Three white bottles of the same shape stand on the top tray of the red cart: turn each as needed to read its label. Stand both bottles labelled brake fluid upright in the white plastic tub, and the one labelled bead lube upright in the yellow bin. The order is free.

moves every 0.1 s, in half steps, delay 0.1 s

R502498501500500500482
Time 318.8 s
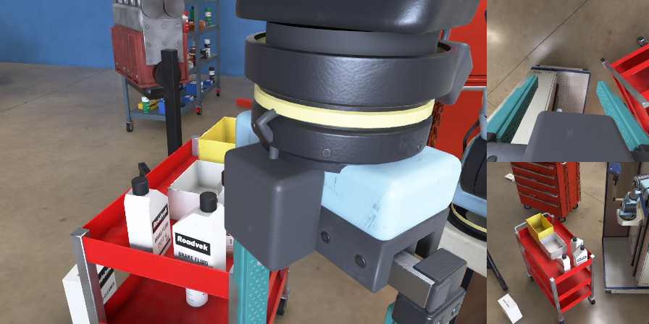C526 R510549279501600500442500582080e570474346

R494502515500502500500
R486508537499506502500
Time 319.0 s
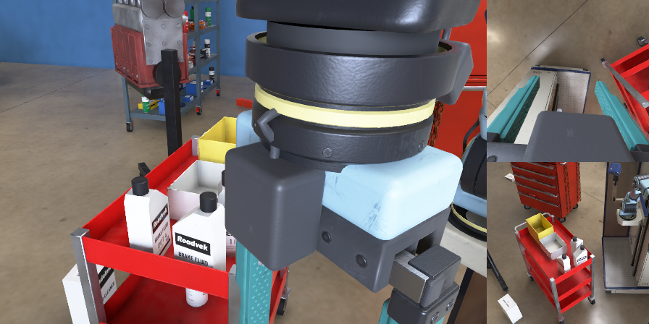C526 R510549280501600500443500582067e570473347

R477514562498510503500
R466518584497514505500
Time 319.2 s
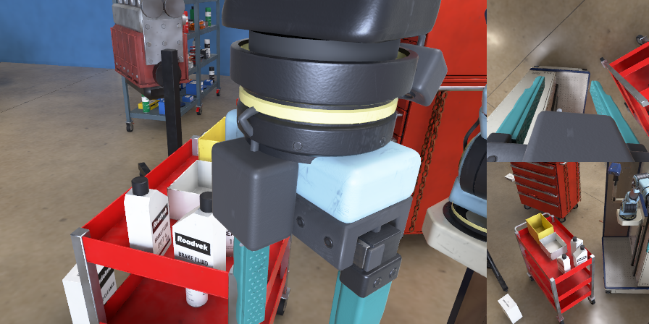C526 R507551286499600499446500584062e571472350

R461522597497516505500
R462522600498516506500
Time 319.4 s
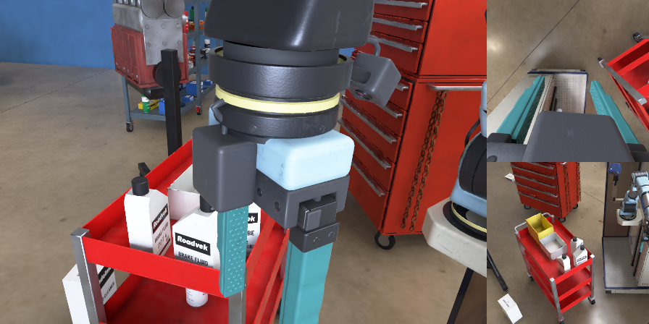C526 R503553297498600498451501587062e573470355

R459522601498516506500
R459522601499516504500
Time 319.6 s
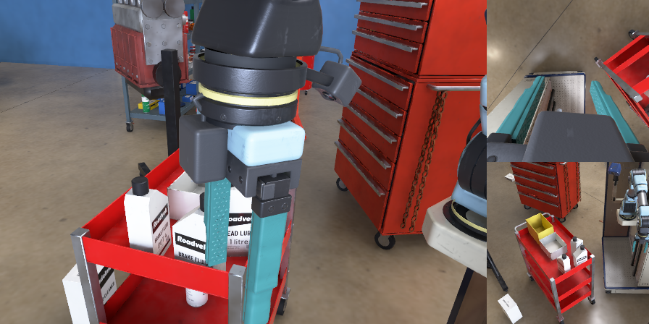C526 R498556308495600497456500590062e574468359

R459522601499516504500
R460522599498516506500
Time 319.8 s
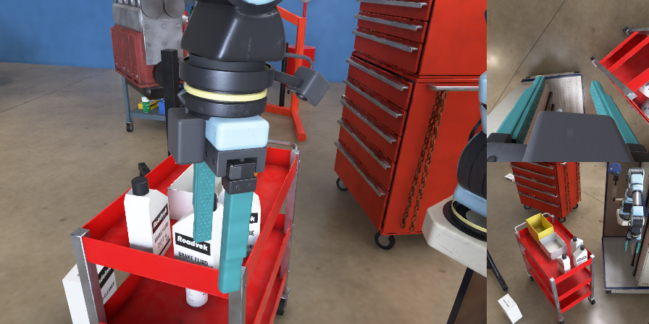C526 R493559319493600497462500592062e574468362

R461522602498518506500
R462522600498516506500
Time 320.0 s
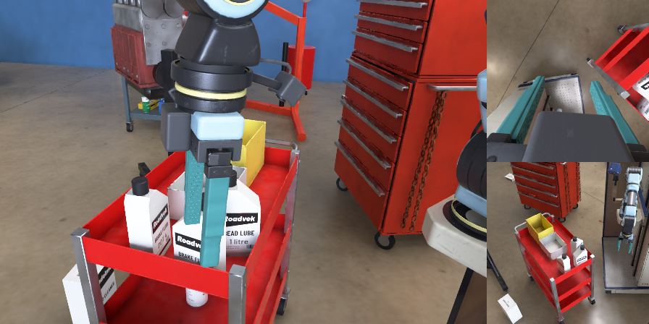C526 R489561330491600497468500595062e574467365

R460522599498516506500
R459522601498516506500
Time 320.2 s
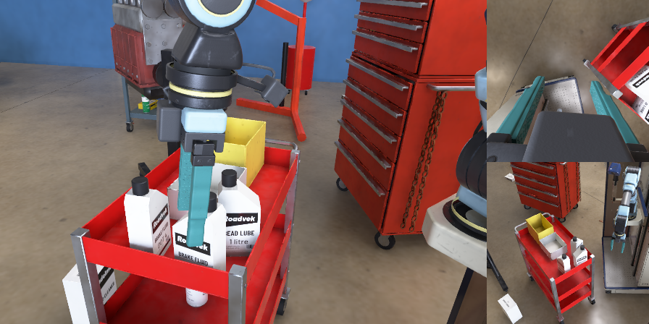C526 R484564341489599497474500597062e572467368

R460524599499516504500
R460524599501518506500
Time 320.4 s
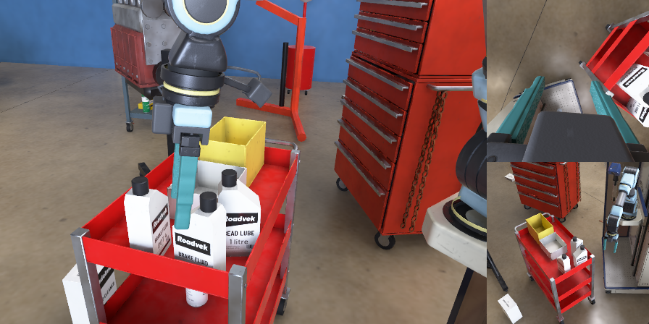C526 R479567352487599497480501598062e570468370

R459522601500518507500
R461522602500516507500
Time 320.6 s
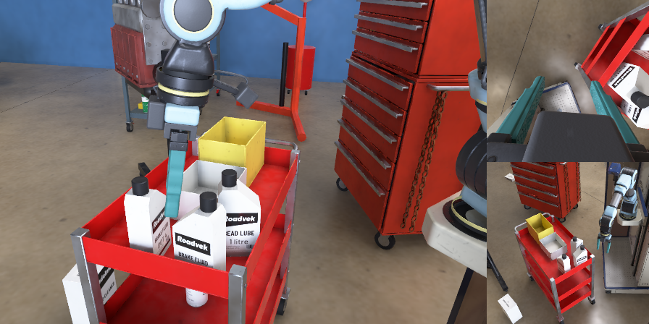C526 R475569363484599498487500599062e567469373

R460522599500516507500
R459522601501516506500
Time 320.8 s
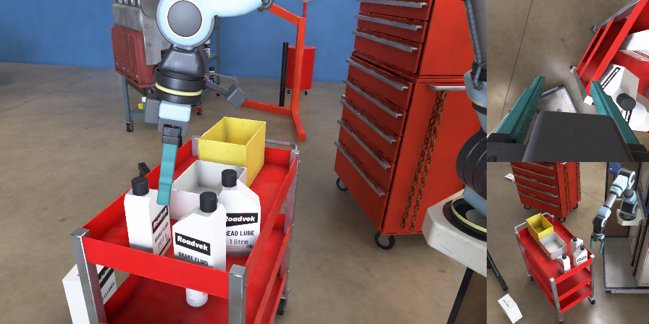C526 R470572374482598498493500600062e564471375

R461522602501516506500
R460522599500516507500
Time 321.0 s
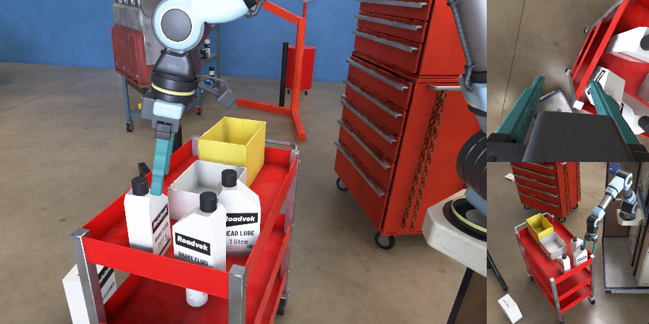C526 R465575386480598500499500600062e560473379

R461522602500516507500
R460522603501518506500
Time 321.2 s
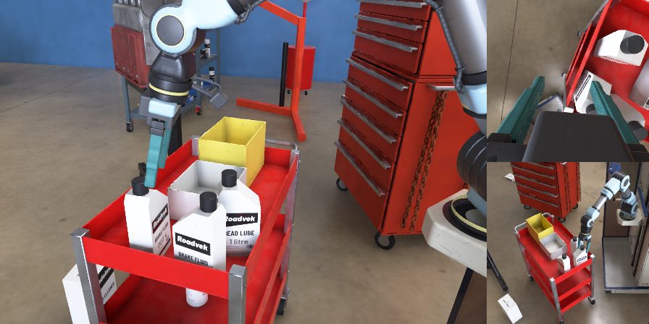C526 R461578397478597501506500600062e556475382

R459522601501518506500
R460522599503516507500
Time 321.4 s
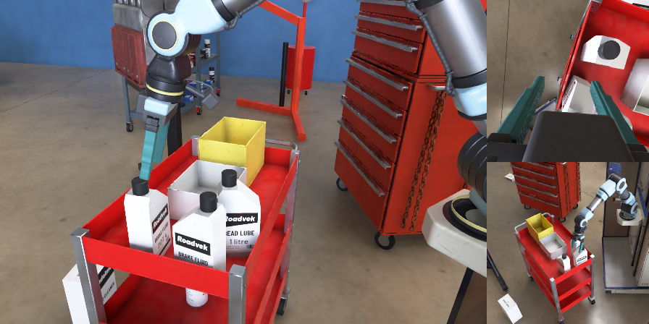C526 R456580408476597503512500599062e551479386

R467518586503514507500
R475512563501510506500
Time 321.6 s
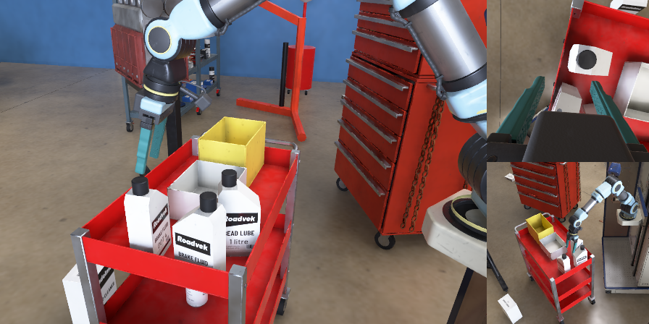C526 R452583418474597505518500598062e547482390

R485506539500506503500
R495502514
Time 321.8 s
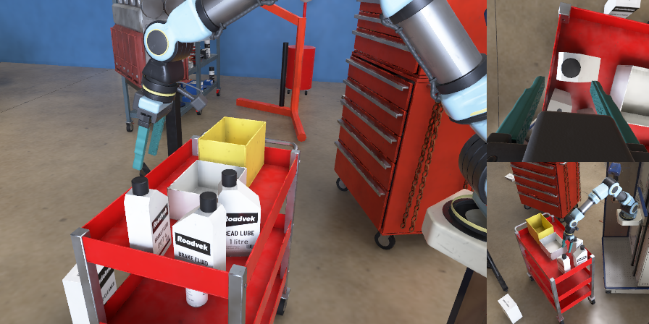C526 R450584423473596505520500598062e545484392

R500498503
hold
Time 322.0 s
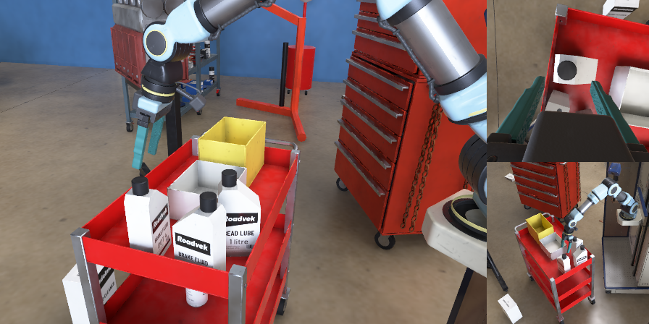C526 R450584423473596505521500598062e545484392

hold
hold
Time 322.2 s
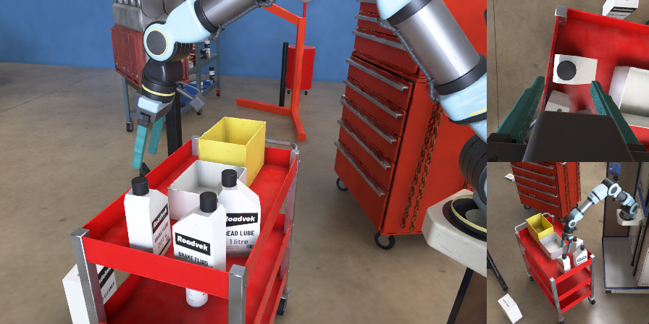C526 R450584423473596506521500598062e545484392

hold
R502496497
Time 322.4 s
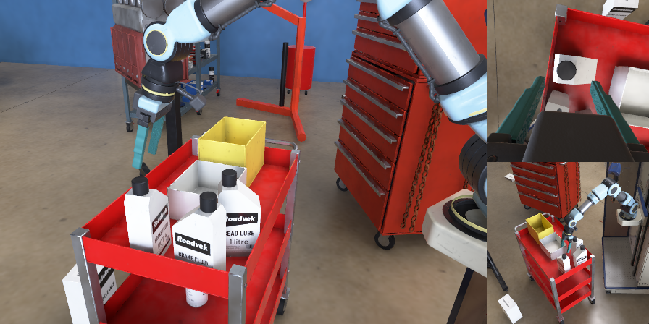C526 R450584423473596506521500598062e545484392

hold
hold
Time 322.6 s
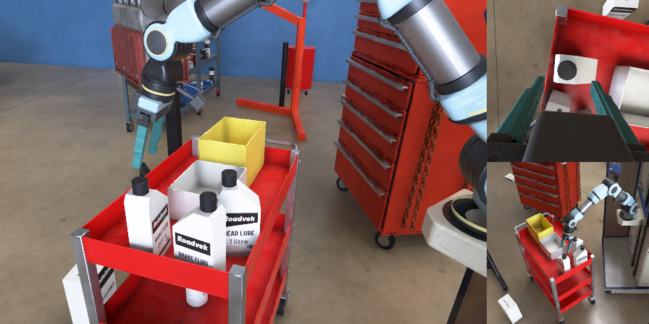C526 R450583423473596506521500598062e545484392

R500502500
R492518501
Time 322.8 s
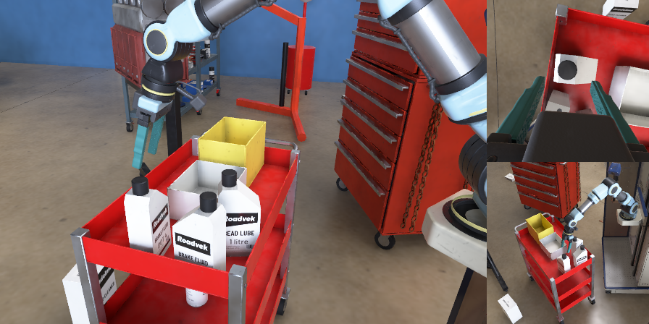C526 R450584423473596506521500598062e545484392

R483540503
R478562504500502500500
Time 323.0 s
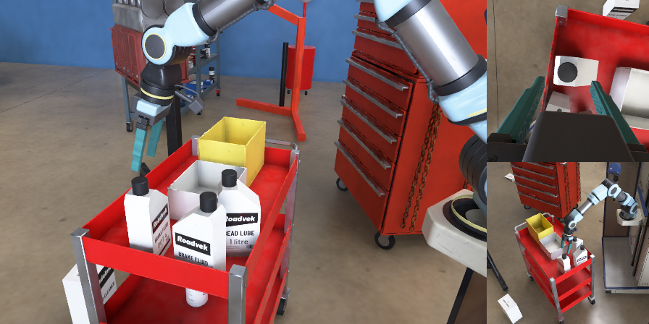C526 R448588423474596506520500598062e542487393

R478572504500502503488
R489560502
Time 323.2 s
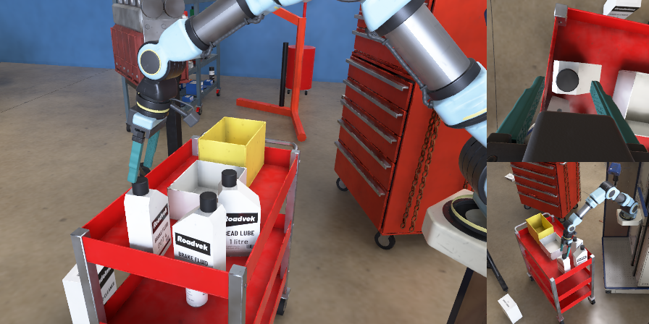C526 R445596423473596506521500598062e538491394

R499538502
R501516498
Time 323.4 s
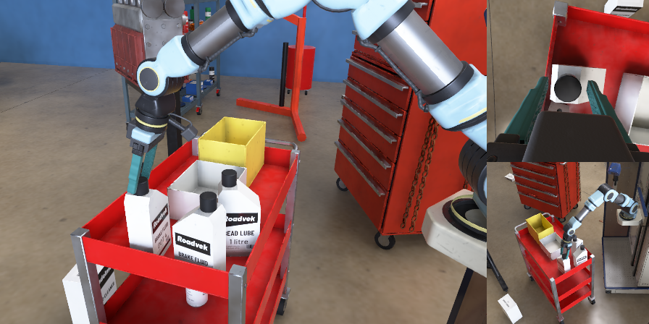C526 R445601424473596506521500598050e536493394

hold
hold
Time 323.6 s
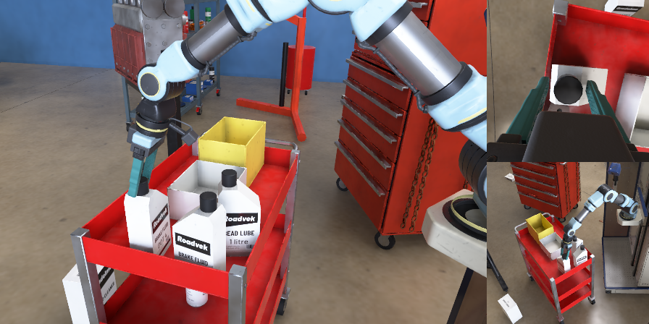C526 R445602423472596506521500598050e536493394

hold
hold
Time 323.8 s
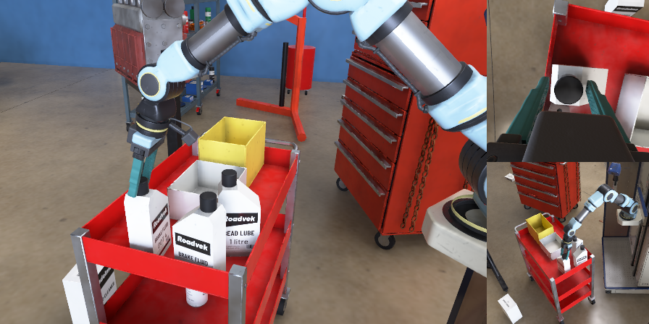C526 R445602423472596506521500598050e536493394

hold
hold
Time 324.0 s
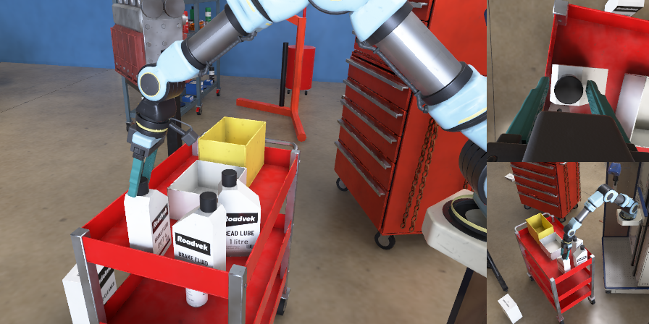C526 R445602423472596506521500598050e536493394

R502498501
hold
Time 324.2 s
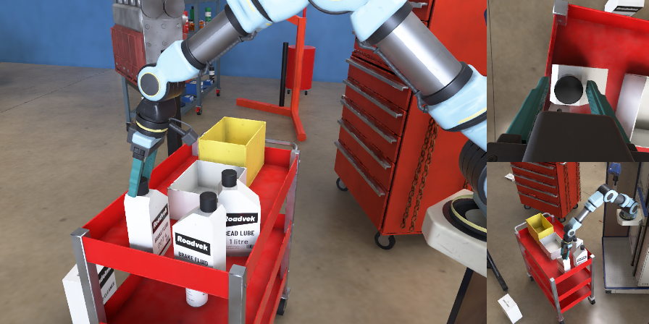C526 R445602424472596506521500598050e536493394

hold
R500498500
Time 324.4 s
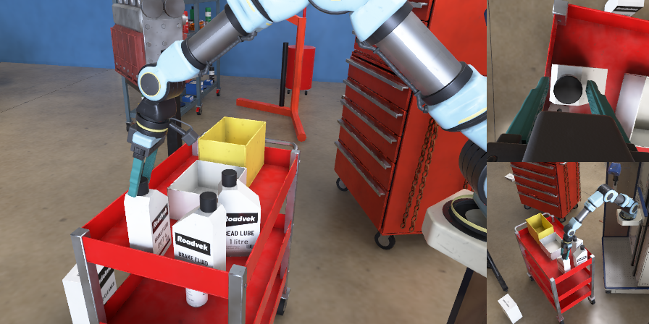C526 R445602424472596506521500598050e536493394

hold
hold
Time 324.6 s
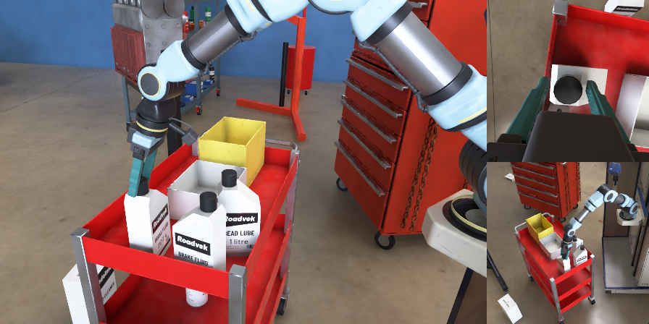C526 R445602424472596506521500598050e536493394

R502498501500502500460
R502498501500502500460
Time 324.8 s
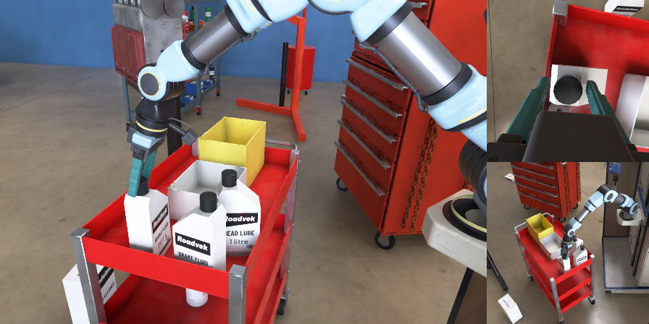C526 R445602424473596506522500598050e536493394

R500498500500500500460
R500498500500500500460
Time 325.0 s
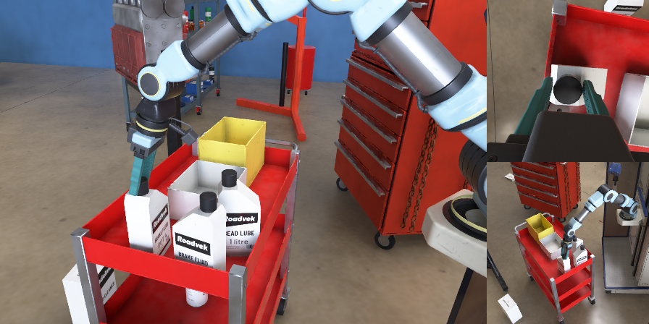C526 R445602424473596506522500598033e536493394

hold
hold
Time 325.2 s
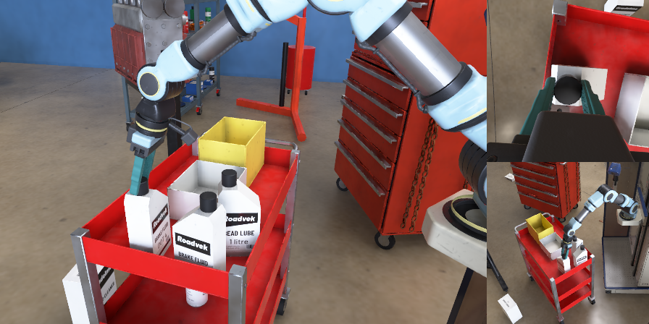C526 R445602424473596506522500598033e536493394

R502494501
R503476500
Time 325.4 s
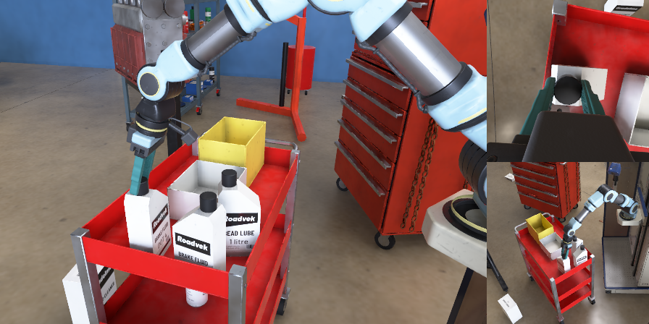C526 R445602424473596506522500598033e536493394

R503450500
R500414503
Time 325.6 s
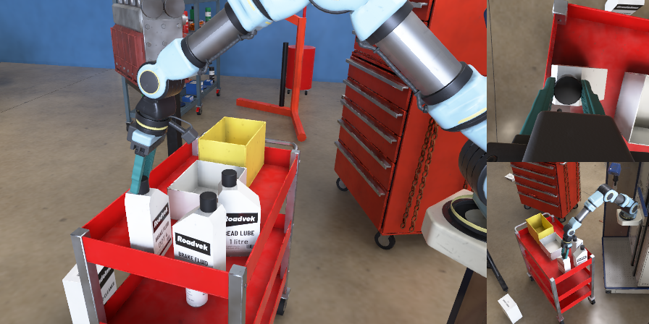C526 R445598424474596505522501597033e537492394

R503390509
R510388521
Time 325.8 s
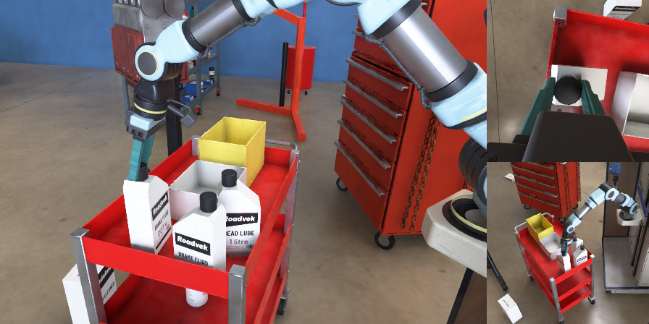C526 R445587424474596505522501598033e541488393

R515402535503506502500
R518430544502518501500
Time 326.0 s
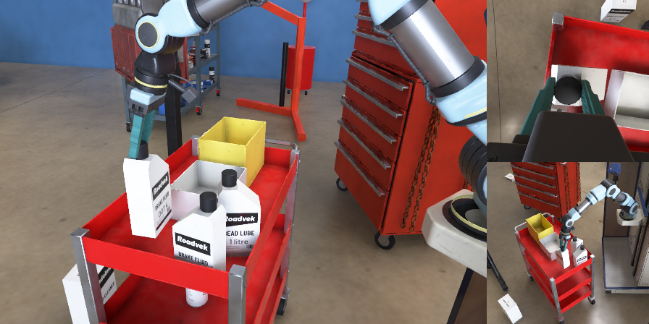C526 R447576428474596506524500597033e544485394

R520452548502530501500
R524470553502536501500
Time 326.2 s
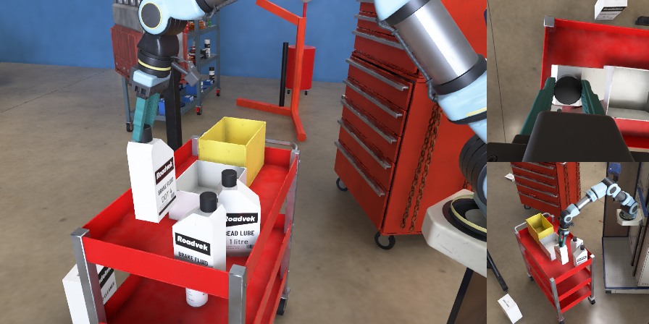C526 R449572434475596509535500594033e545484394

R524478553502538501500
R526484554502538501500
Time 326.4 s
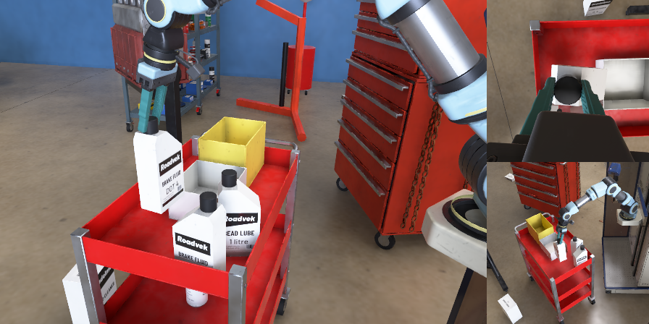C526 R451570440476596513548500588033e546484394

R526488554502536501500
R526490554502536501500
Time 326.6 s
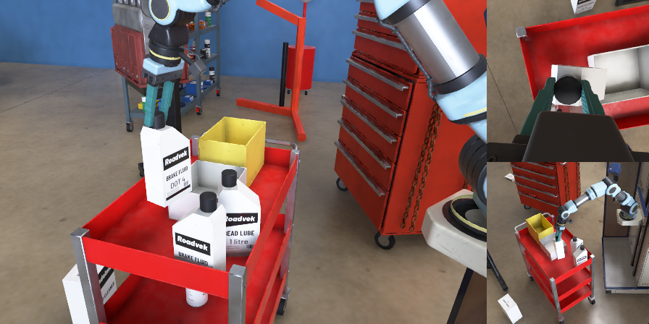C526 R454569446478596516560501580033e546484394

R524492556503536500500
R526494554503536500500
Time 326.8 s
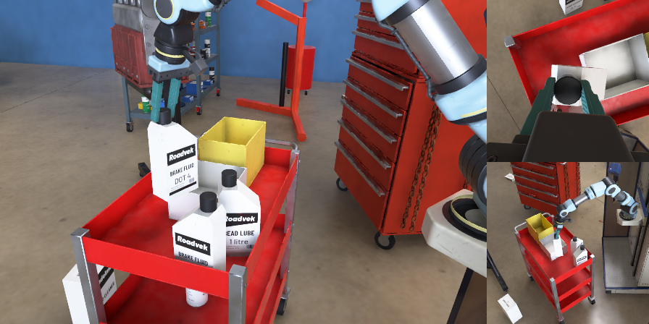C526 R456569452480596519571500571033e545485395

R526494554500536500500
R526494554500536500500
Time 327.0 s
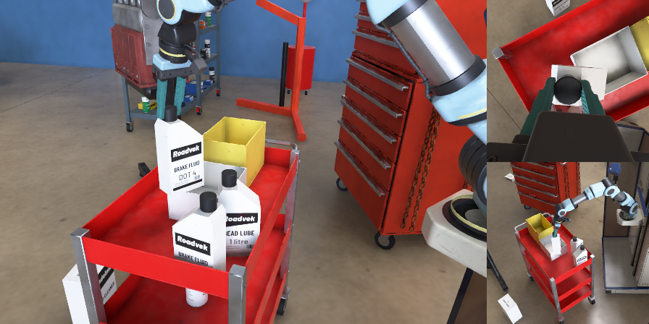C526 R459569458483596522580501560033e543486396

R524496556503536500500
R526496554503538500500
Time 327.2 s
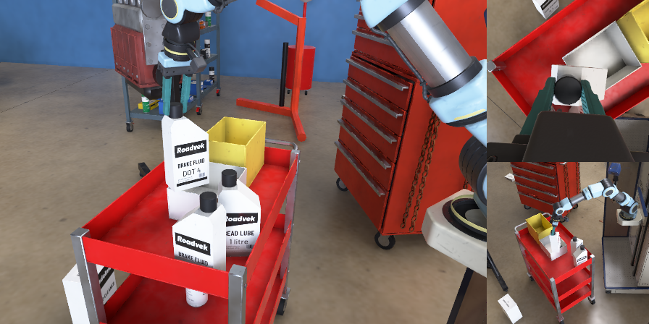C526 R461570464487596524588500548033e542488397

R526494554503538500500
R526494554501536498500
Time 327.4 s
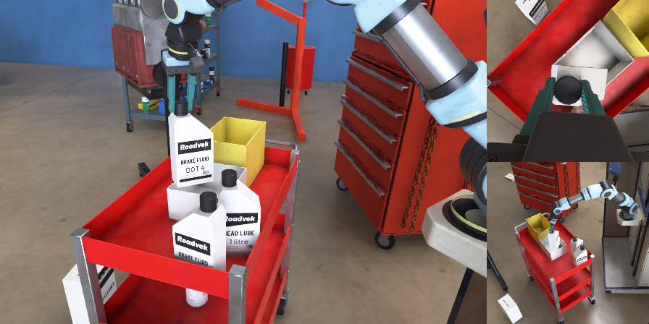C526 R464570470491596526594500535033e540490399

R526494554502536501500
R527494555502536501500
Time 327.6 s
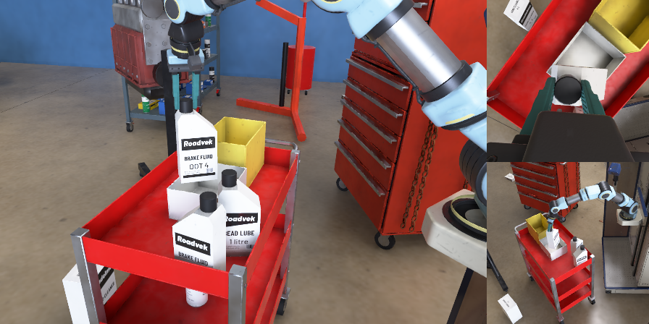C526 R466570477494596527598500521033e538492401

R526494554501536498500
R526494554501536498500
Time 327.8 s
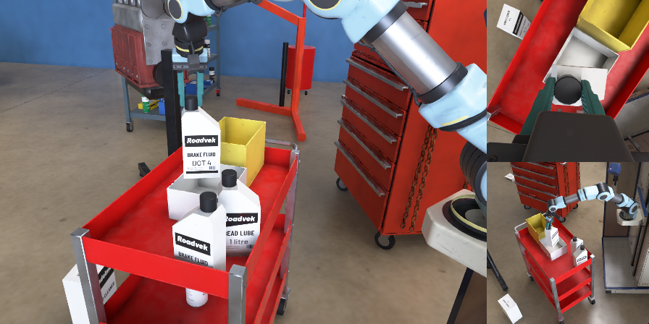C526 R469570483498596527600500507033e536496405

R524494553503536500500
R526492554503536500500
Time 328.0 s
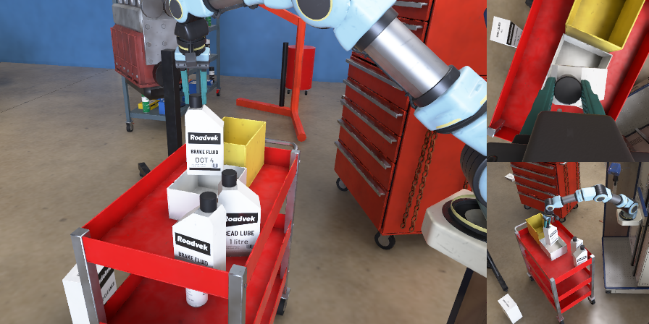C526 R472571489502596528600500493033e535499408

R523494550503534500500
R520492541503528500500
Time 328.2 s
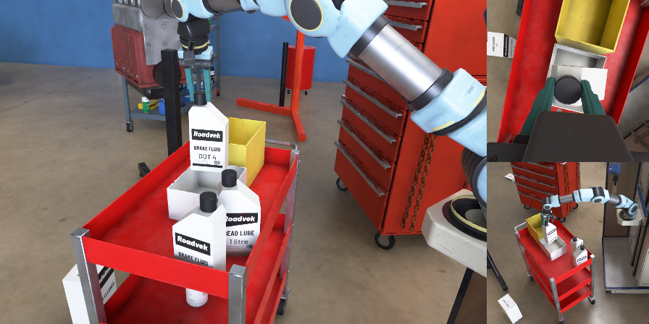C526 R474571495506596528598500479033e533503412

R515492527501518498500
R508492513500510500500
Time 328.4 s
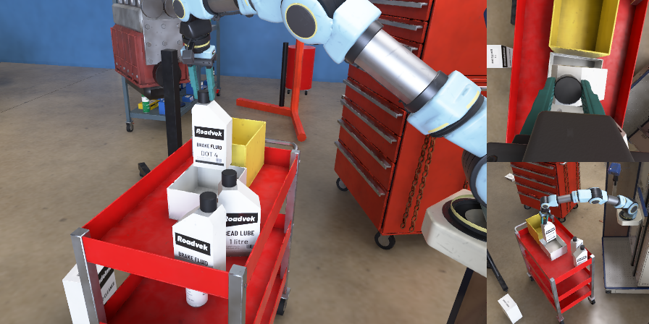C526 R475571498508596527596500472033e533506415

hold
R502492497
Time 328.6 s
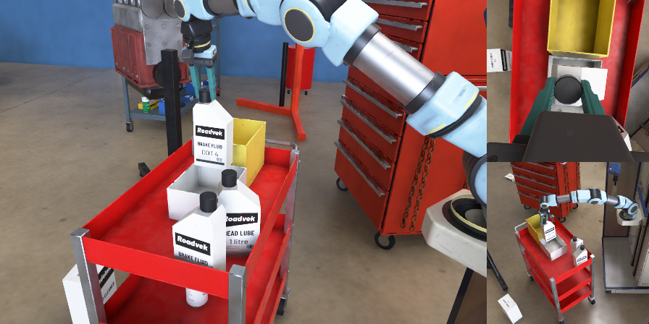C526 R476571499508596527595500470033e533506416

R502492497500498497500
hold
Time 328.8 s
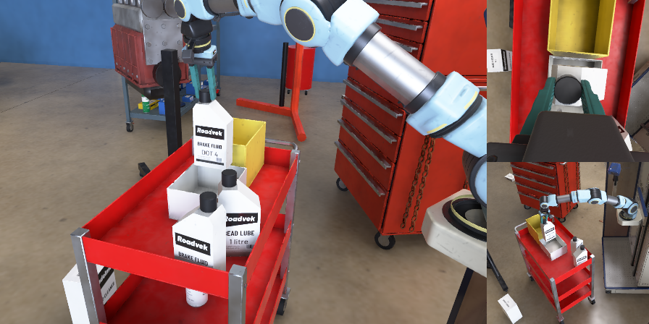C526 R476571499509596527596500471033e533506416

hold
R503508500
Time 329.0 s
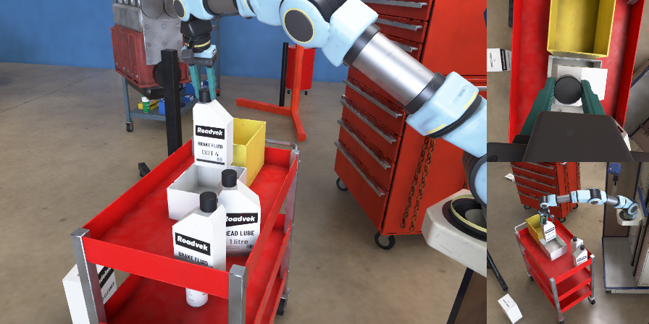C526 R476571499509596527596500471033e533506416

R501528498500500500500
R502552497
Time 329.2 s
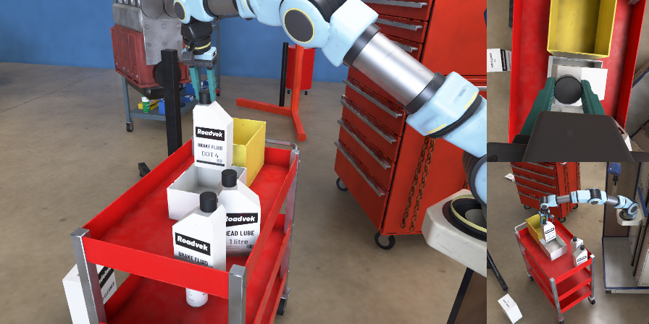C526 R476575499508596528596500471033e532507415

R502568497
R504578498
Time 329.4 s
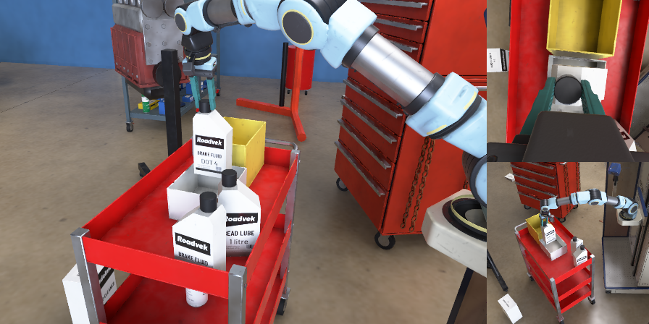C526 R476583499508596528596501471033e531508415

R501576498e478532500
R502560497
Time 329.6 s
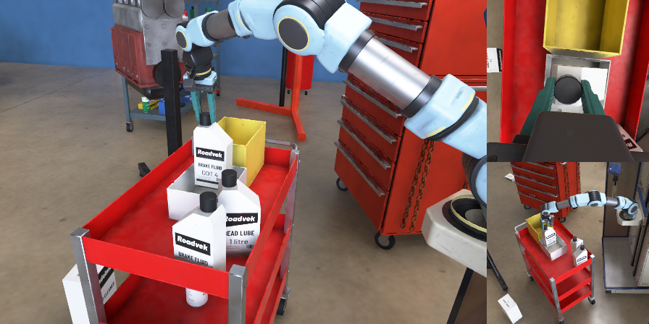C526 R476593499508596528596501471033e529511415

R502542497
R501526498
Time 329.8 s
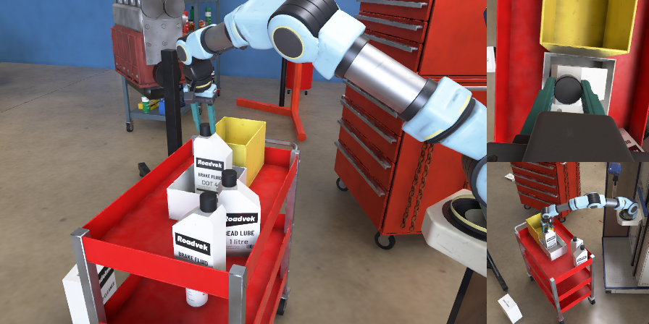C526 R476598499508596527596500471033e527514415

R501514498
R503502500
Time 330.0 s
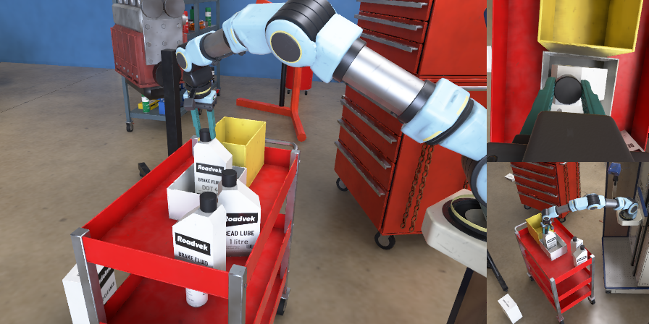C526 R475601499508596527596500471033e527515415

hold
hold
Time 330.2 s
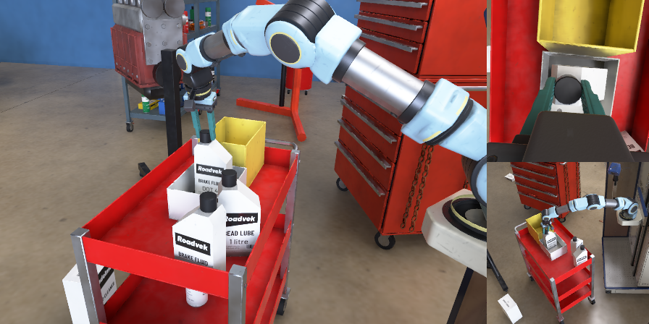C526 R476601499508596527596500471033e527515415

R504498498500500500529
hold
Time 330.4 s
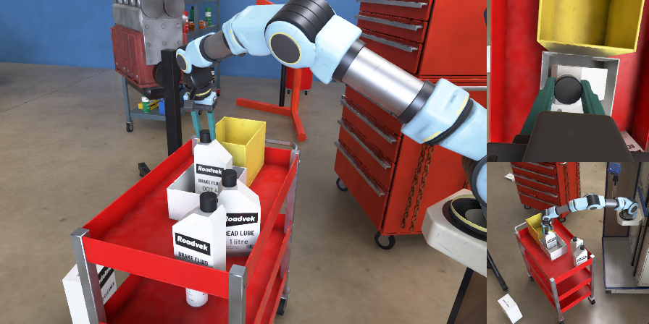C526 R476601499508596527596500471039e527515415

hold
hold
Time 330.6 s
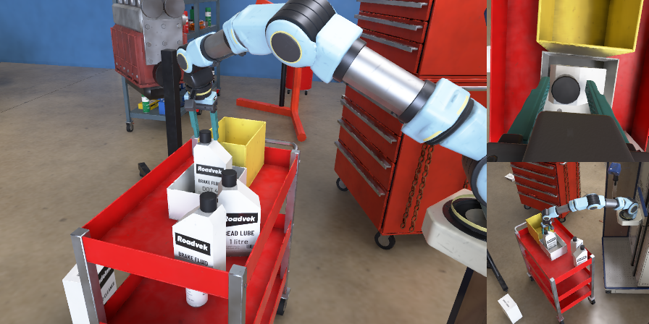C526 R476601499508596527596500471057e527515415

hold
R500498500
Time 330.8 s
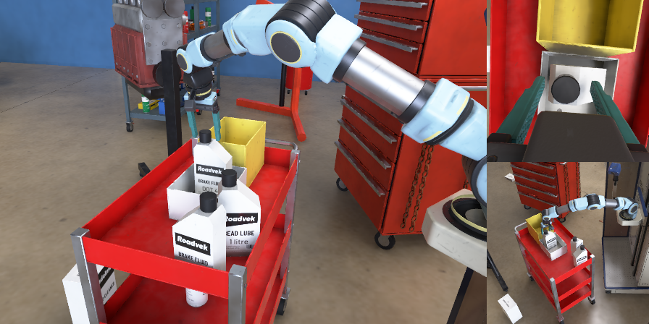C526 R476601499508596527596500471062e527515415

hold
hold
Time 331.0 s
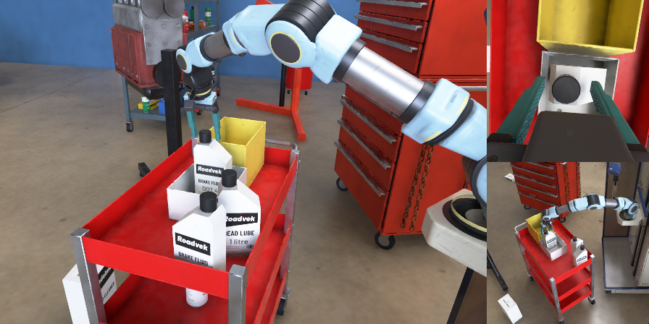C526 R476601499508596527596500471062e527515415

R503476500
R503452495
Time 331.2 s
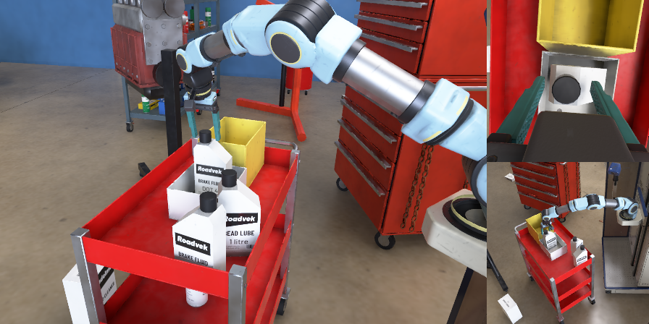C526 R476599499508596527596500471062e527514415

R503432478500502500500
R505426455500504500500
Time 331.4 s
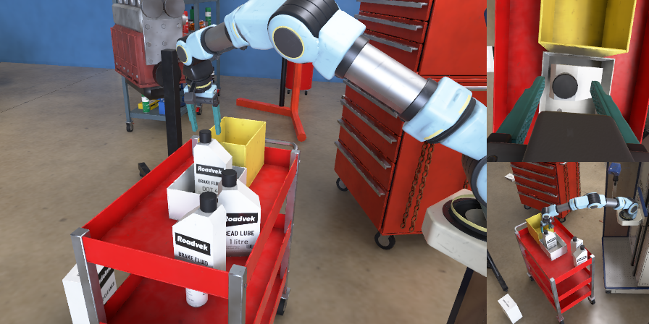C526 R476592497508596527595500470062e528511413

R507444427
R509472406499504502500
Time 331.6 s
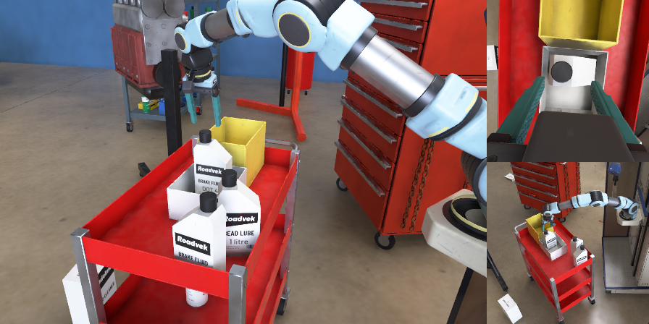C526 R477586489509596527595500469062e530504407

R510492395500504500500
R510500395498504499500
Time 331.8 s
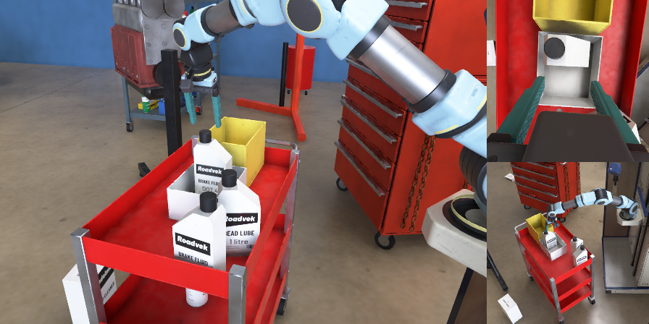C526 R478585478508596527595501468062e532498398

R508504394498504499500
R512504396498506499500
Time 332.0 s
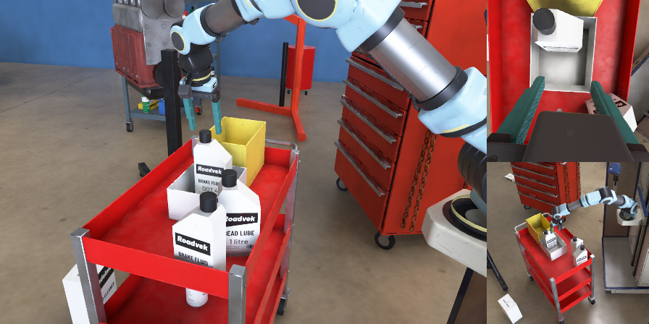C526 R479585467509596527594500466062e534494390

R511504393
R510504395500504500500
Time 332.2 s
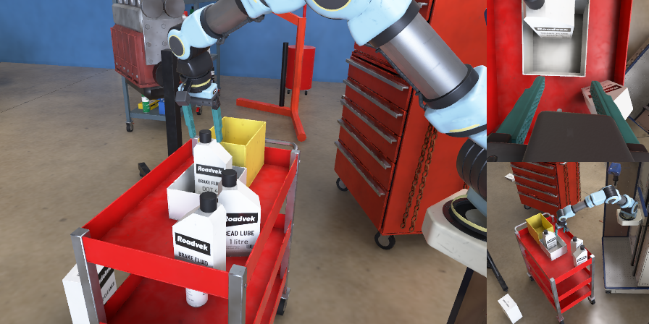C526 R480586455510596526594500465062e536491382

R510504395500506500500
R509504396
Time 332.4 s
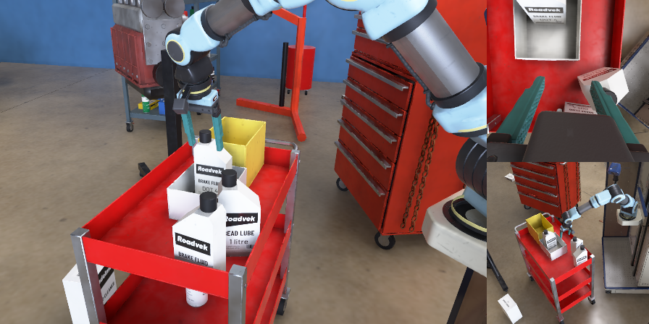C526 R481587443510596526593501463062e539488374

R509504396498504499500
R510504395498504499500
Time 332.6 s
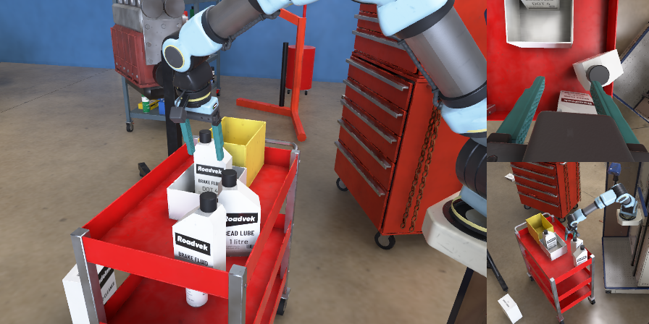C526 R482587431510596526592500462062e542486368

R509504396498504499500
R509504399498504499500
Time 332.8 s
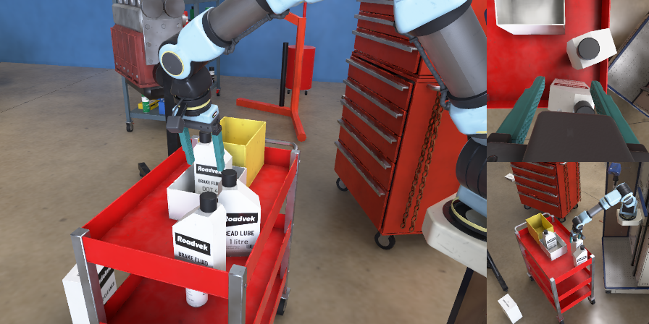C526 R483588420511596526592500460062e545484362

R507504420500504500500
R506502446
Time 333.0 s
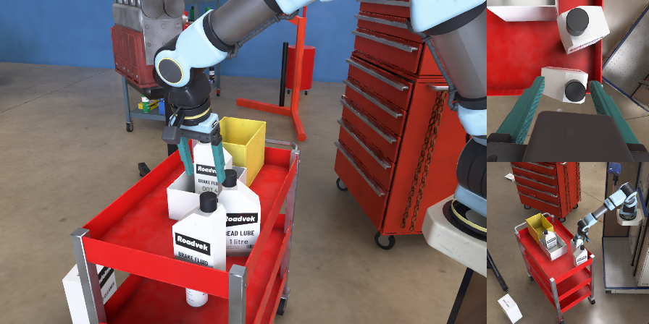C526 R484588410511596526591500459062e547484357

R502500472
hold
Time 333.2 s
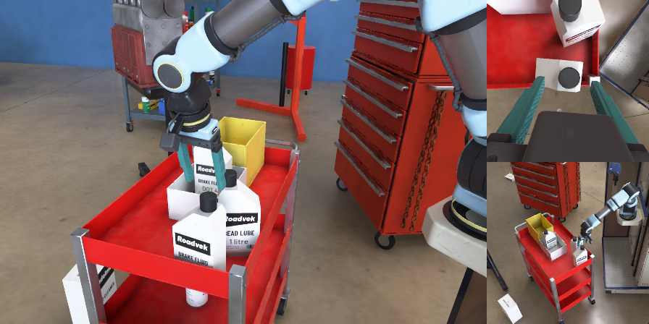C526 R484588407511596526591501459062e548483355

R502498501
hold
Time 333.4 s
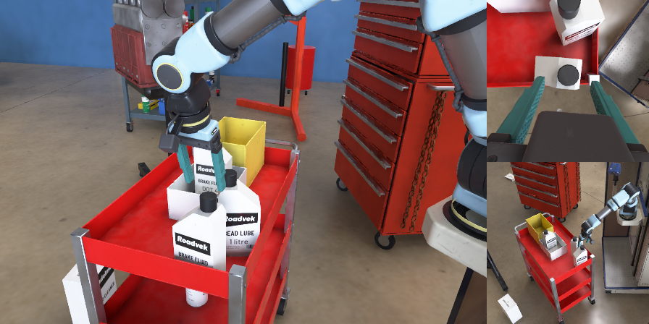C526 R484588407511596526591500459062e548483355

hold
hold
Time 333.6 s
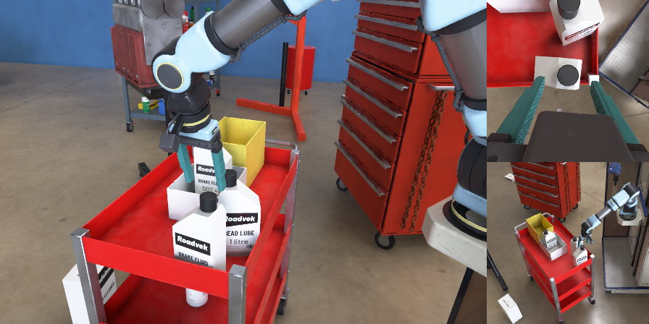C526 R484588407511596526591500459062e548483355

hold
hold
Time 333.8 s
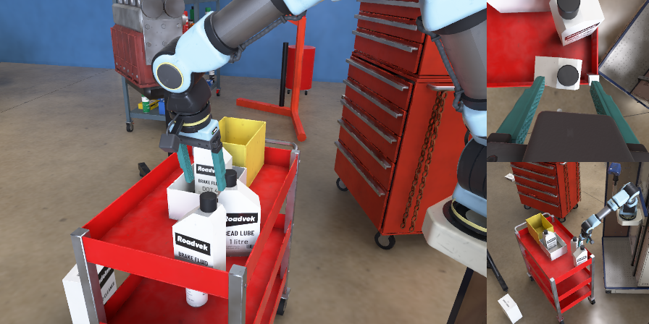C526 R484588407511596526591500459062e548483355

hold
R503514509
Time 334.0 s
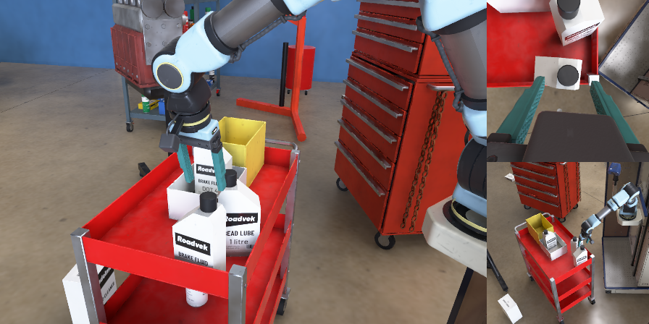C526 R484588407511596526591500459062e548483356

R506530516498502499500
R507544515
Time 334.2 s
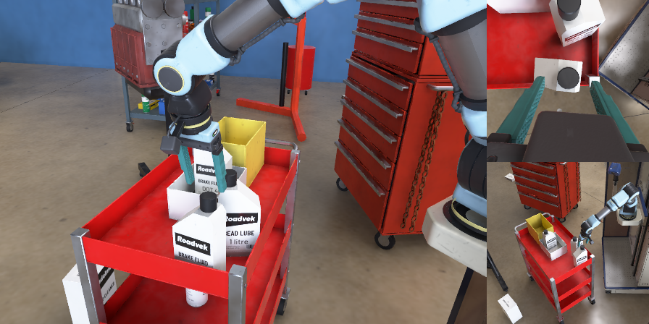C526 R485592409512596525591500458062e546485356

R504552508499500502488
R502544504
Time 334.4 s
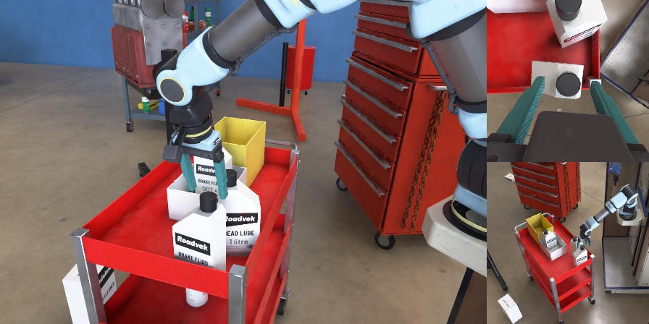C526 R485598409512596525591500458062e544487357

R502526501
R500512500
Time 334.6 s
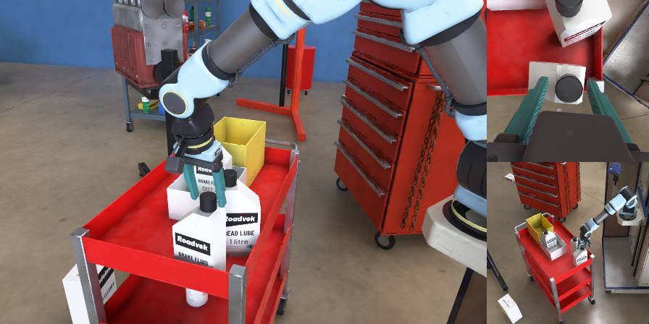C526 R485601410512596525591500458050e542488357

R500502500
hold
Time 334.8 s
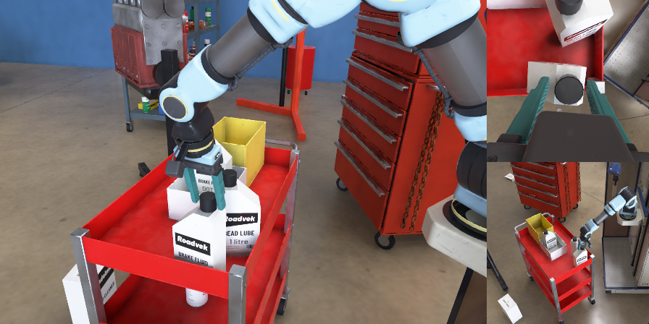C526 R485602410512596525591500458050e542488357

hold
hold
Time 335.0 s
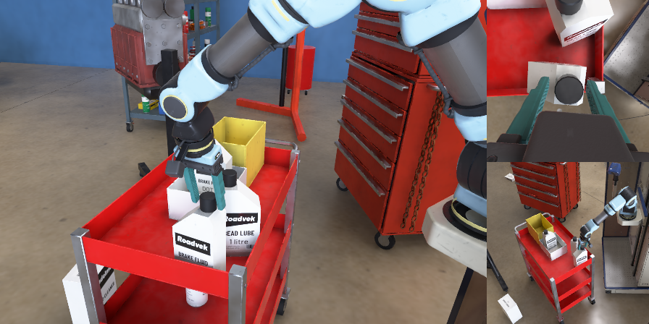C526 R485602410512596525591500458050e542488357

hold
hold
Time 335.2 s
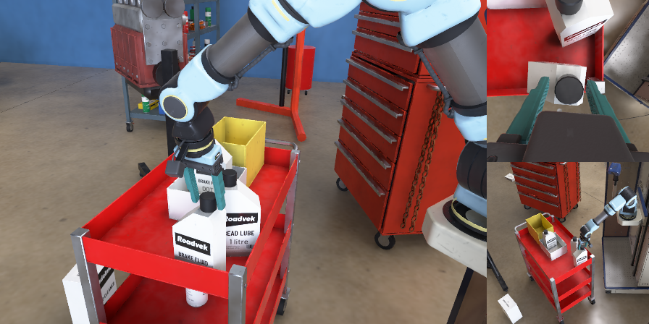C526 R485602410512596525591500458050e542488357

hold
R501498498
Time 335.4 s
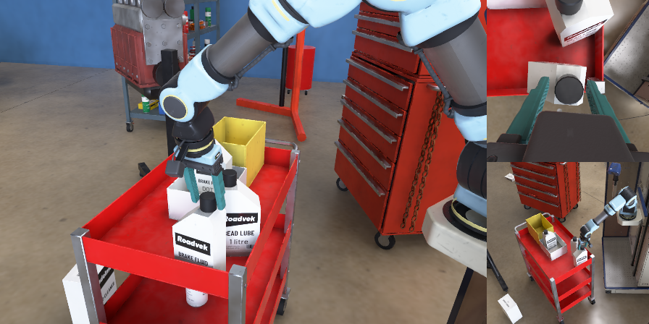C526 R485602410511596525591500458050e542488357

hold
hold
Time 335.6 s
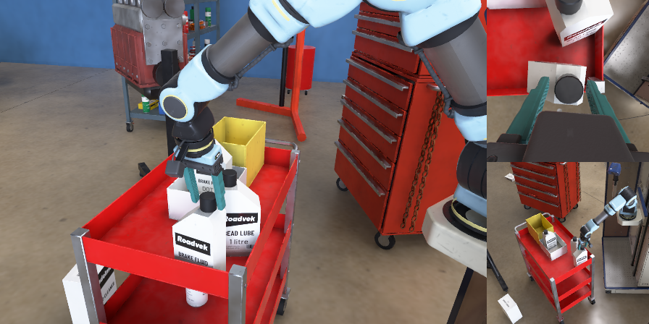C526 R485602409511596525591500458050e542488357

hold
R500498500500500500460
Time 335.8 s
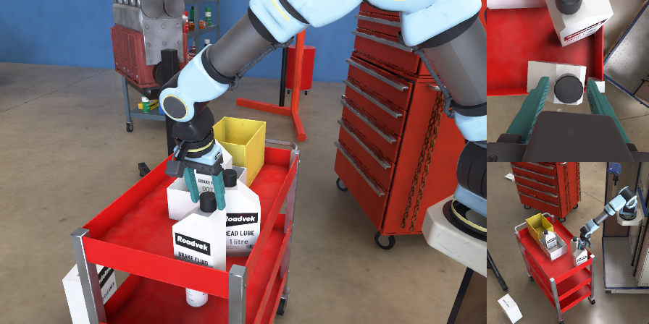C526 R485602409511596525591500458050e542488357

R500498500500500500460
R502500501500500500460
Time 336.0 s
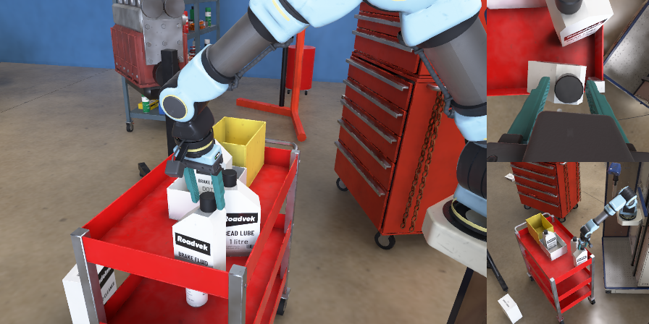C526 R485601409512596525591500458040e542488357

R502500501500500500461
hold
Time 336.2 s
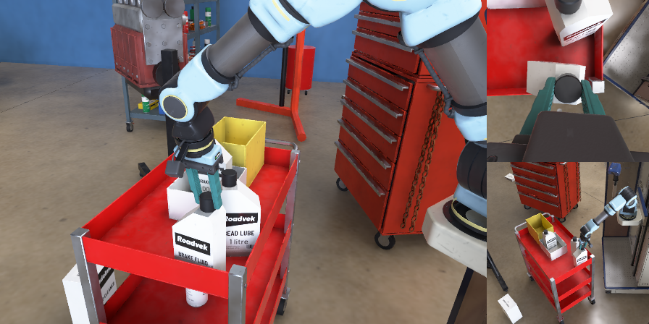C526 R485602409512596525591500458033e542488356

hold
R499488502
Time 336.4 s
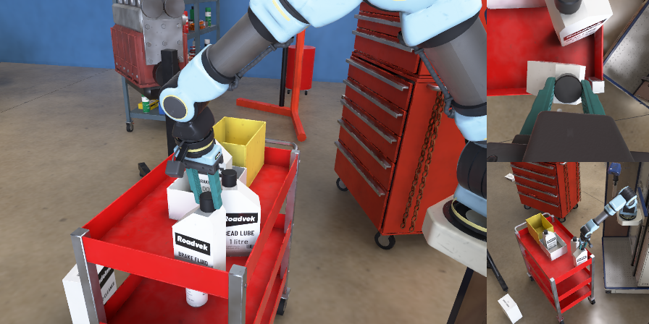C526 R485602409512596525591500458033e542488356

R499468502
R500438503
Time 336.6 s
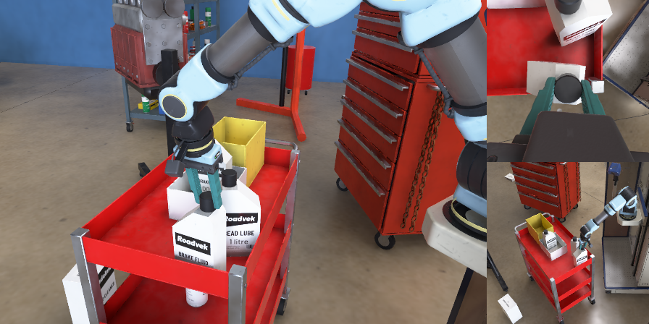C526 R485599409513596524591499458033e543487357

R500406500
R494394501
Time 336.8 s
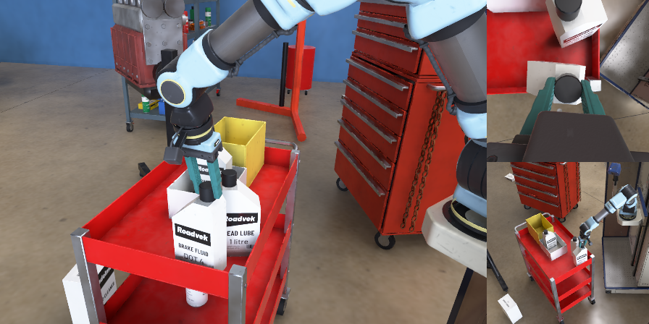C526 R485590409513596524591498458033e547484357

R484396506
R466410520
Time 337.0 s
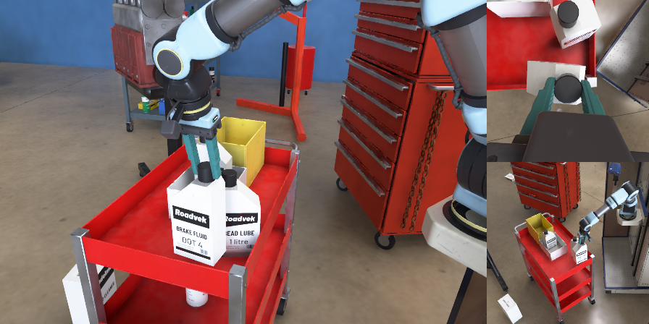C526 R484579410513596524591498458033e550481358

R445430540500496503500
R438454561502494504500
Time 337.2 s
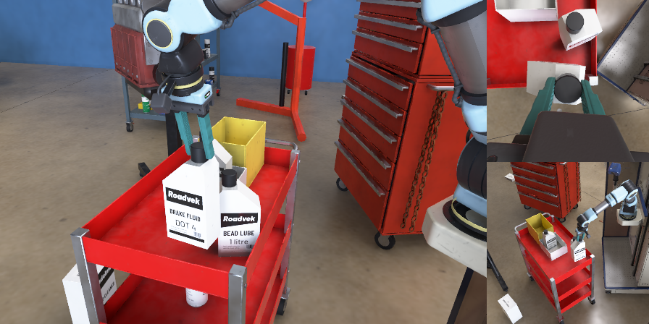C526 R478571414513596523591498459033e548482362

R443472578
R460486589503496502500
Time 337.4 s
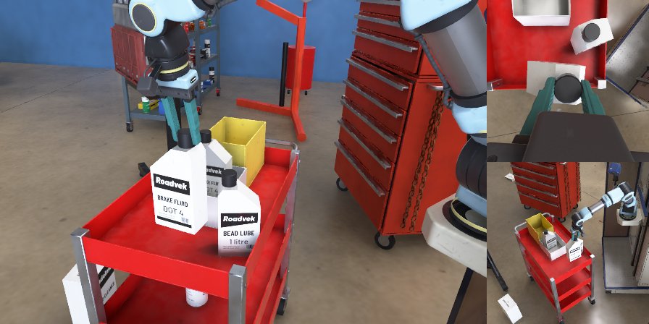C526 R471569422511596524592499460033e542486366

R475496595502494501500
R494498600502494501500
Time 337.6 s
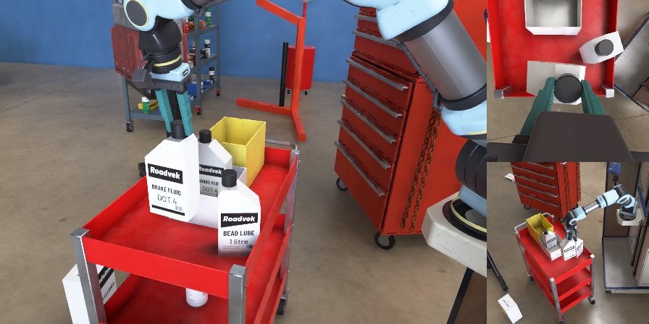C526 R468569432511596524593499462033e538489372

R509496599502494501500
R520496597502494501500
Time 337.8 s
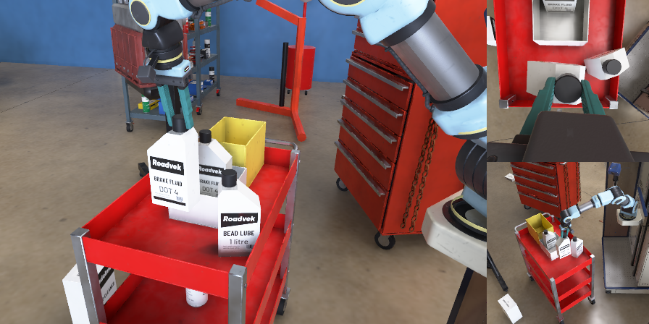C526 R469570444510596524593499465033e536491379

R529496595502496501500
R537496594502496501500
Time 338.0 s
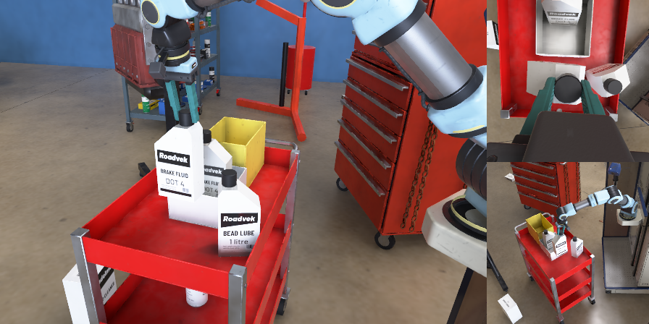C526 R471570455510596525594499466033e536492384

R542496590502494501500
R540494576
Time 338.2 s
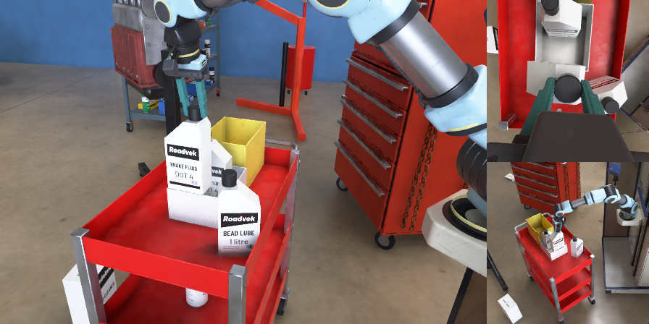C526 R476571465509596525595499468033e536491390

R533492554502498501500
R518492530
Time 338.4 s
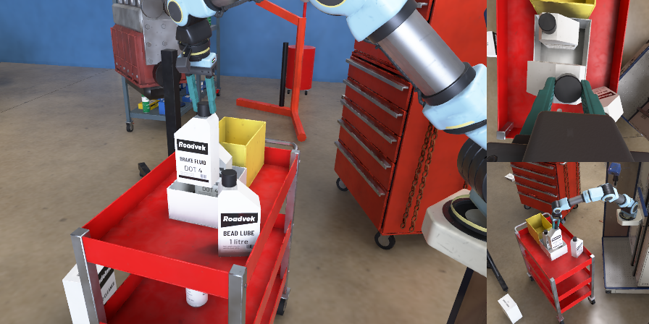C526 R479571471509596525595499469033e537491393

R508492513
hold
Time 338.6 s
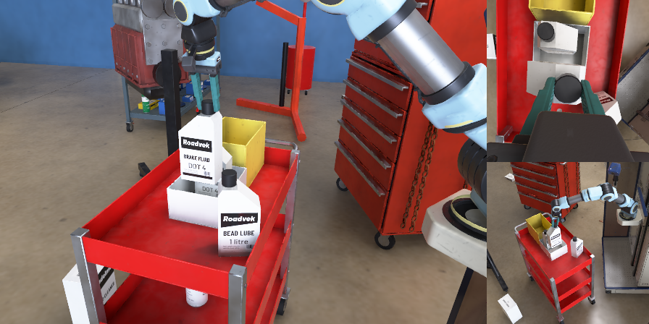C526 R480571473509596525595499469033e537491394

hold
hold
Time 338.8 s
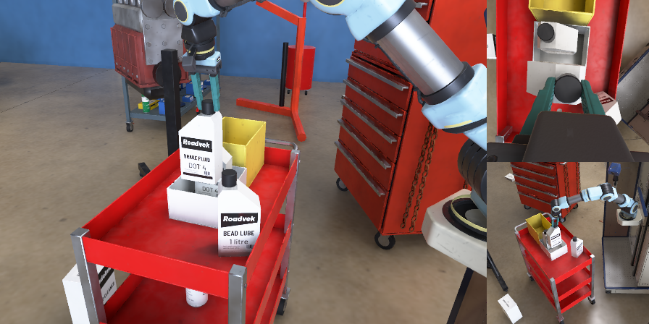C526 R480571473509596525595499469033e537491394

hold
hold
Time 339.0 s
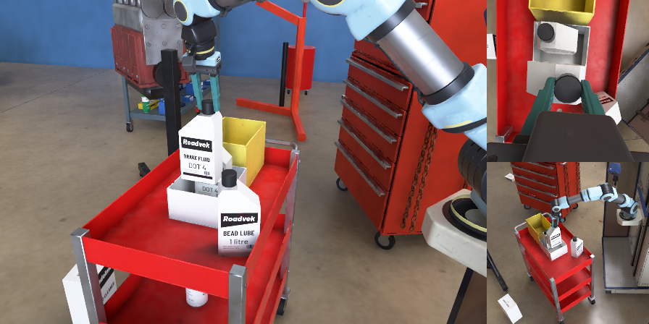C526 R480571473509596525595499469033e537491394

R502492497
R502492497500498503500
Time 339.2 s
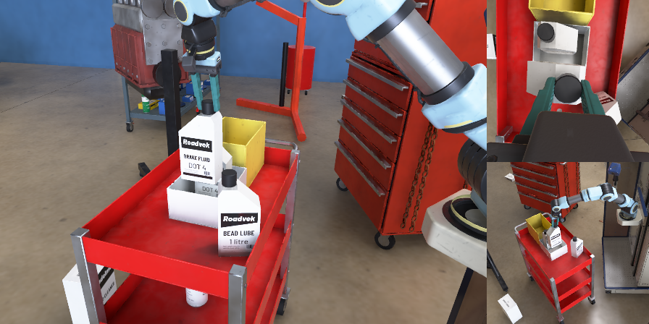C526 R480571473509596525595499469033e537491394

hold
R501492498502500501500
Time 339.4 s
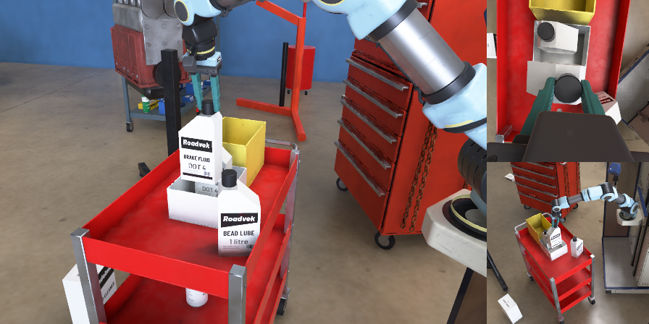C526 R480571473508596525595500470033e538491394

hold
R501496498
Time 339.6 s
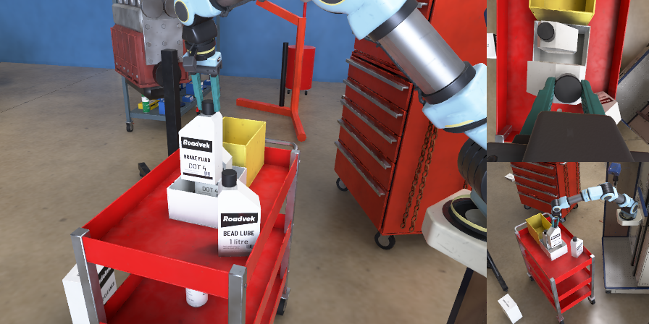C526 R480571473509596526595500470033e538491394

R502516501
R500540500
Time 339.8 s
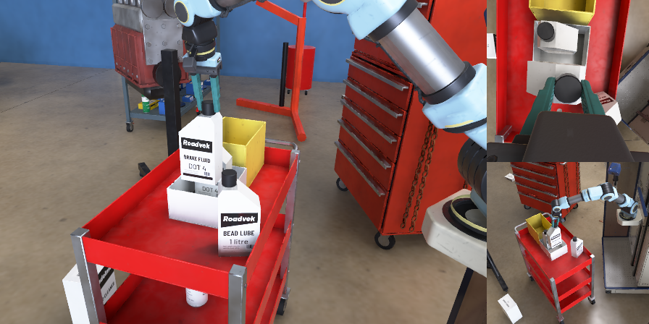C526 R480573473508596526595500470033e537491394

R500572497
R501590498
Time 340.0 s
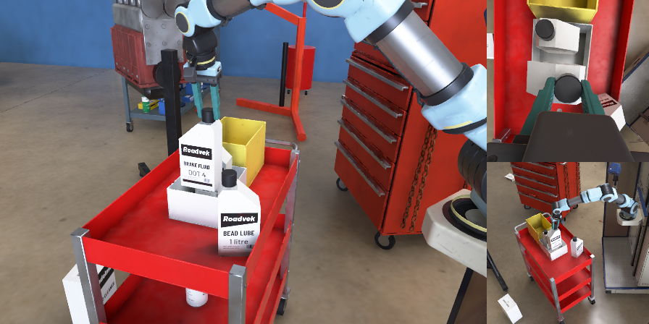C526 R480581473508596526595501470033e535494394

R503588500
R503572500
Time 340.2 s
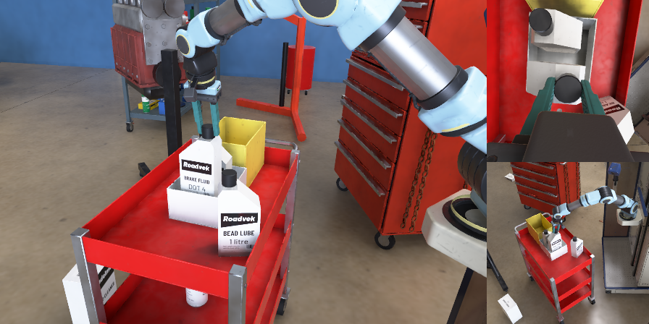C526 R480592473508596526595500470033e532497395

R500548497
R501526498
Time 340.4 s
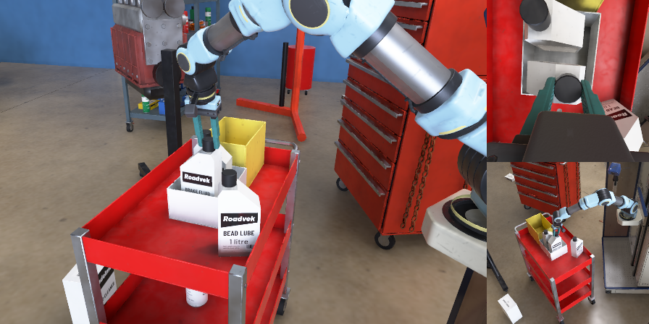C526 R480599473508596526595500470033e530500395

R502506501
hold
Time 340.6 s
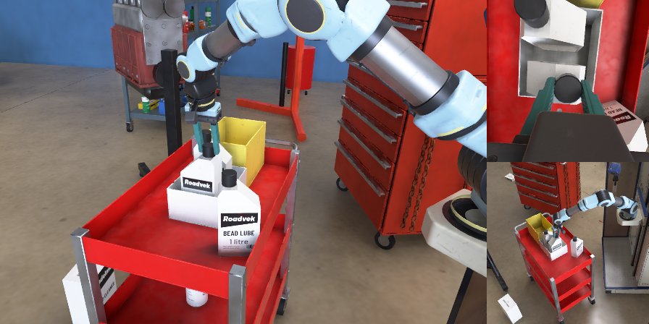C526 R480601473508596526595500470033e529501396

hold
hold
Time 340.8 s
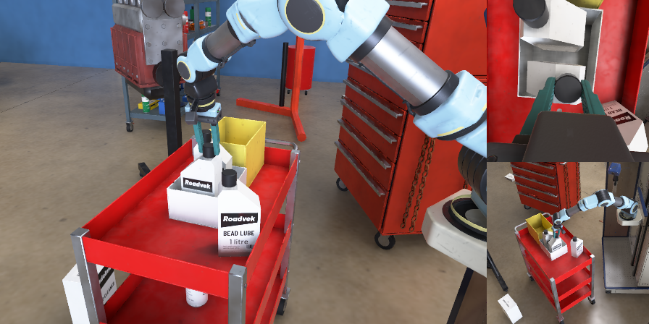C526 R480601473508596526595500470033e529501396

R501496498502500501529
hold
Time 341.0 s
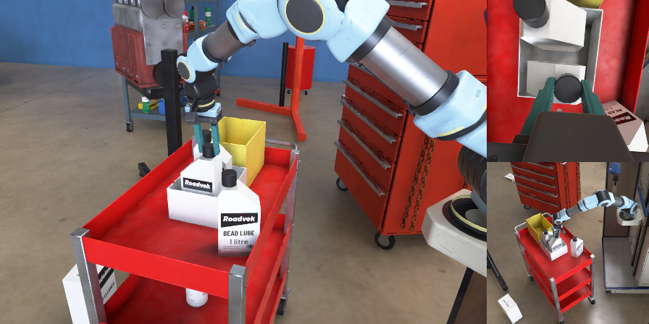C526 R480601473508596526595500470039e529501395

R501498498500500500500
hold
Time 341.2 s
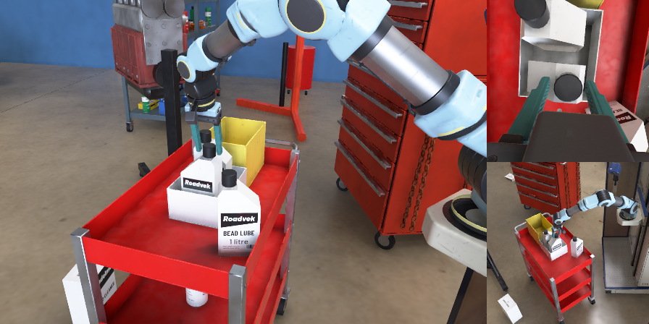C526 R480601473508596526595500470057e530501395

hold
hold
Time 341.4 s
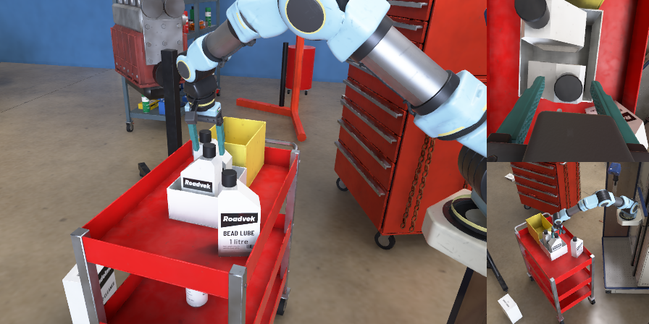C526 R480601473508596526595500470062e529501395

hold
hold
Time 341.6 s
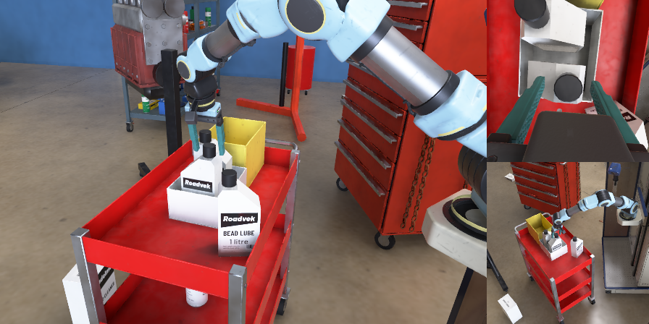C526 R480601473508596526595500470062e529501395

R501476498
R503452495
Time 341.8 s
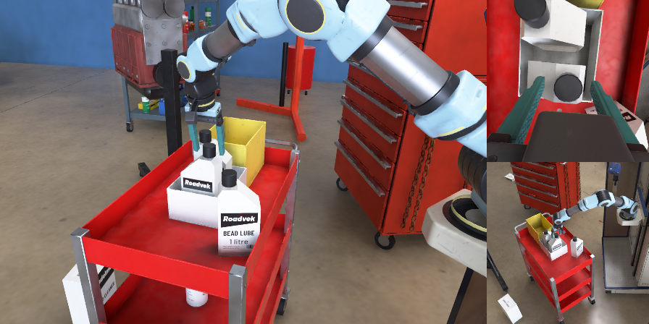C526 R480599473508596526595500470062e530500395

R509434480506492499500
R517430458512484496500
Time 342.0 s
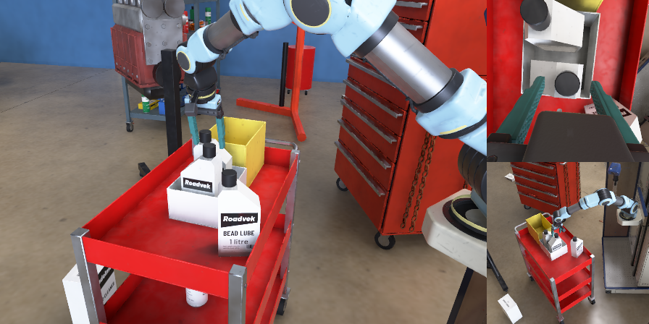C526 R481592471508596528596500472062e533496392

R526450431515480496500e539448415
R533480414515478496500
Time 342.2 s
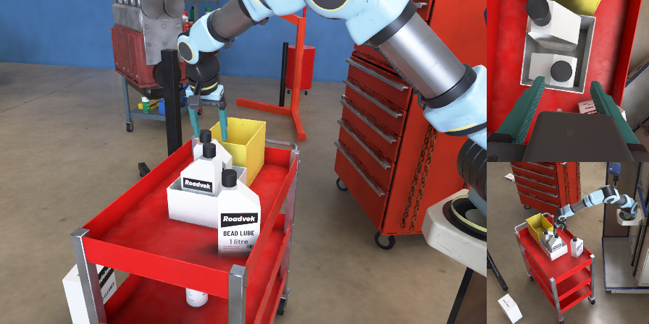C526 R483586464506594534598501480062e537490383

R533498404515478496500
R533506404514480498500
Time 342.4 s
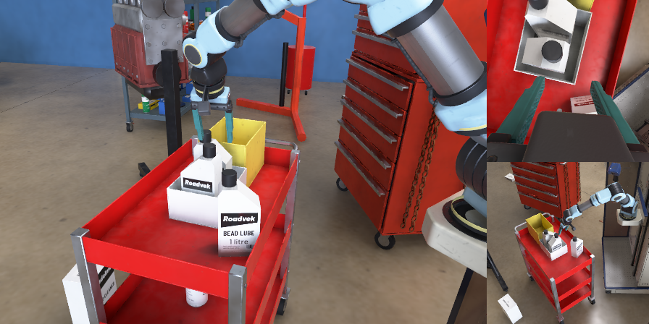C526 R487586453504592540599500489062e543485373

R534510406516480499500
R531508410516480499500
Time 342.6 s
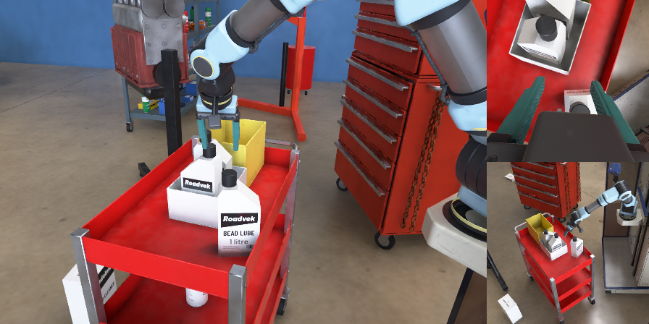C526 R491587443501589546600501496062e548482364

R524506427511484498500
R518504449508490499500
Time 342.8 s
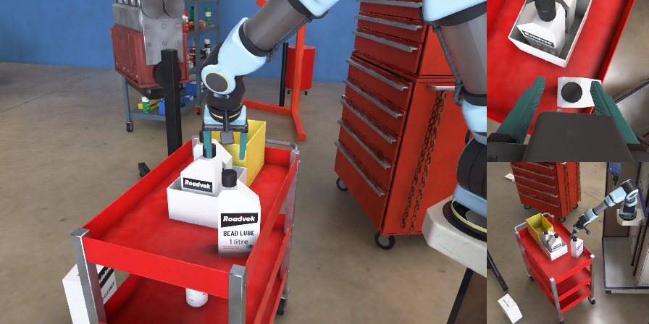C526 R493587435498587550600501503062e552480356

R511502474
R503500492500498500500
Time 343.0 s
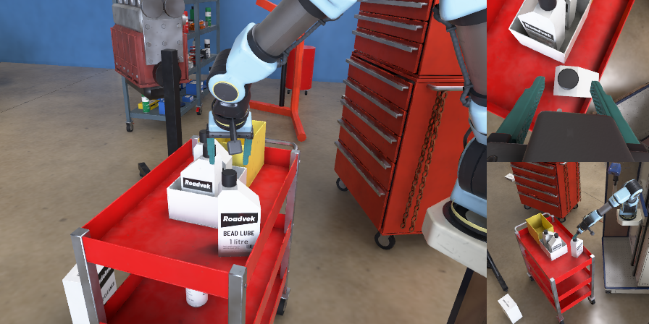C526 R495588431497586552600500505062e554480353

hold
R502498501
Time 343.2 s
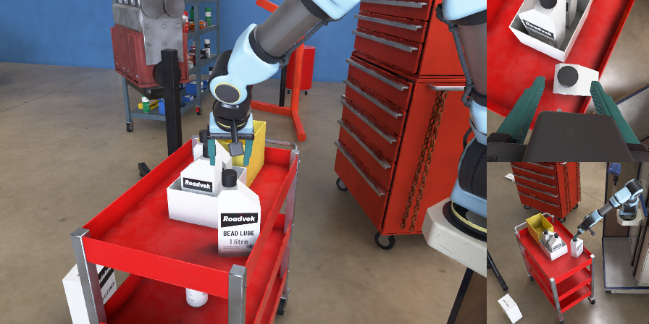C526 R495588431497586551600500506062e554480353

hold
hold
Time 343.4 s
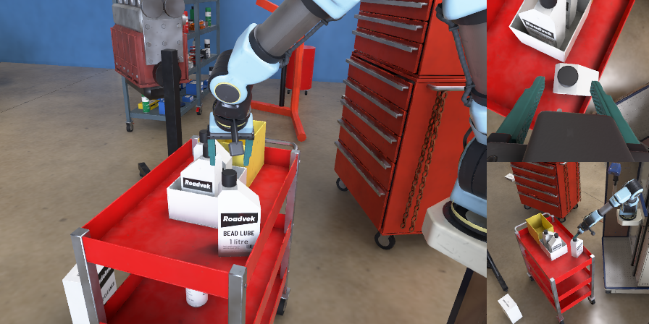C526 R495588431497586551600500506062e554480353

R500500503
hold
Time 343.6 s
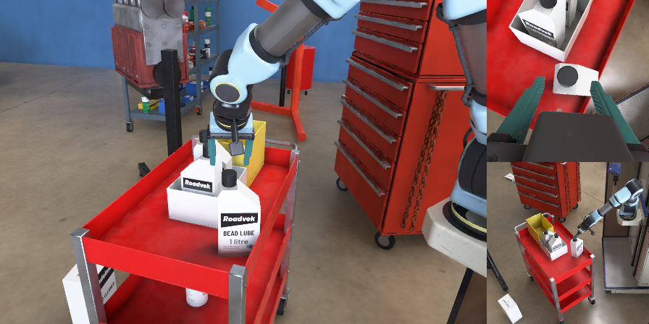C526 R495588431497586551600500506062e554480353

hold
hold
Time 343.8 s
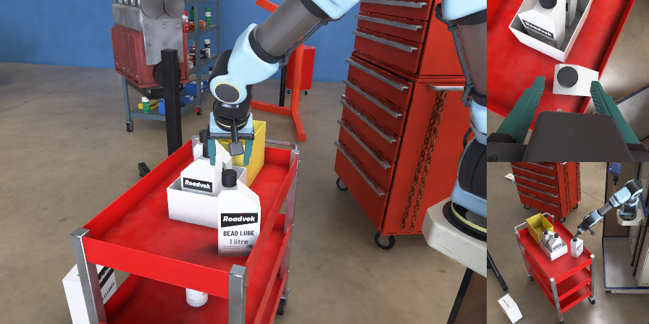C526 R495588431497586551600500506062e554480353

R499510512
R498524523
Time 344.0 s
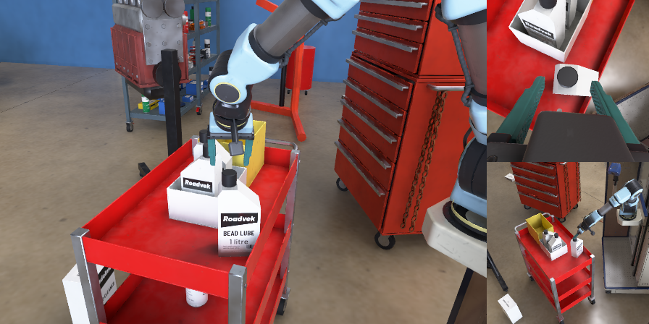C526 R495589432497586551600500506062e553480354

R497542525501500498500
R499552519501500498488
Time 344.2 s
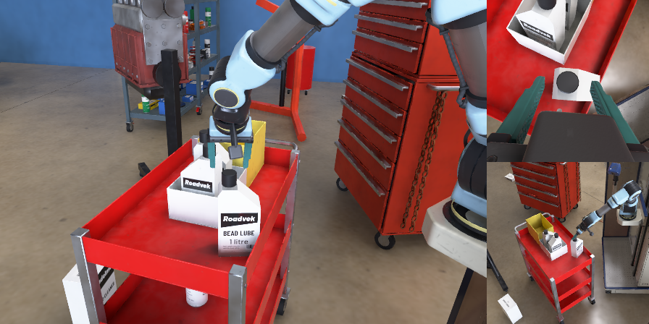C526 R494593435497586551600500506062e549483355

R500544510
R500526503
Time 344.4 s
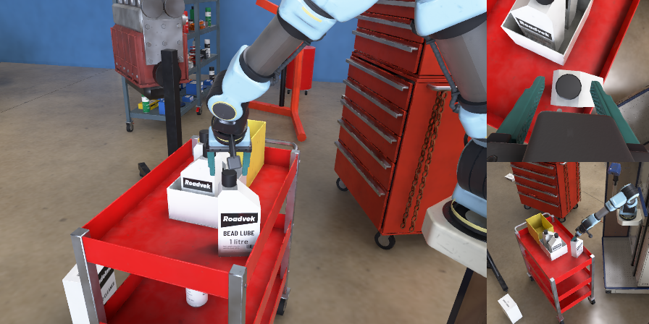C526 R494599437498586552600499506053e545486355

R501512498
hold
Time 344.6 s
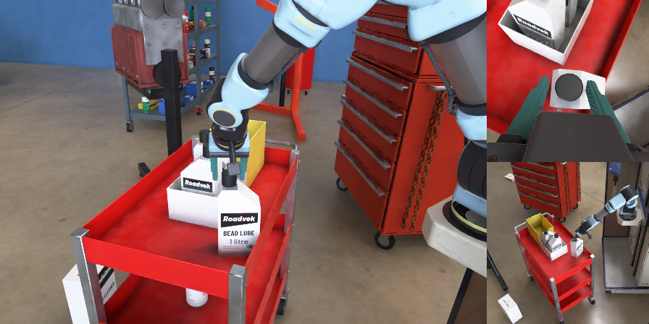C526 R494600436498586552600499506050e544487355

hold
hold
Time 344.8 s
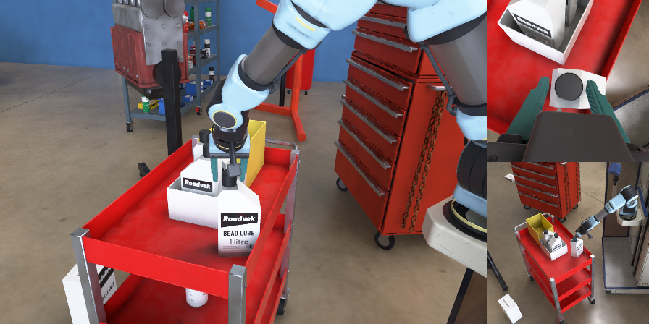C526 R494601436498586552600499506050e544487355

hold
hold
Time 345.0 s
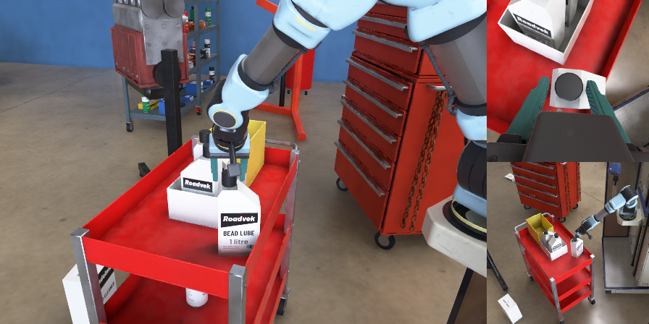C526 R494600436498586552600499506050e545487355

R502498501500500500460
R502498501500500500460
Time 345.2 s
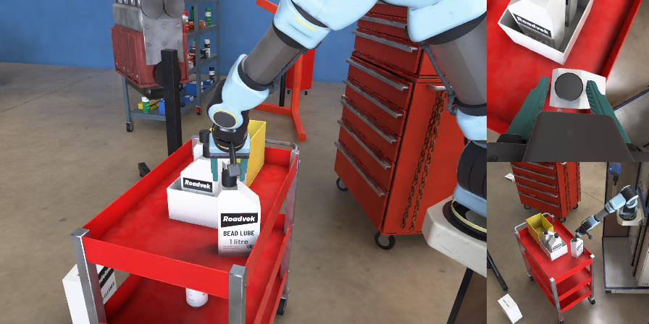C526 R494600436498586552600499506044e545487355

R500498500500500500460
R500500500499500502465
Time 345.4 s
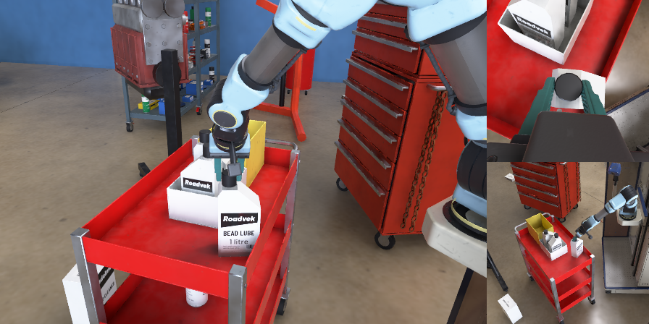C526 R494600436498586552600499506033e545487355

hold
hold
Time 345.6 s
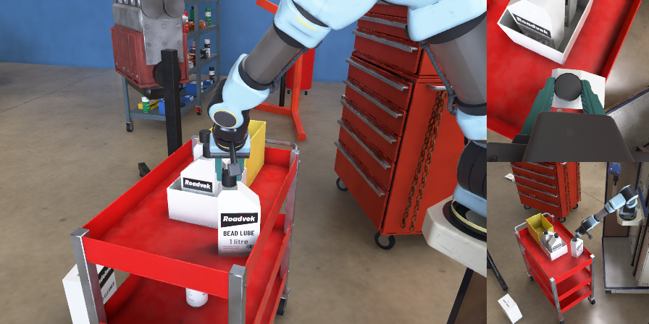C526 R494600436498586552600499506033e545486355

R500486500
R500464500
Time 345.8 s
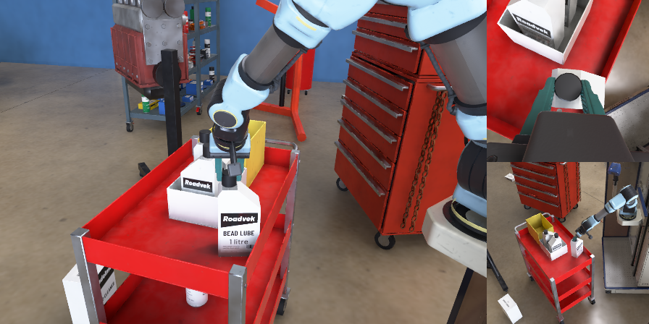C526 R494600436497586551600500506033e545486356

R502432501
R502404501
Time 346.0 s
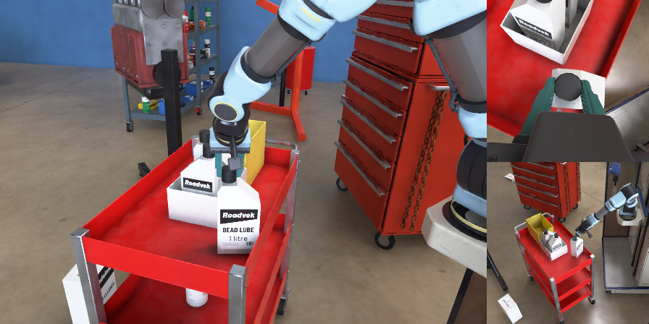C526 R494594436497586551600500506033e549483356

R503386507502498501500
R509384518
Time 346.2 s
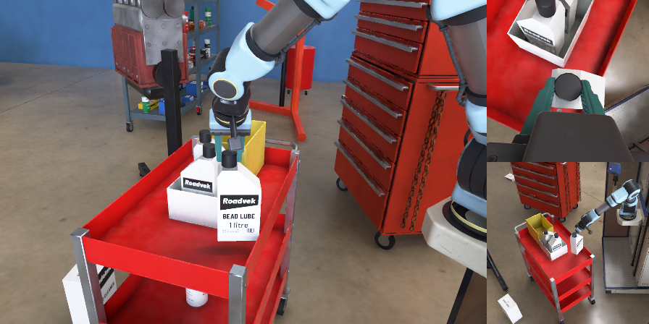C526 R495582437497586551600500506033e556478357

R513392534502490501500
R519402550502478501500
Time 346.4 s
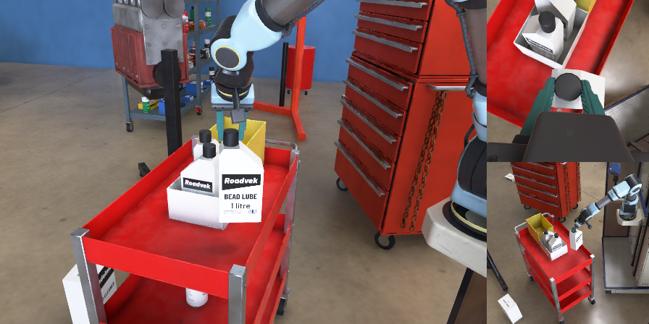C526 R496570440496586551600500509033e563473361

R523412562502470501500
R526420572502468501500
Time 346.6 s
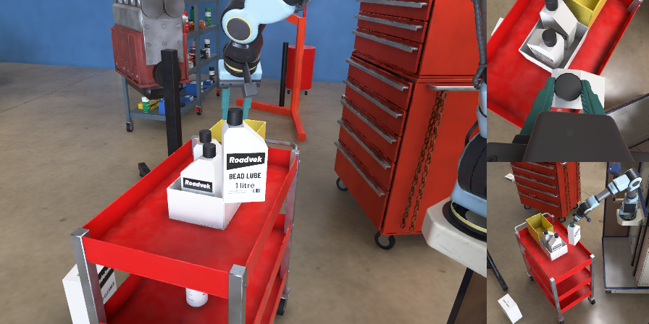C526 R498560447489586550598500520033e572468367

R524424578502468501500
R525430583500468500500
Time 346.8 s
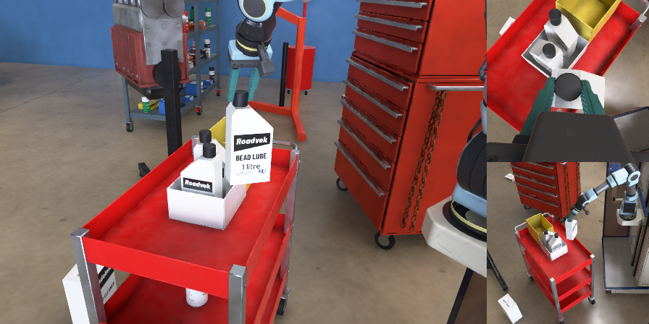C526 R501553456483586549595500533033e579465374

R523438586500466500500
R522442591502466501500
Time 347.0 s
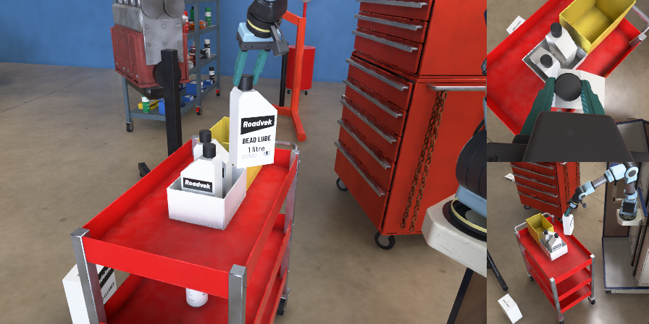C526 R503546465477586545590501544033e583464380

R520446594504468501500
R519454596506468499500
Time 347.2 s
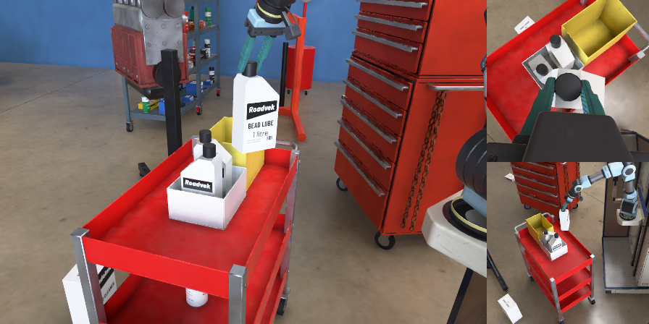C526 R505541476471586542583502555033e583464385

R515462601504468498500
R510470605504468498500
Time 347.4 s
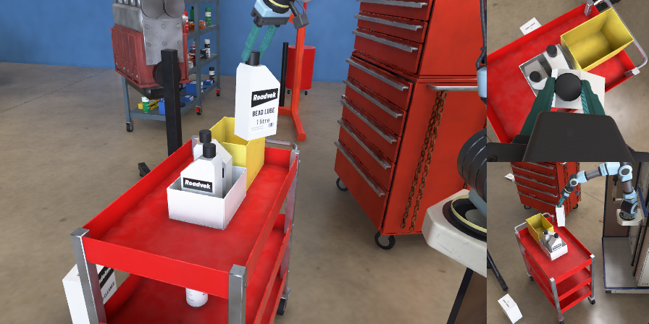C526 R506538487466586537576502565033e580465391

R502480606506468499500
R496490604506468499500
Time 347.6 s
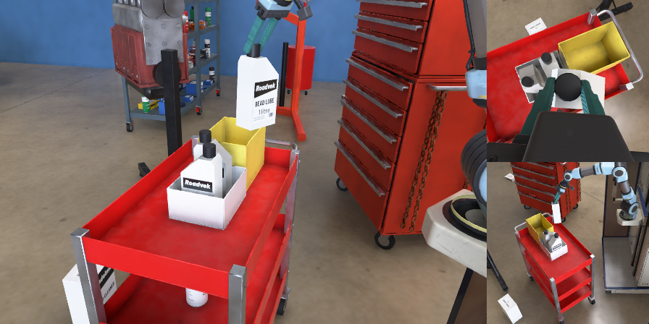C526 R506536499461586533567502574033e575468399

R485504602504468498500
R473520595504468498500
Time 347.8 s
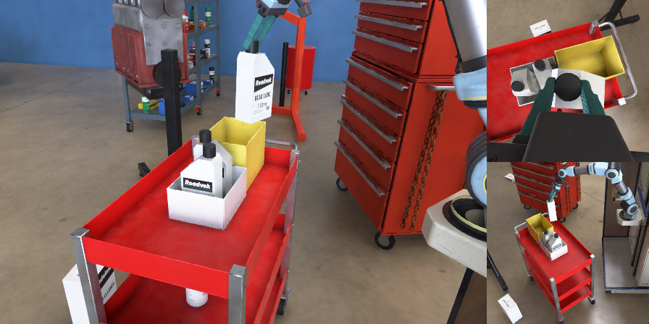C526 R504537510457586528557502582033e570474410

R457538582506468499500
R446548567506468499500
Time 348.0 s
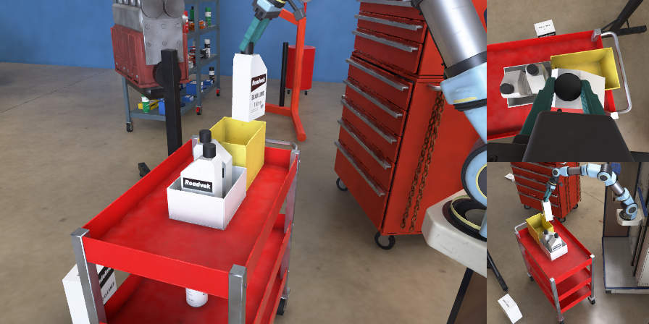C526 R500542520454586523546501589033e566481422

R445548547503472500500
R456540528503478500500
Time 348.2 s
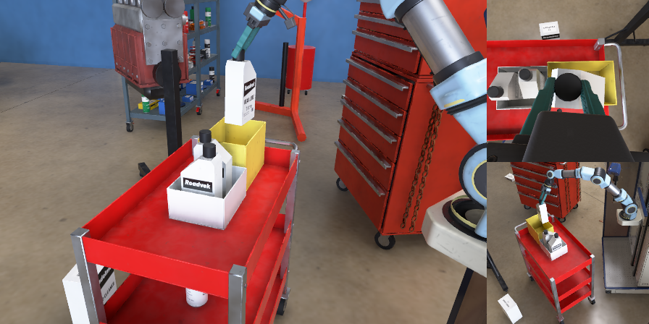C526 R493548525451586518536501593033e562489432

R472522512503488500500
R490502500501496498500
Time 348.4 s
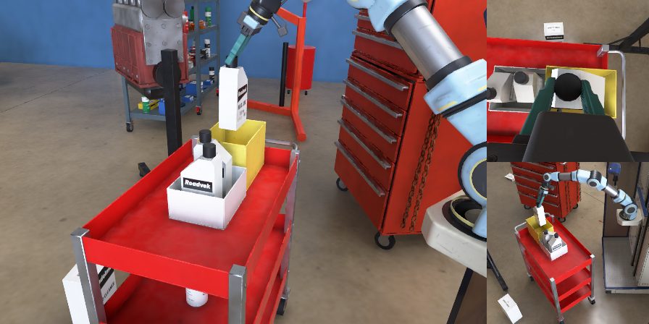C526 R490552527450585515531501595033e560493435

R501492498
hold
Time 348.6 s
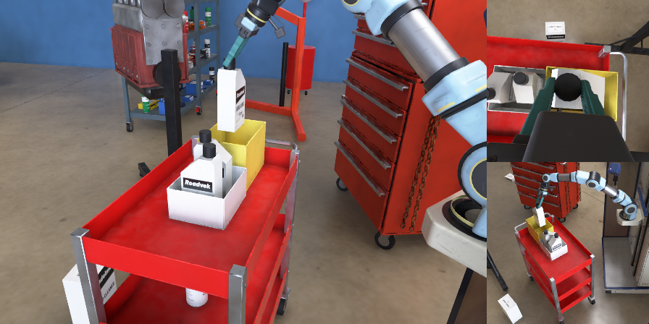C526 R490552527451586515530501595033e560494436

R501492498503500502500
hold
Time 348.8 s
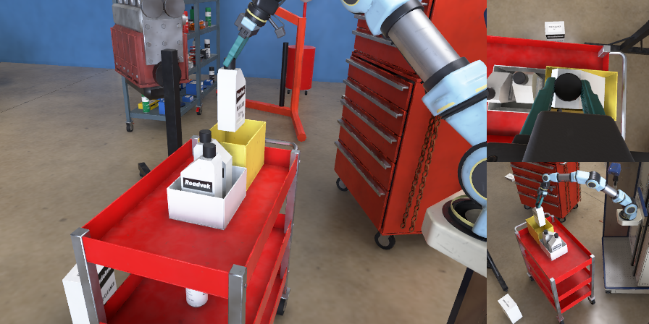C526 R490552527450585515530500595033e560494436

hold
R502512497501500498500
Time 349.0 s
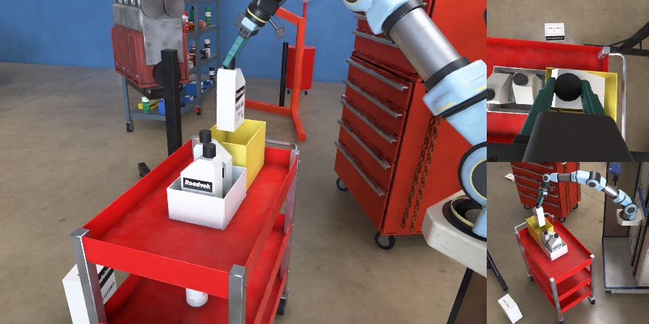C526 R490552527450585515530501595033e560494435

R502536497
R502562497
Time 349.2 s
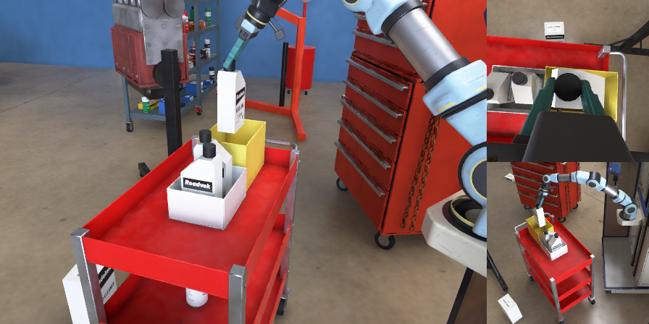C526 R489557527451585516530500595033e560494435

R504580498501500498500
R502590497
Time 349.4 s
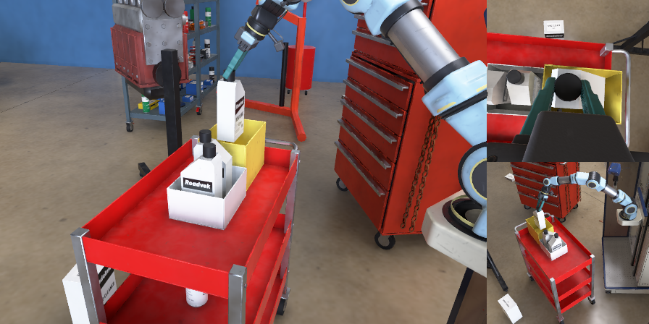C526 R489567527450585516530499595033e559495436

R504592498
R504592498
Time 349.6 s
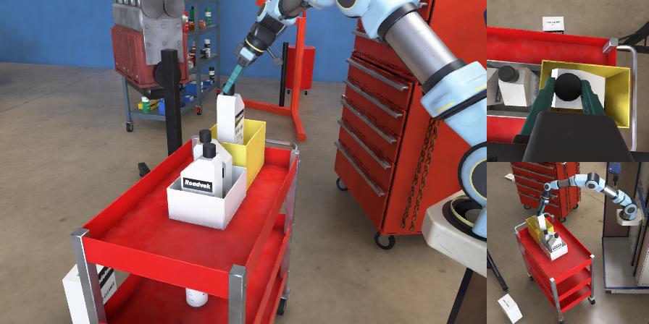C526 R489578527451585516530499595033e558497438

R504588498e485528519
R502576497e485528519
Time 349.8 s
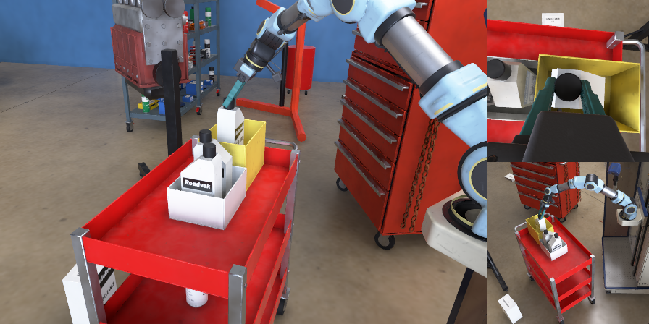C526 R489589527450585516530500595033e557500440

R504558498e489524516
R504534498
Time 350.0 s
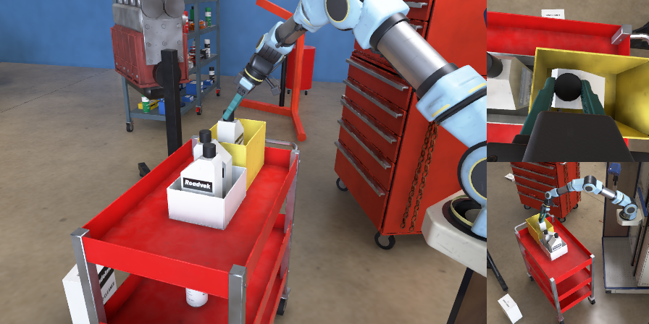C526 R489596527451586516530500595033e556503442

R504520498
hold
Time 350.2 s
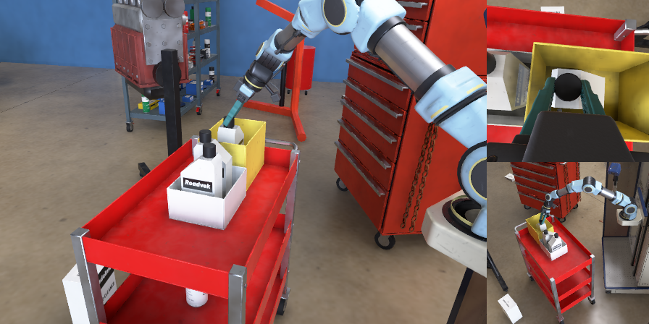C526 R489600527451586516530500595033e555505443

R503494500
hold
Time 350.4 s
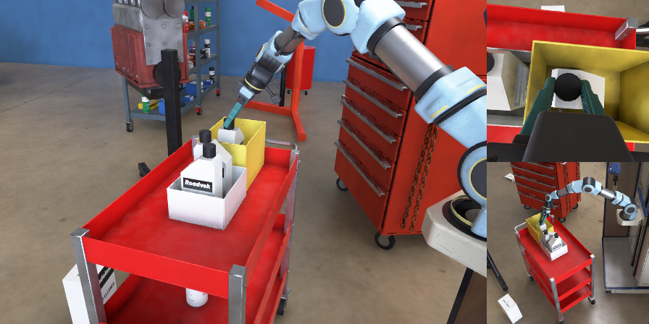C526 R490600527451586516530500595033e555505443

hold
hold
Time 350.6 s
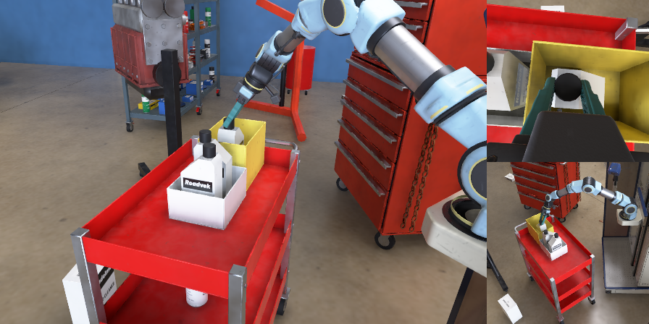C526 R490600527451586516530500595033e555505443

hold
hold
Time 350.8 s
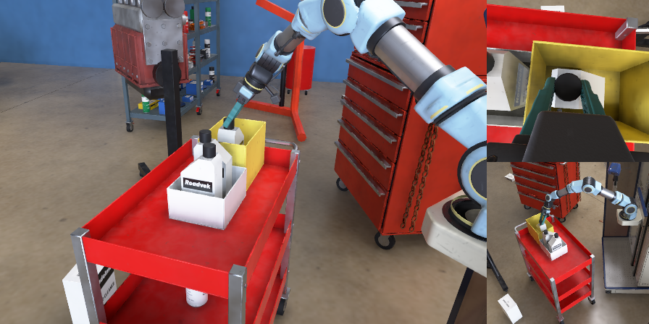C526 R490600527451586516530500595033e555505443

R502490497
hold
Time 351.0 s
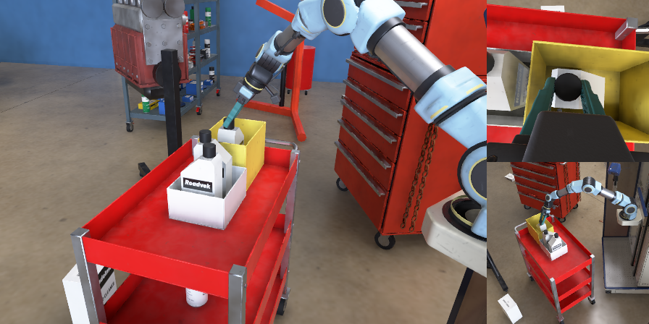C526 R490600527451586516530500595033e555505443

hold
hold
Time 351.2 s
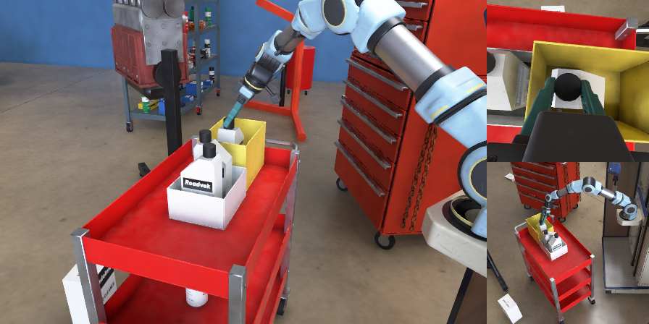C526 R490600526451586516530500595033e555504443

R502496501502498501519
hold
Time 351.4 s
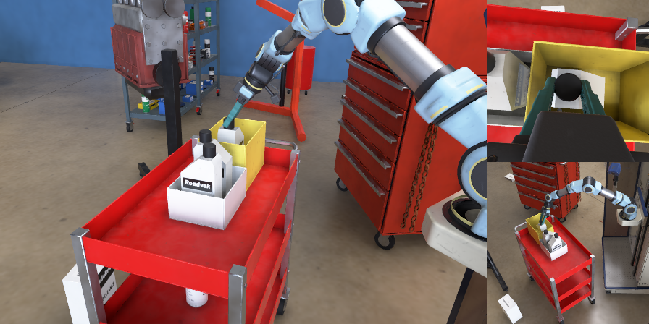C526 R489599527451586516530500595039e555505443

R504500498500500500500
hold
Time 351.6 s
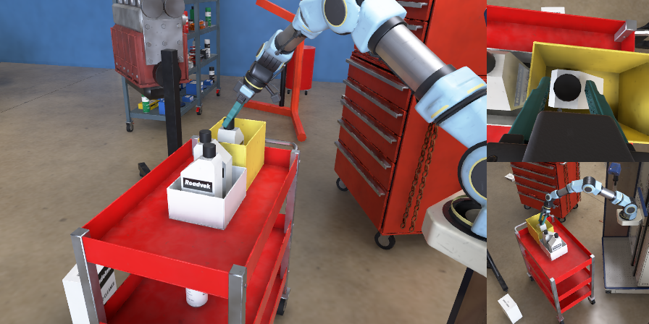C526 R490599527451586516530500595052e556504443

R501490498500500500528
R501472498
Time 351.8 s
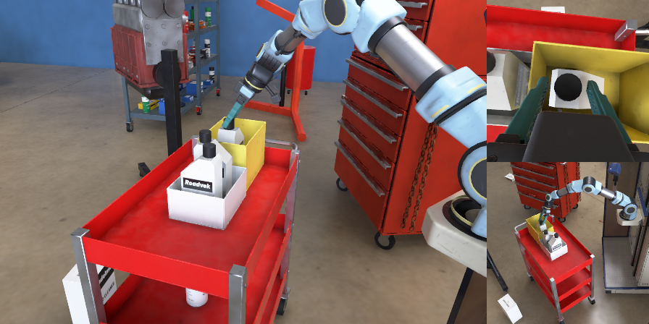C526 R490598527451586516530500595061e556504443

R502448497
R503426495
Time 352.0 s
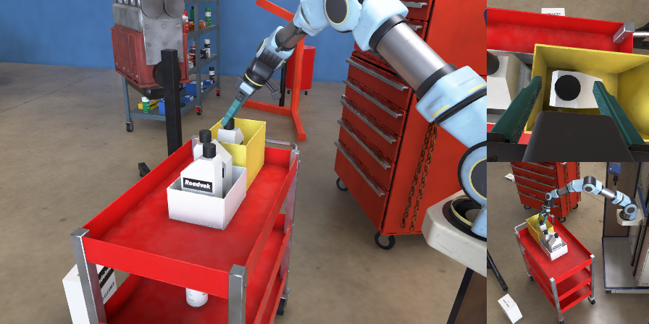C526 R490593526451585516530500595079e556502441

R512416486
R524418468
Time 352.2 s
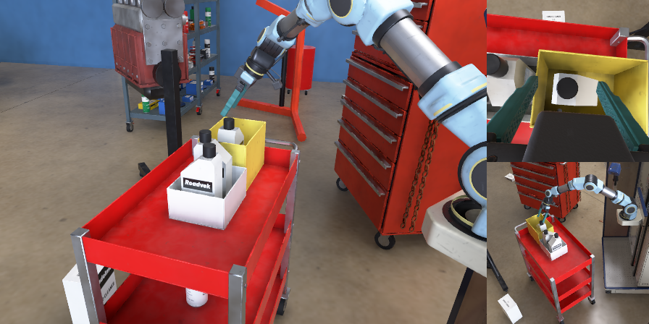C526 R491584525451585516530500595080e558498438

R538430453
R546448442
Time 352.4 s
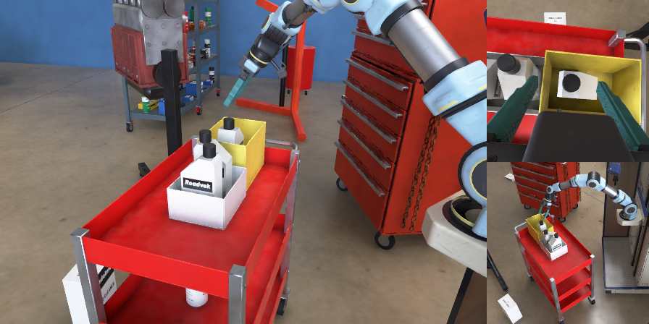C526 R494576520450585516530500595080e562490433

R544466443
R534478455
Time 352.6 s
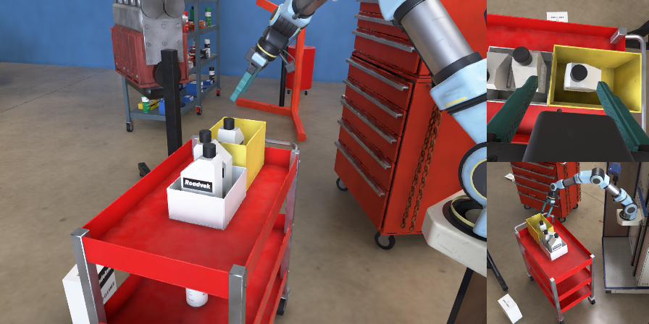C526 R500572514450585516530499595080e566484427

R521488473
R509496487498500499500
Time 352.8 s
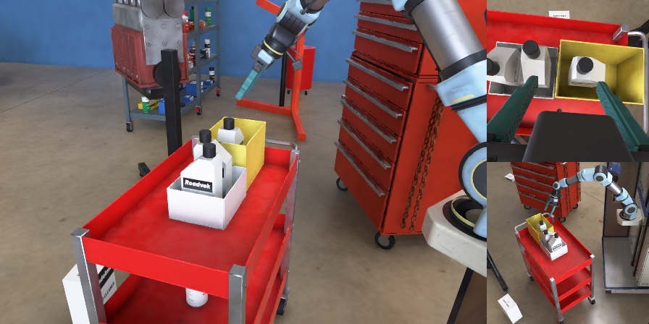C526 R502571511451585516530499595080e568481425

R502498497
hold
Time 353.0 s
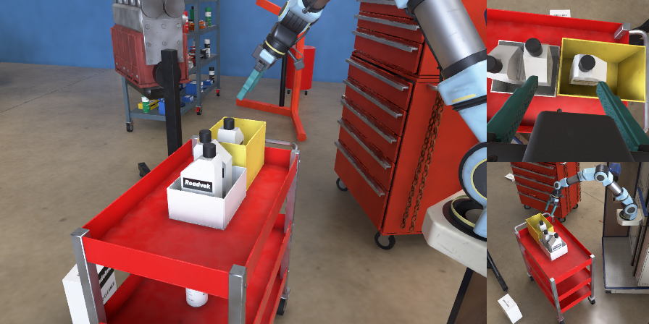C526 R502571511451586516530500595080e568481424

hold
hold
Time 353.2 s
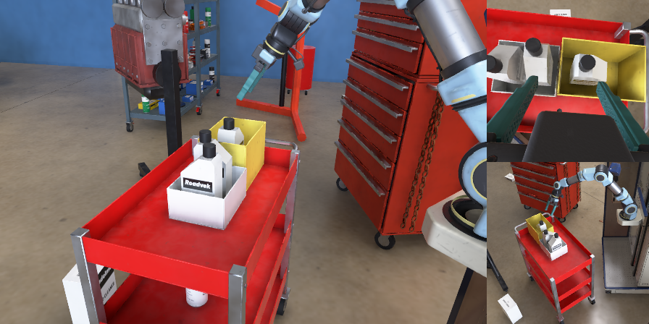C526 R502571511451586516530500595080e568481424

hold
hold
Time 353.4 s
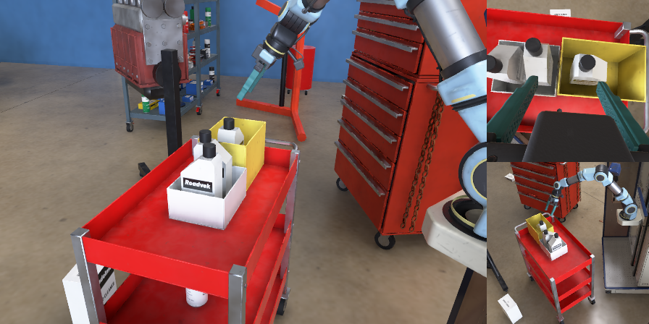C526 R502571511451586515530500595080e568481424

R500500500
hold
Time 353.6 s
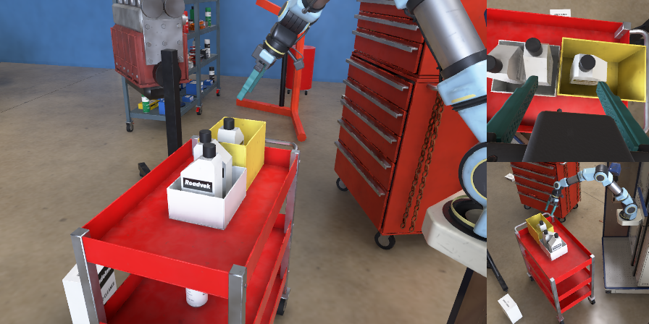C526 R502571511451586515530500595080e568481424

hold
hold
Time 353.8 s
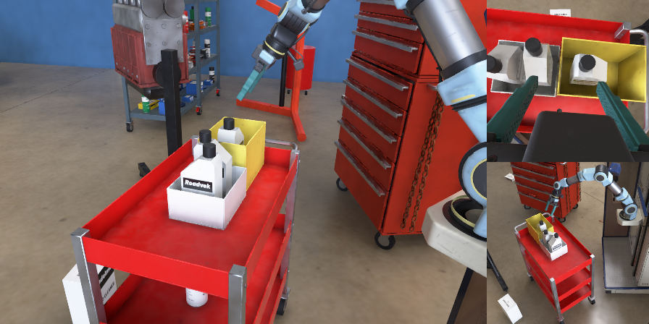C526 R502571511451586515530500595080e568481425

hold
hold
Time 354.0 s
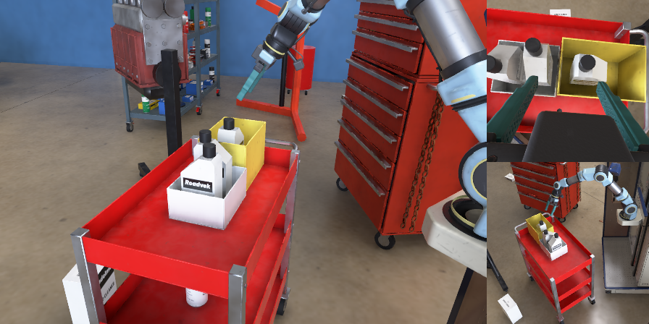C526 R502571511451586516530500595080e568481425

hold
hold
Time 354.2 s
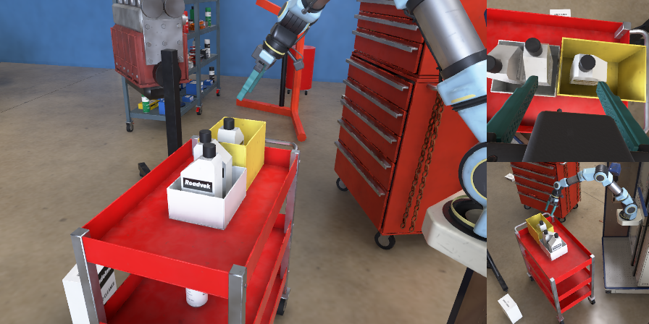C526 R502571511451586516530500595080e568481425

hold
hold
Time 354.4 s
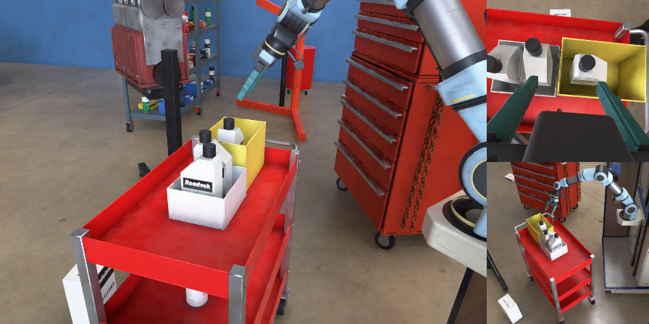C526 R502571511451586516530500595080e568481425

hold
hold
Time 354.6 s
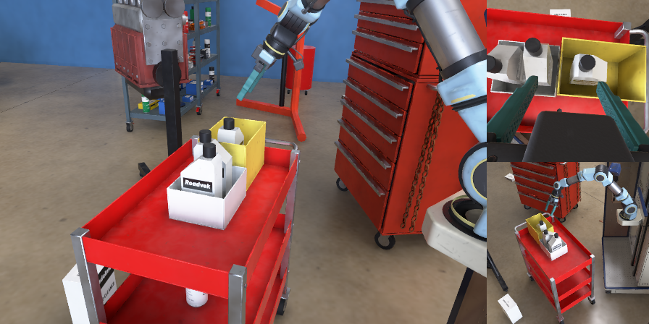C526 R502571511451586516530500595080e568481425

hold
hold
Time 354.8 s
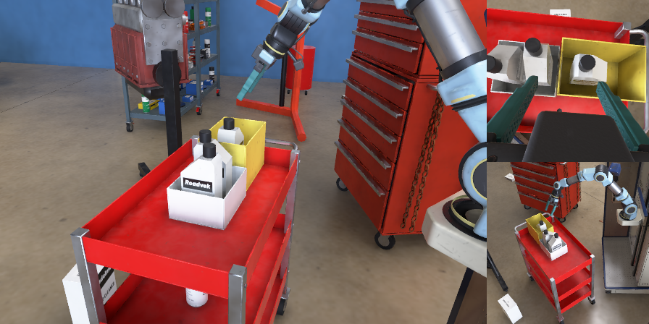C526 R502571511451586516530500595080e568481425

hold
hold
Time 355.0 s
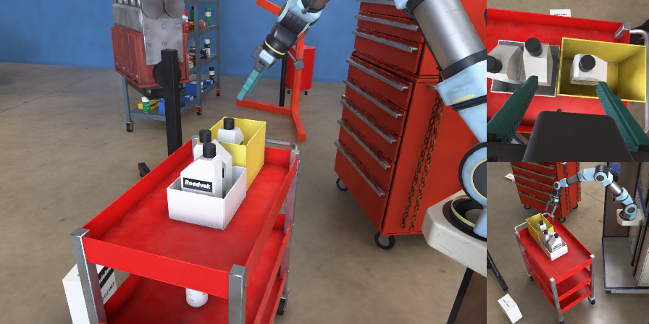C526 R502571511451586516530500595080e568481425

done
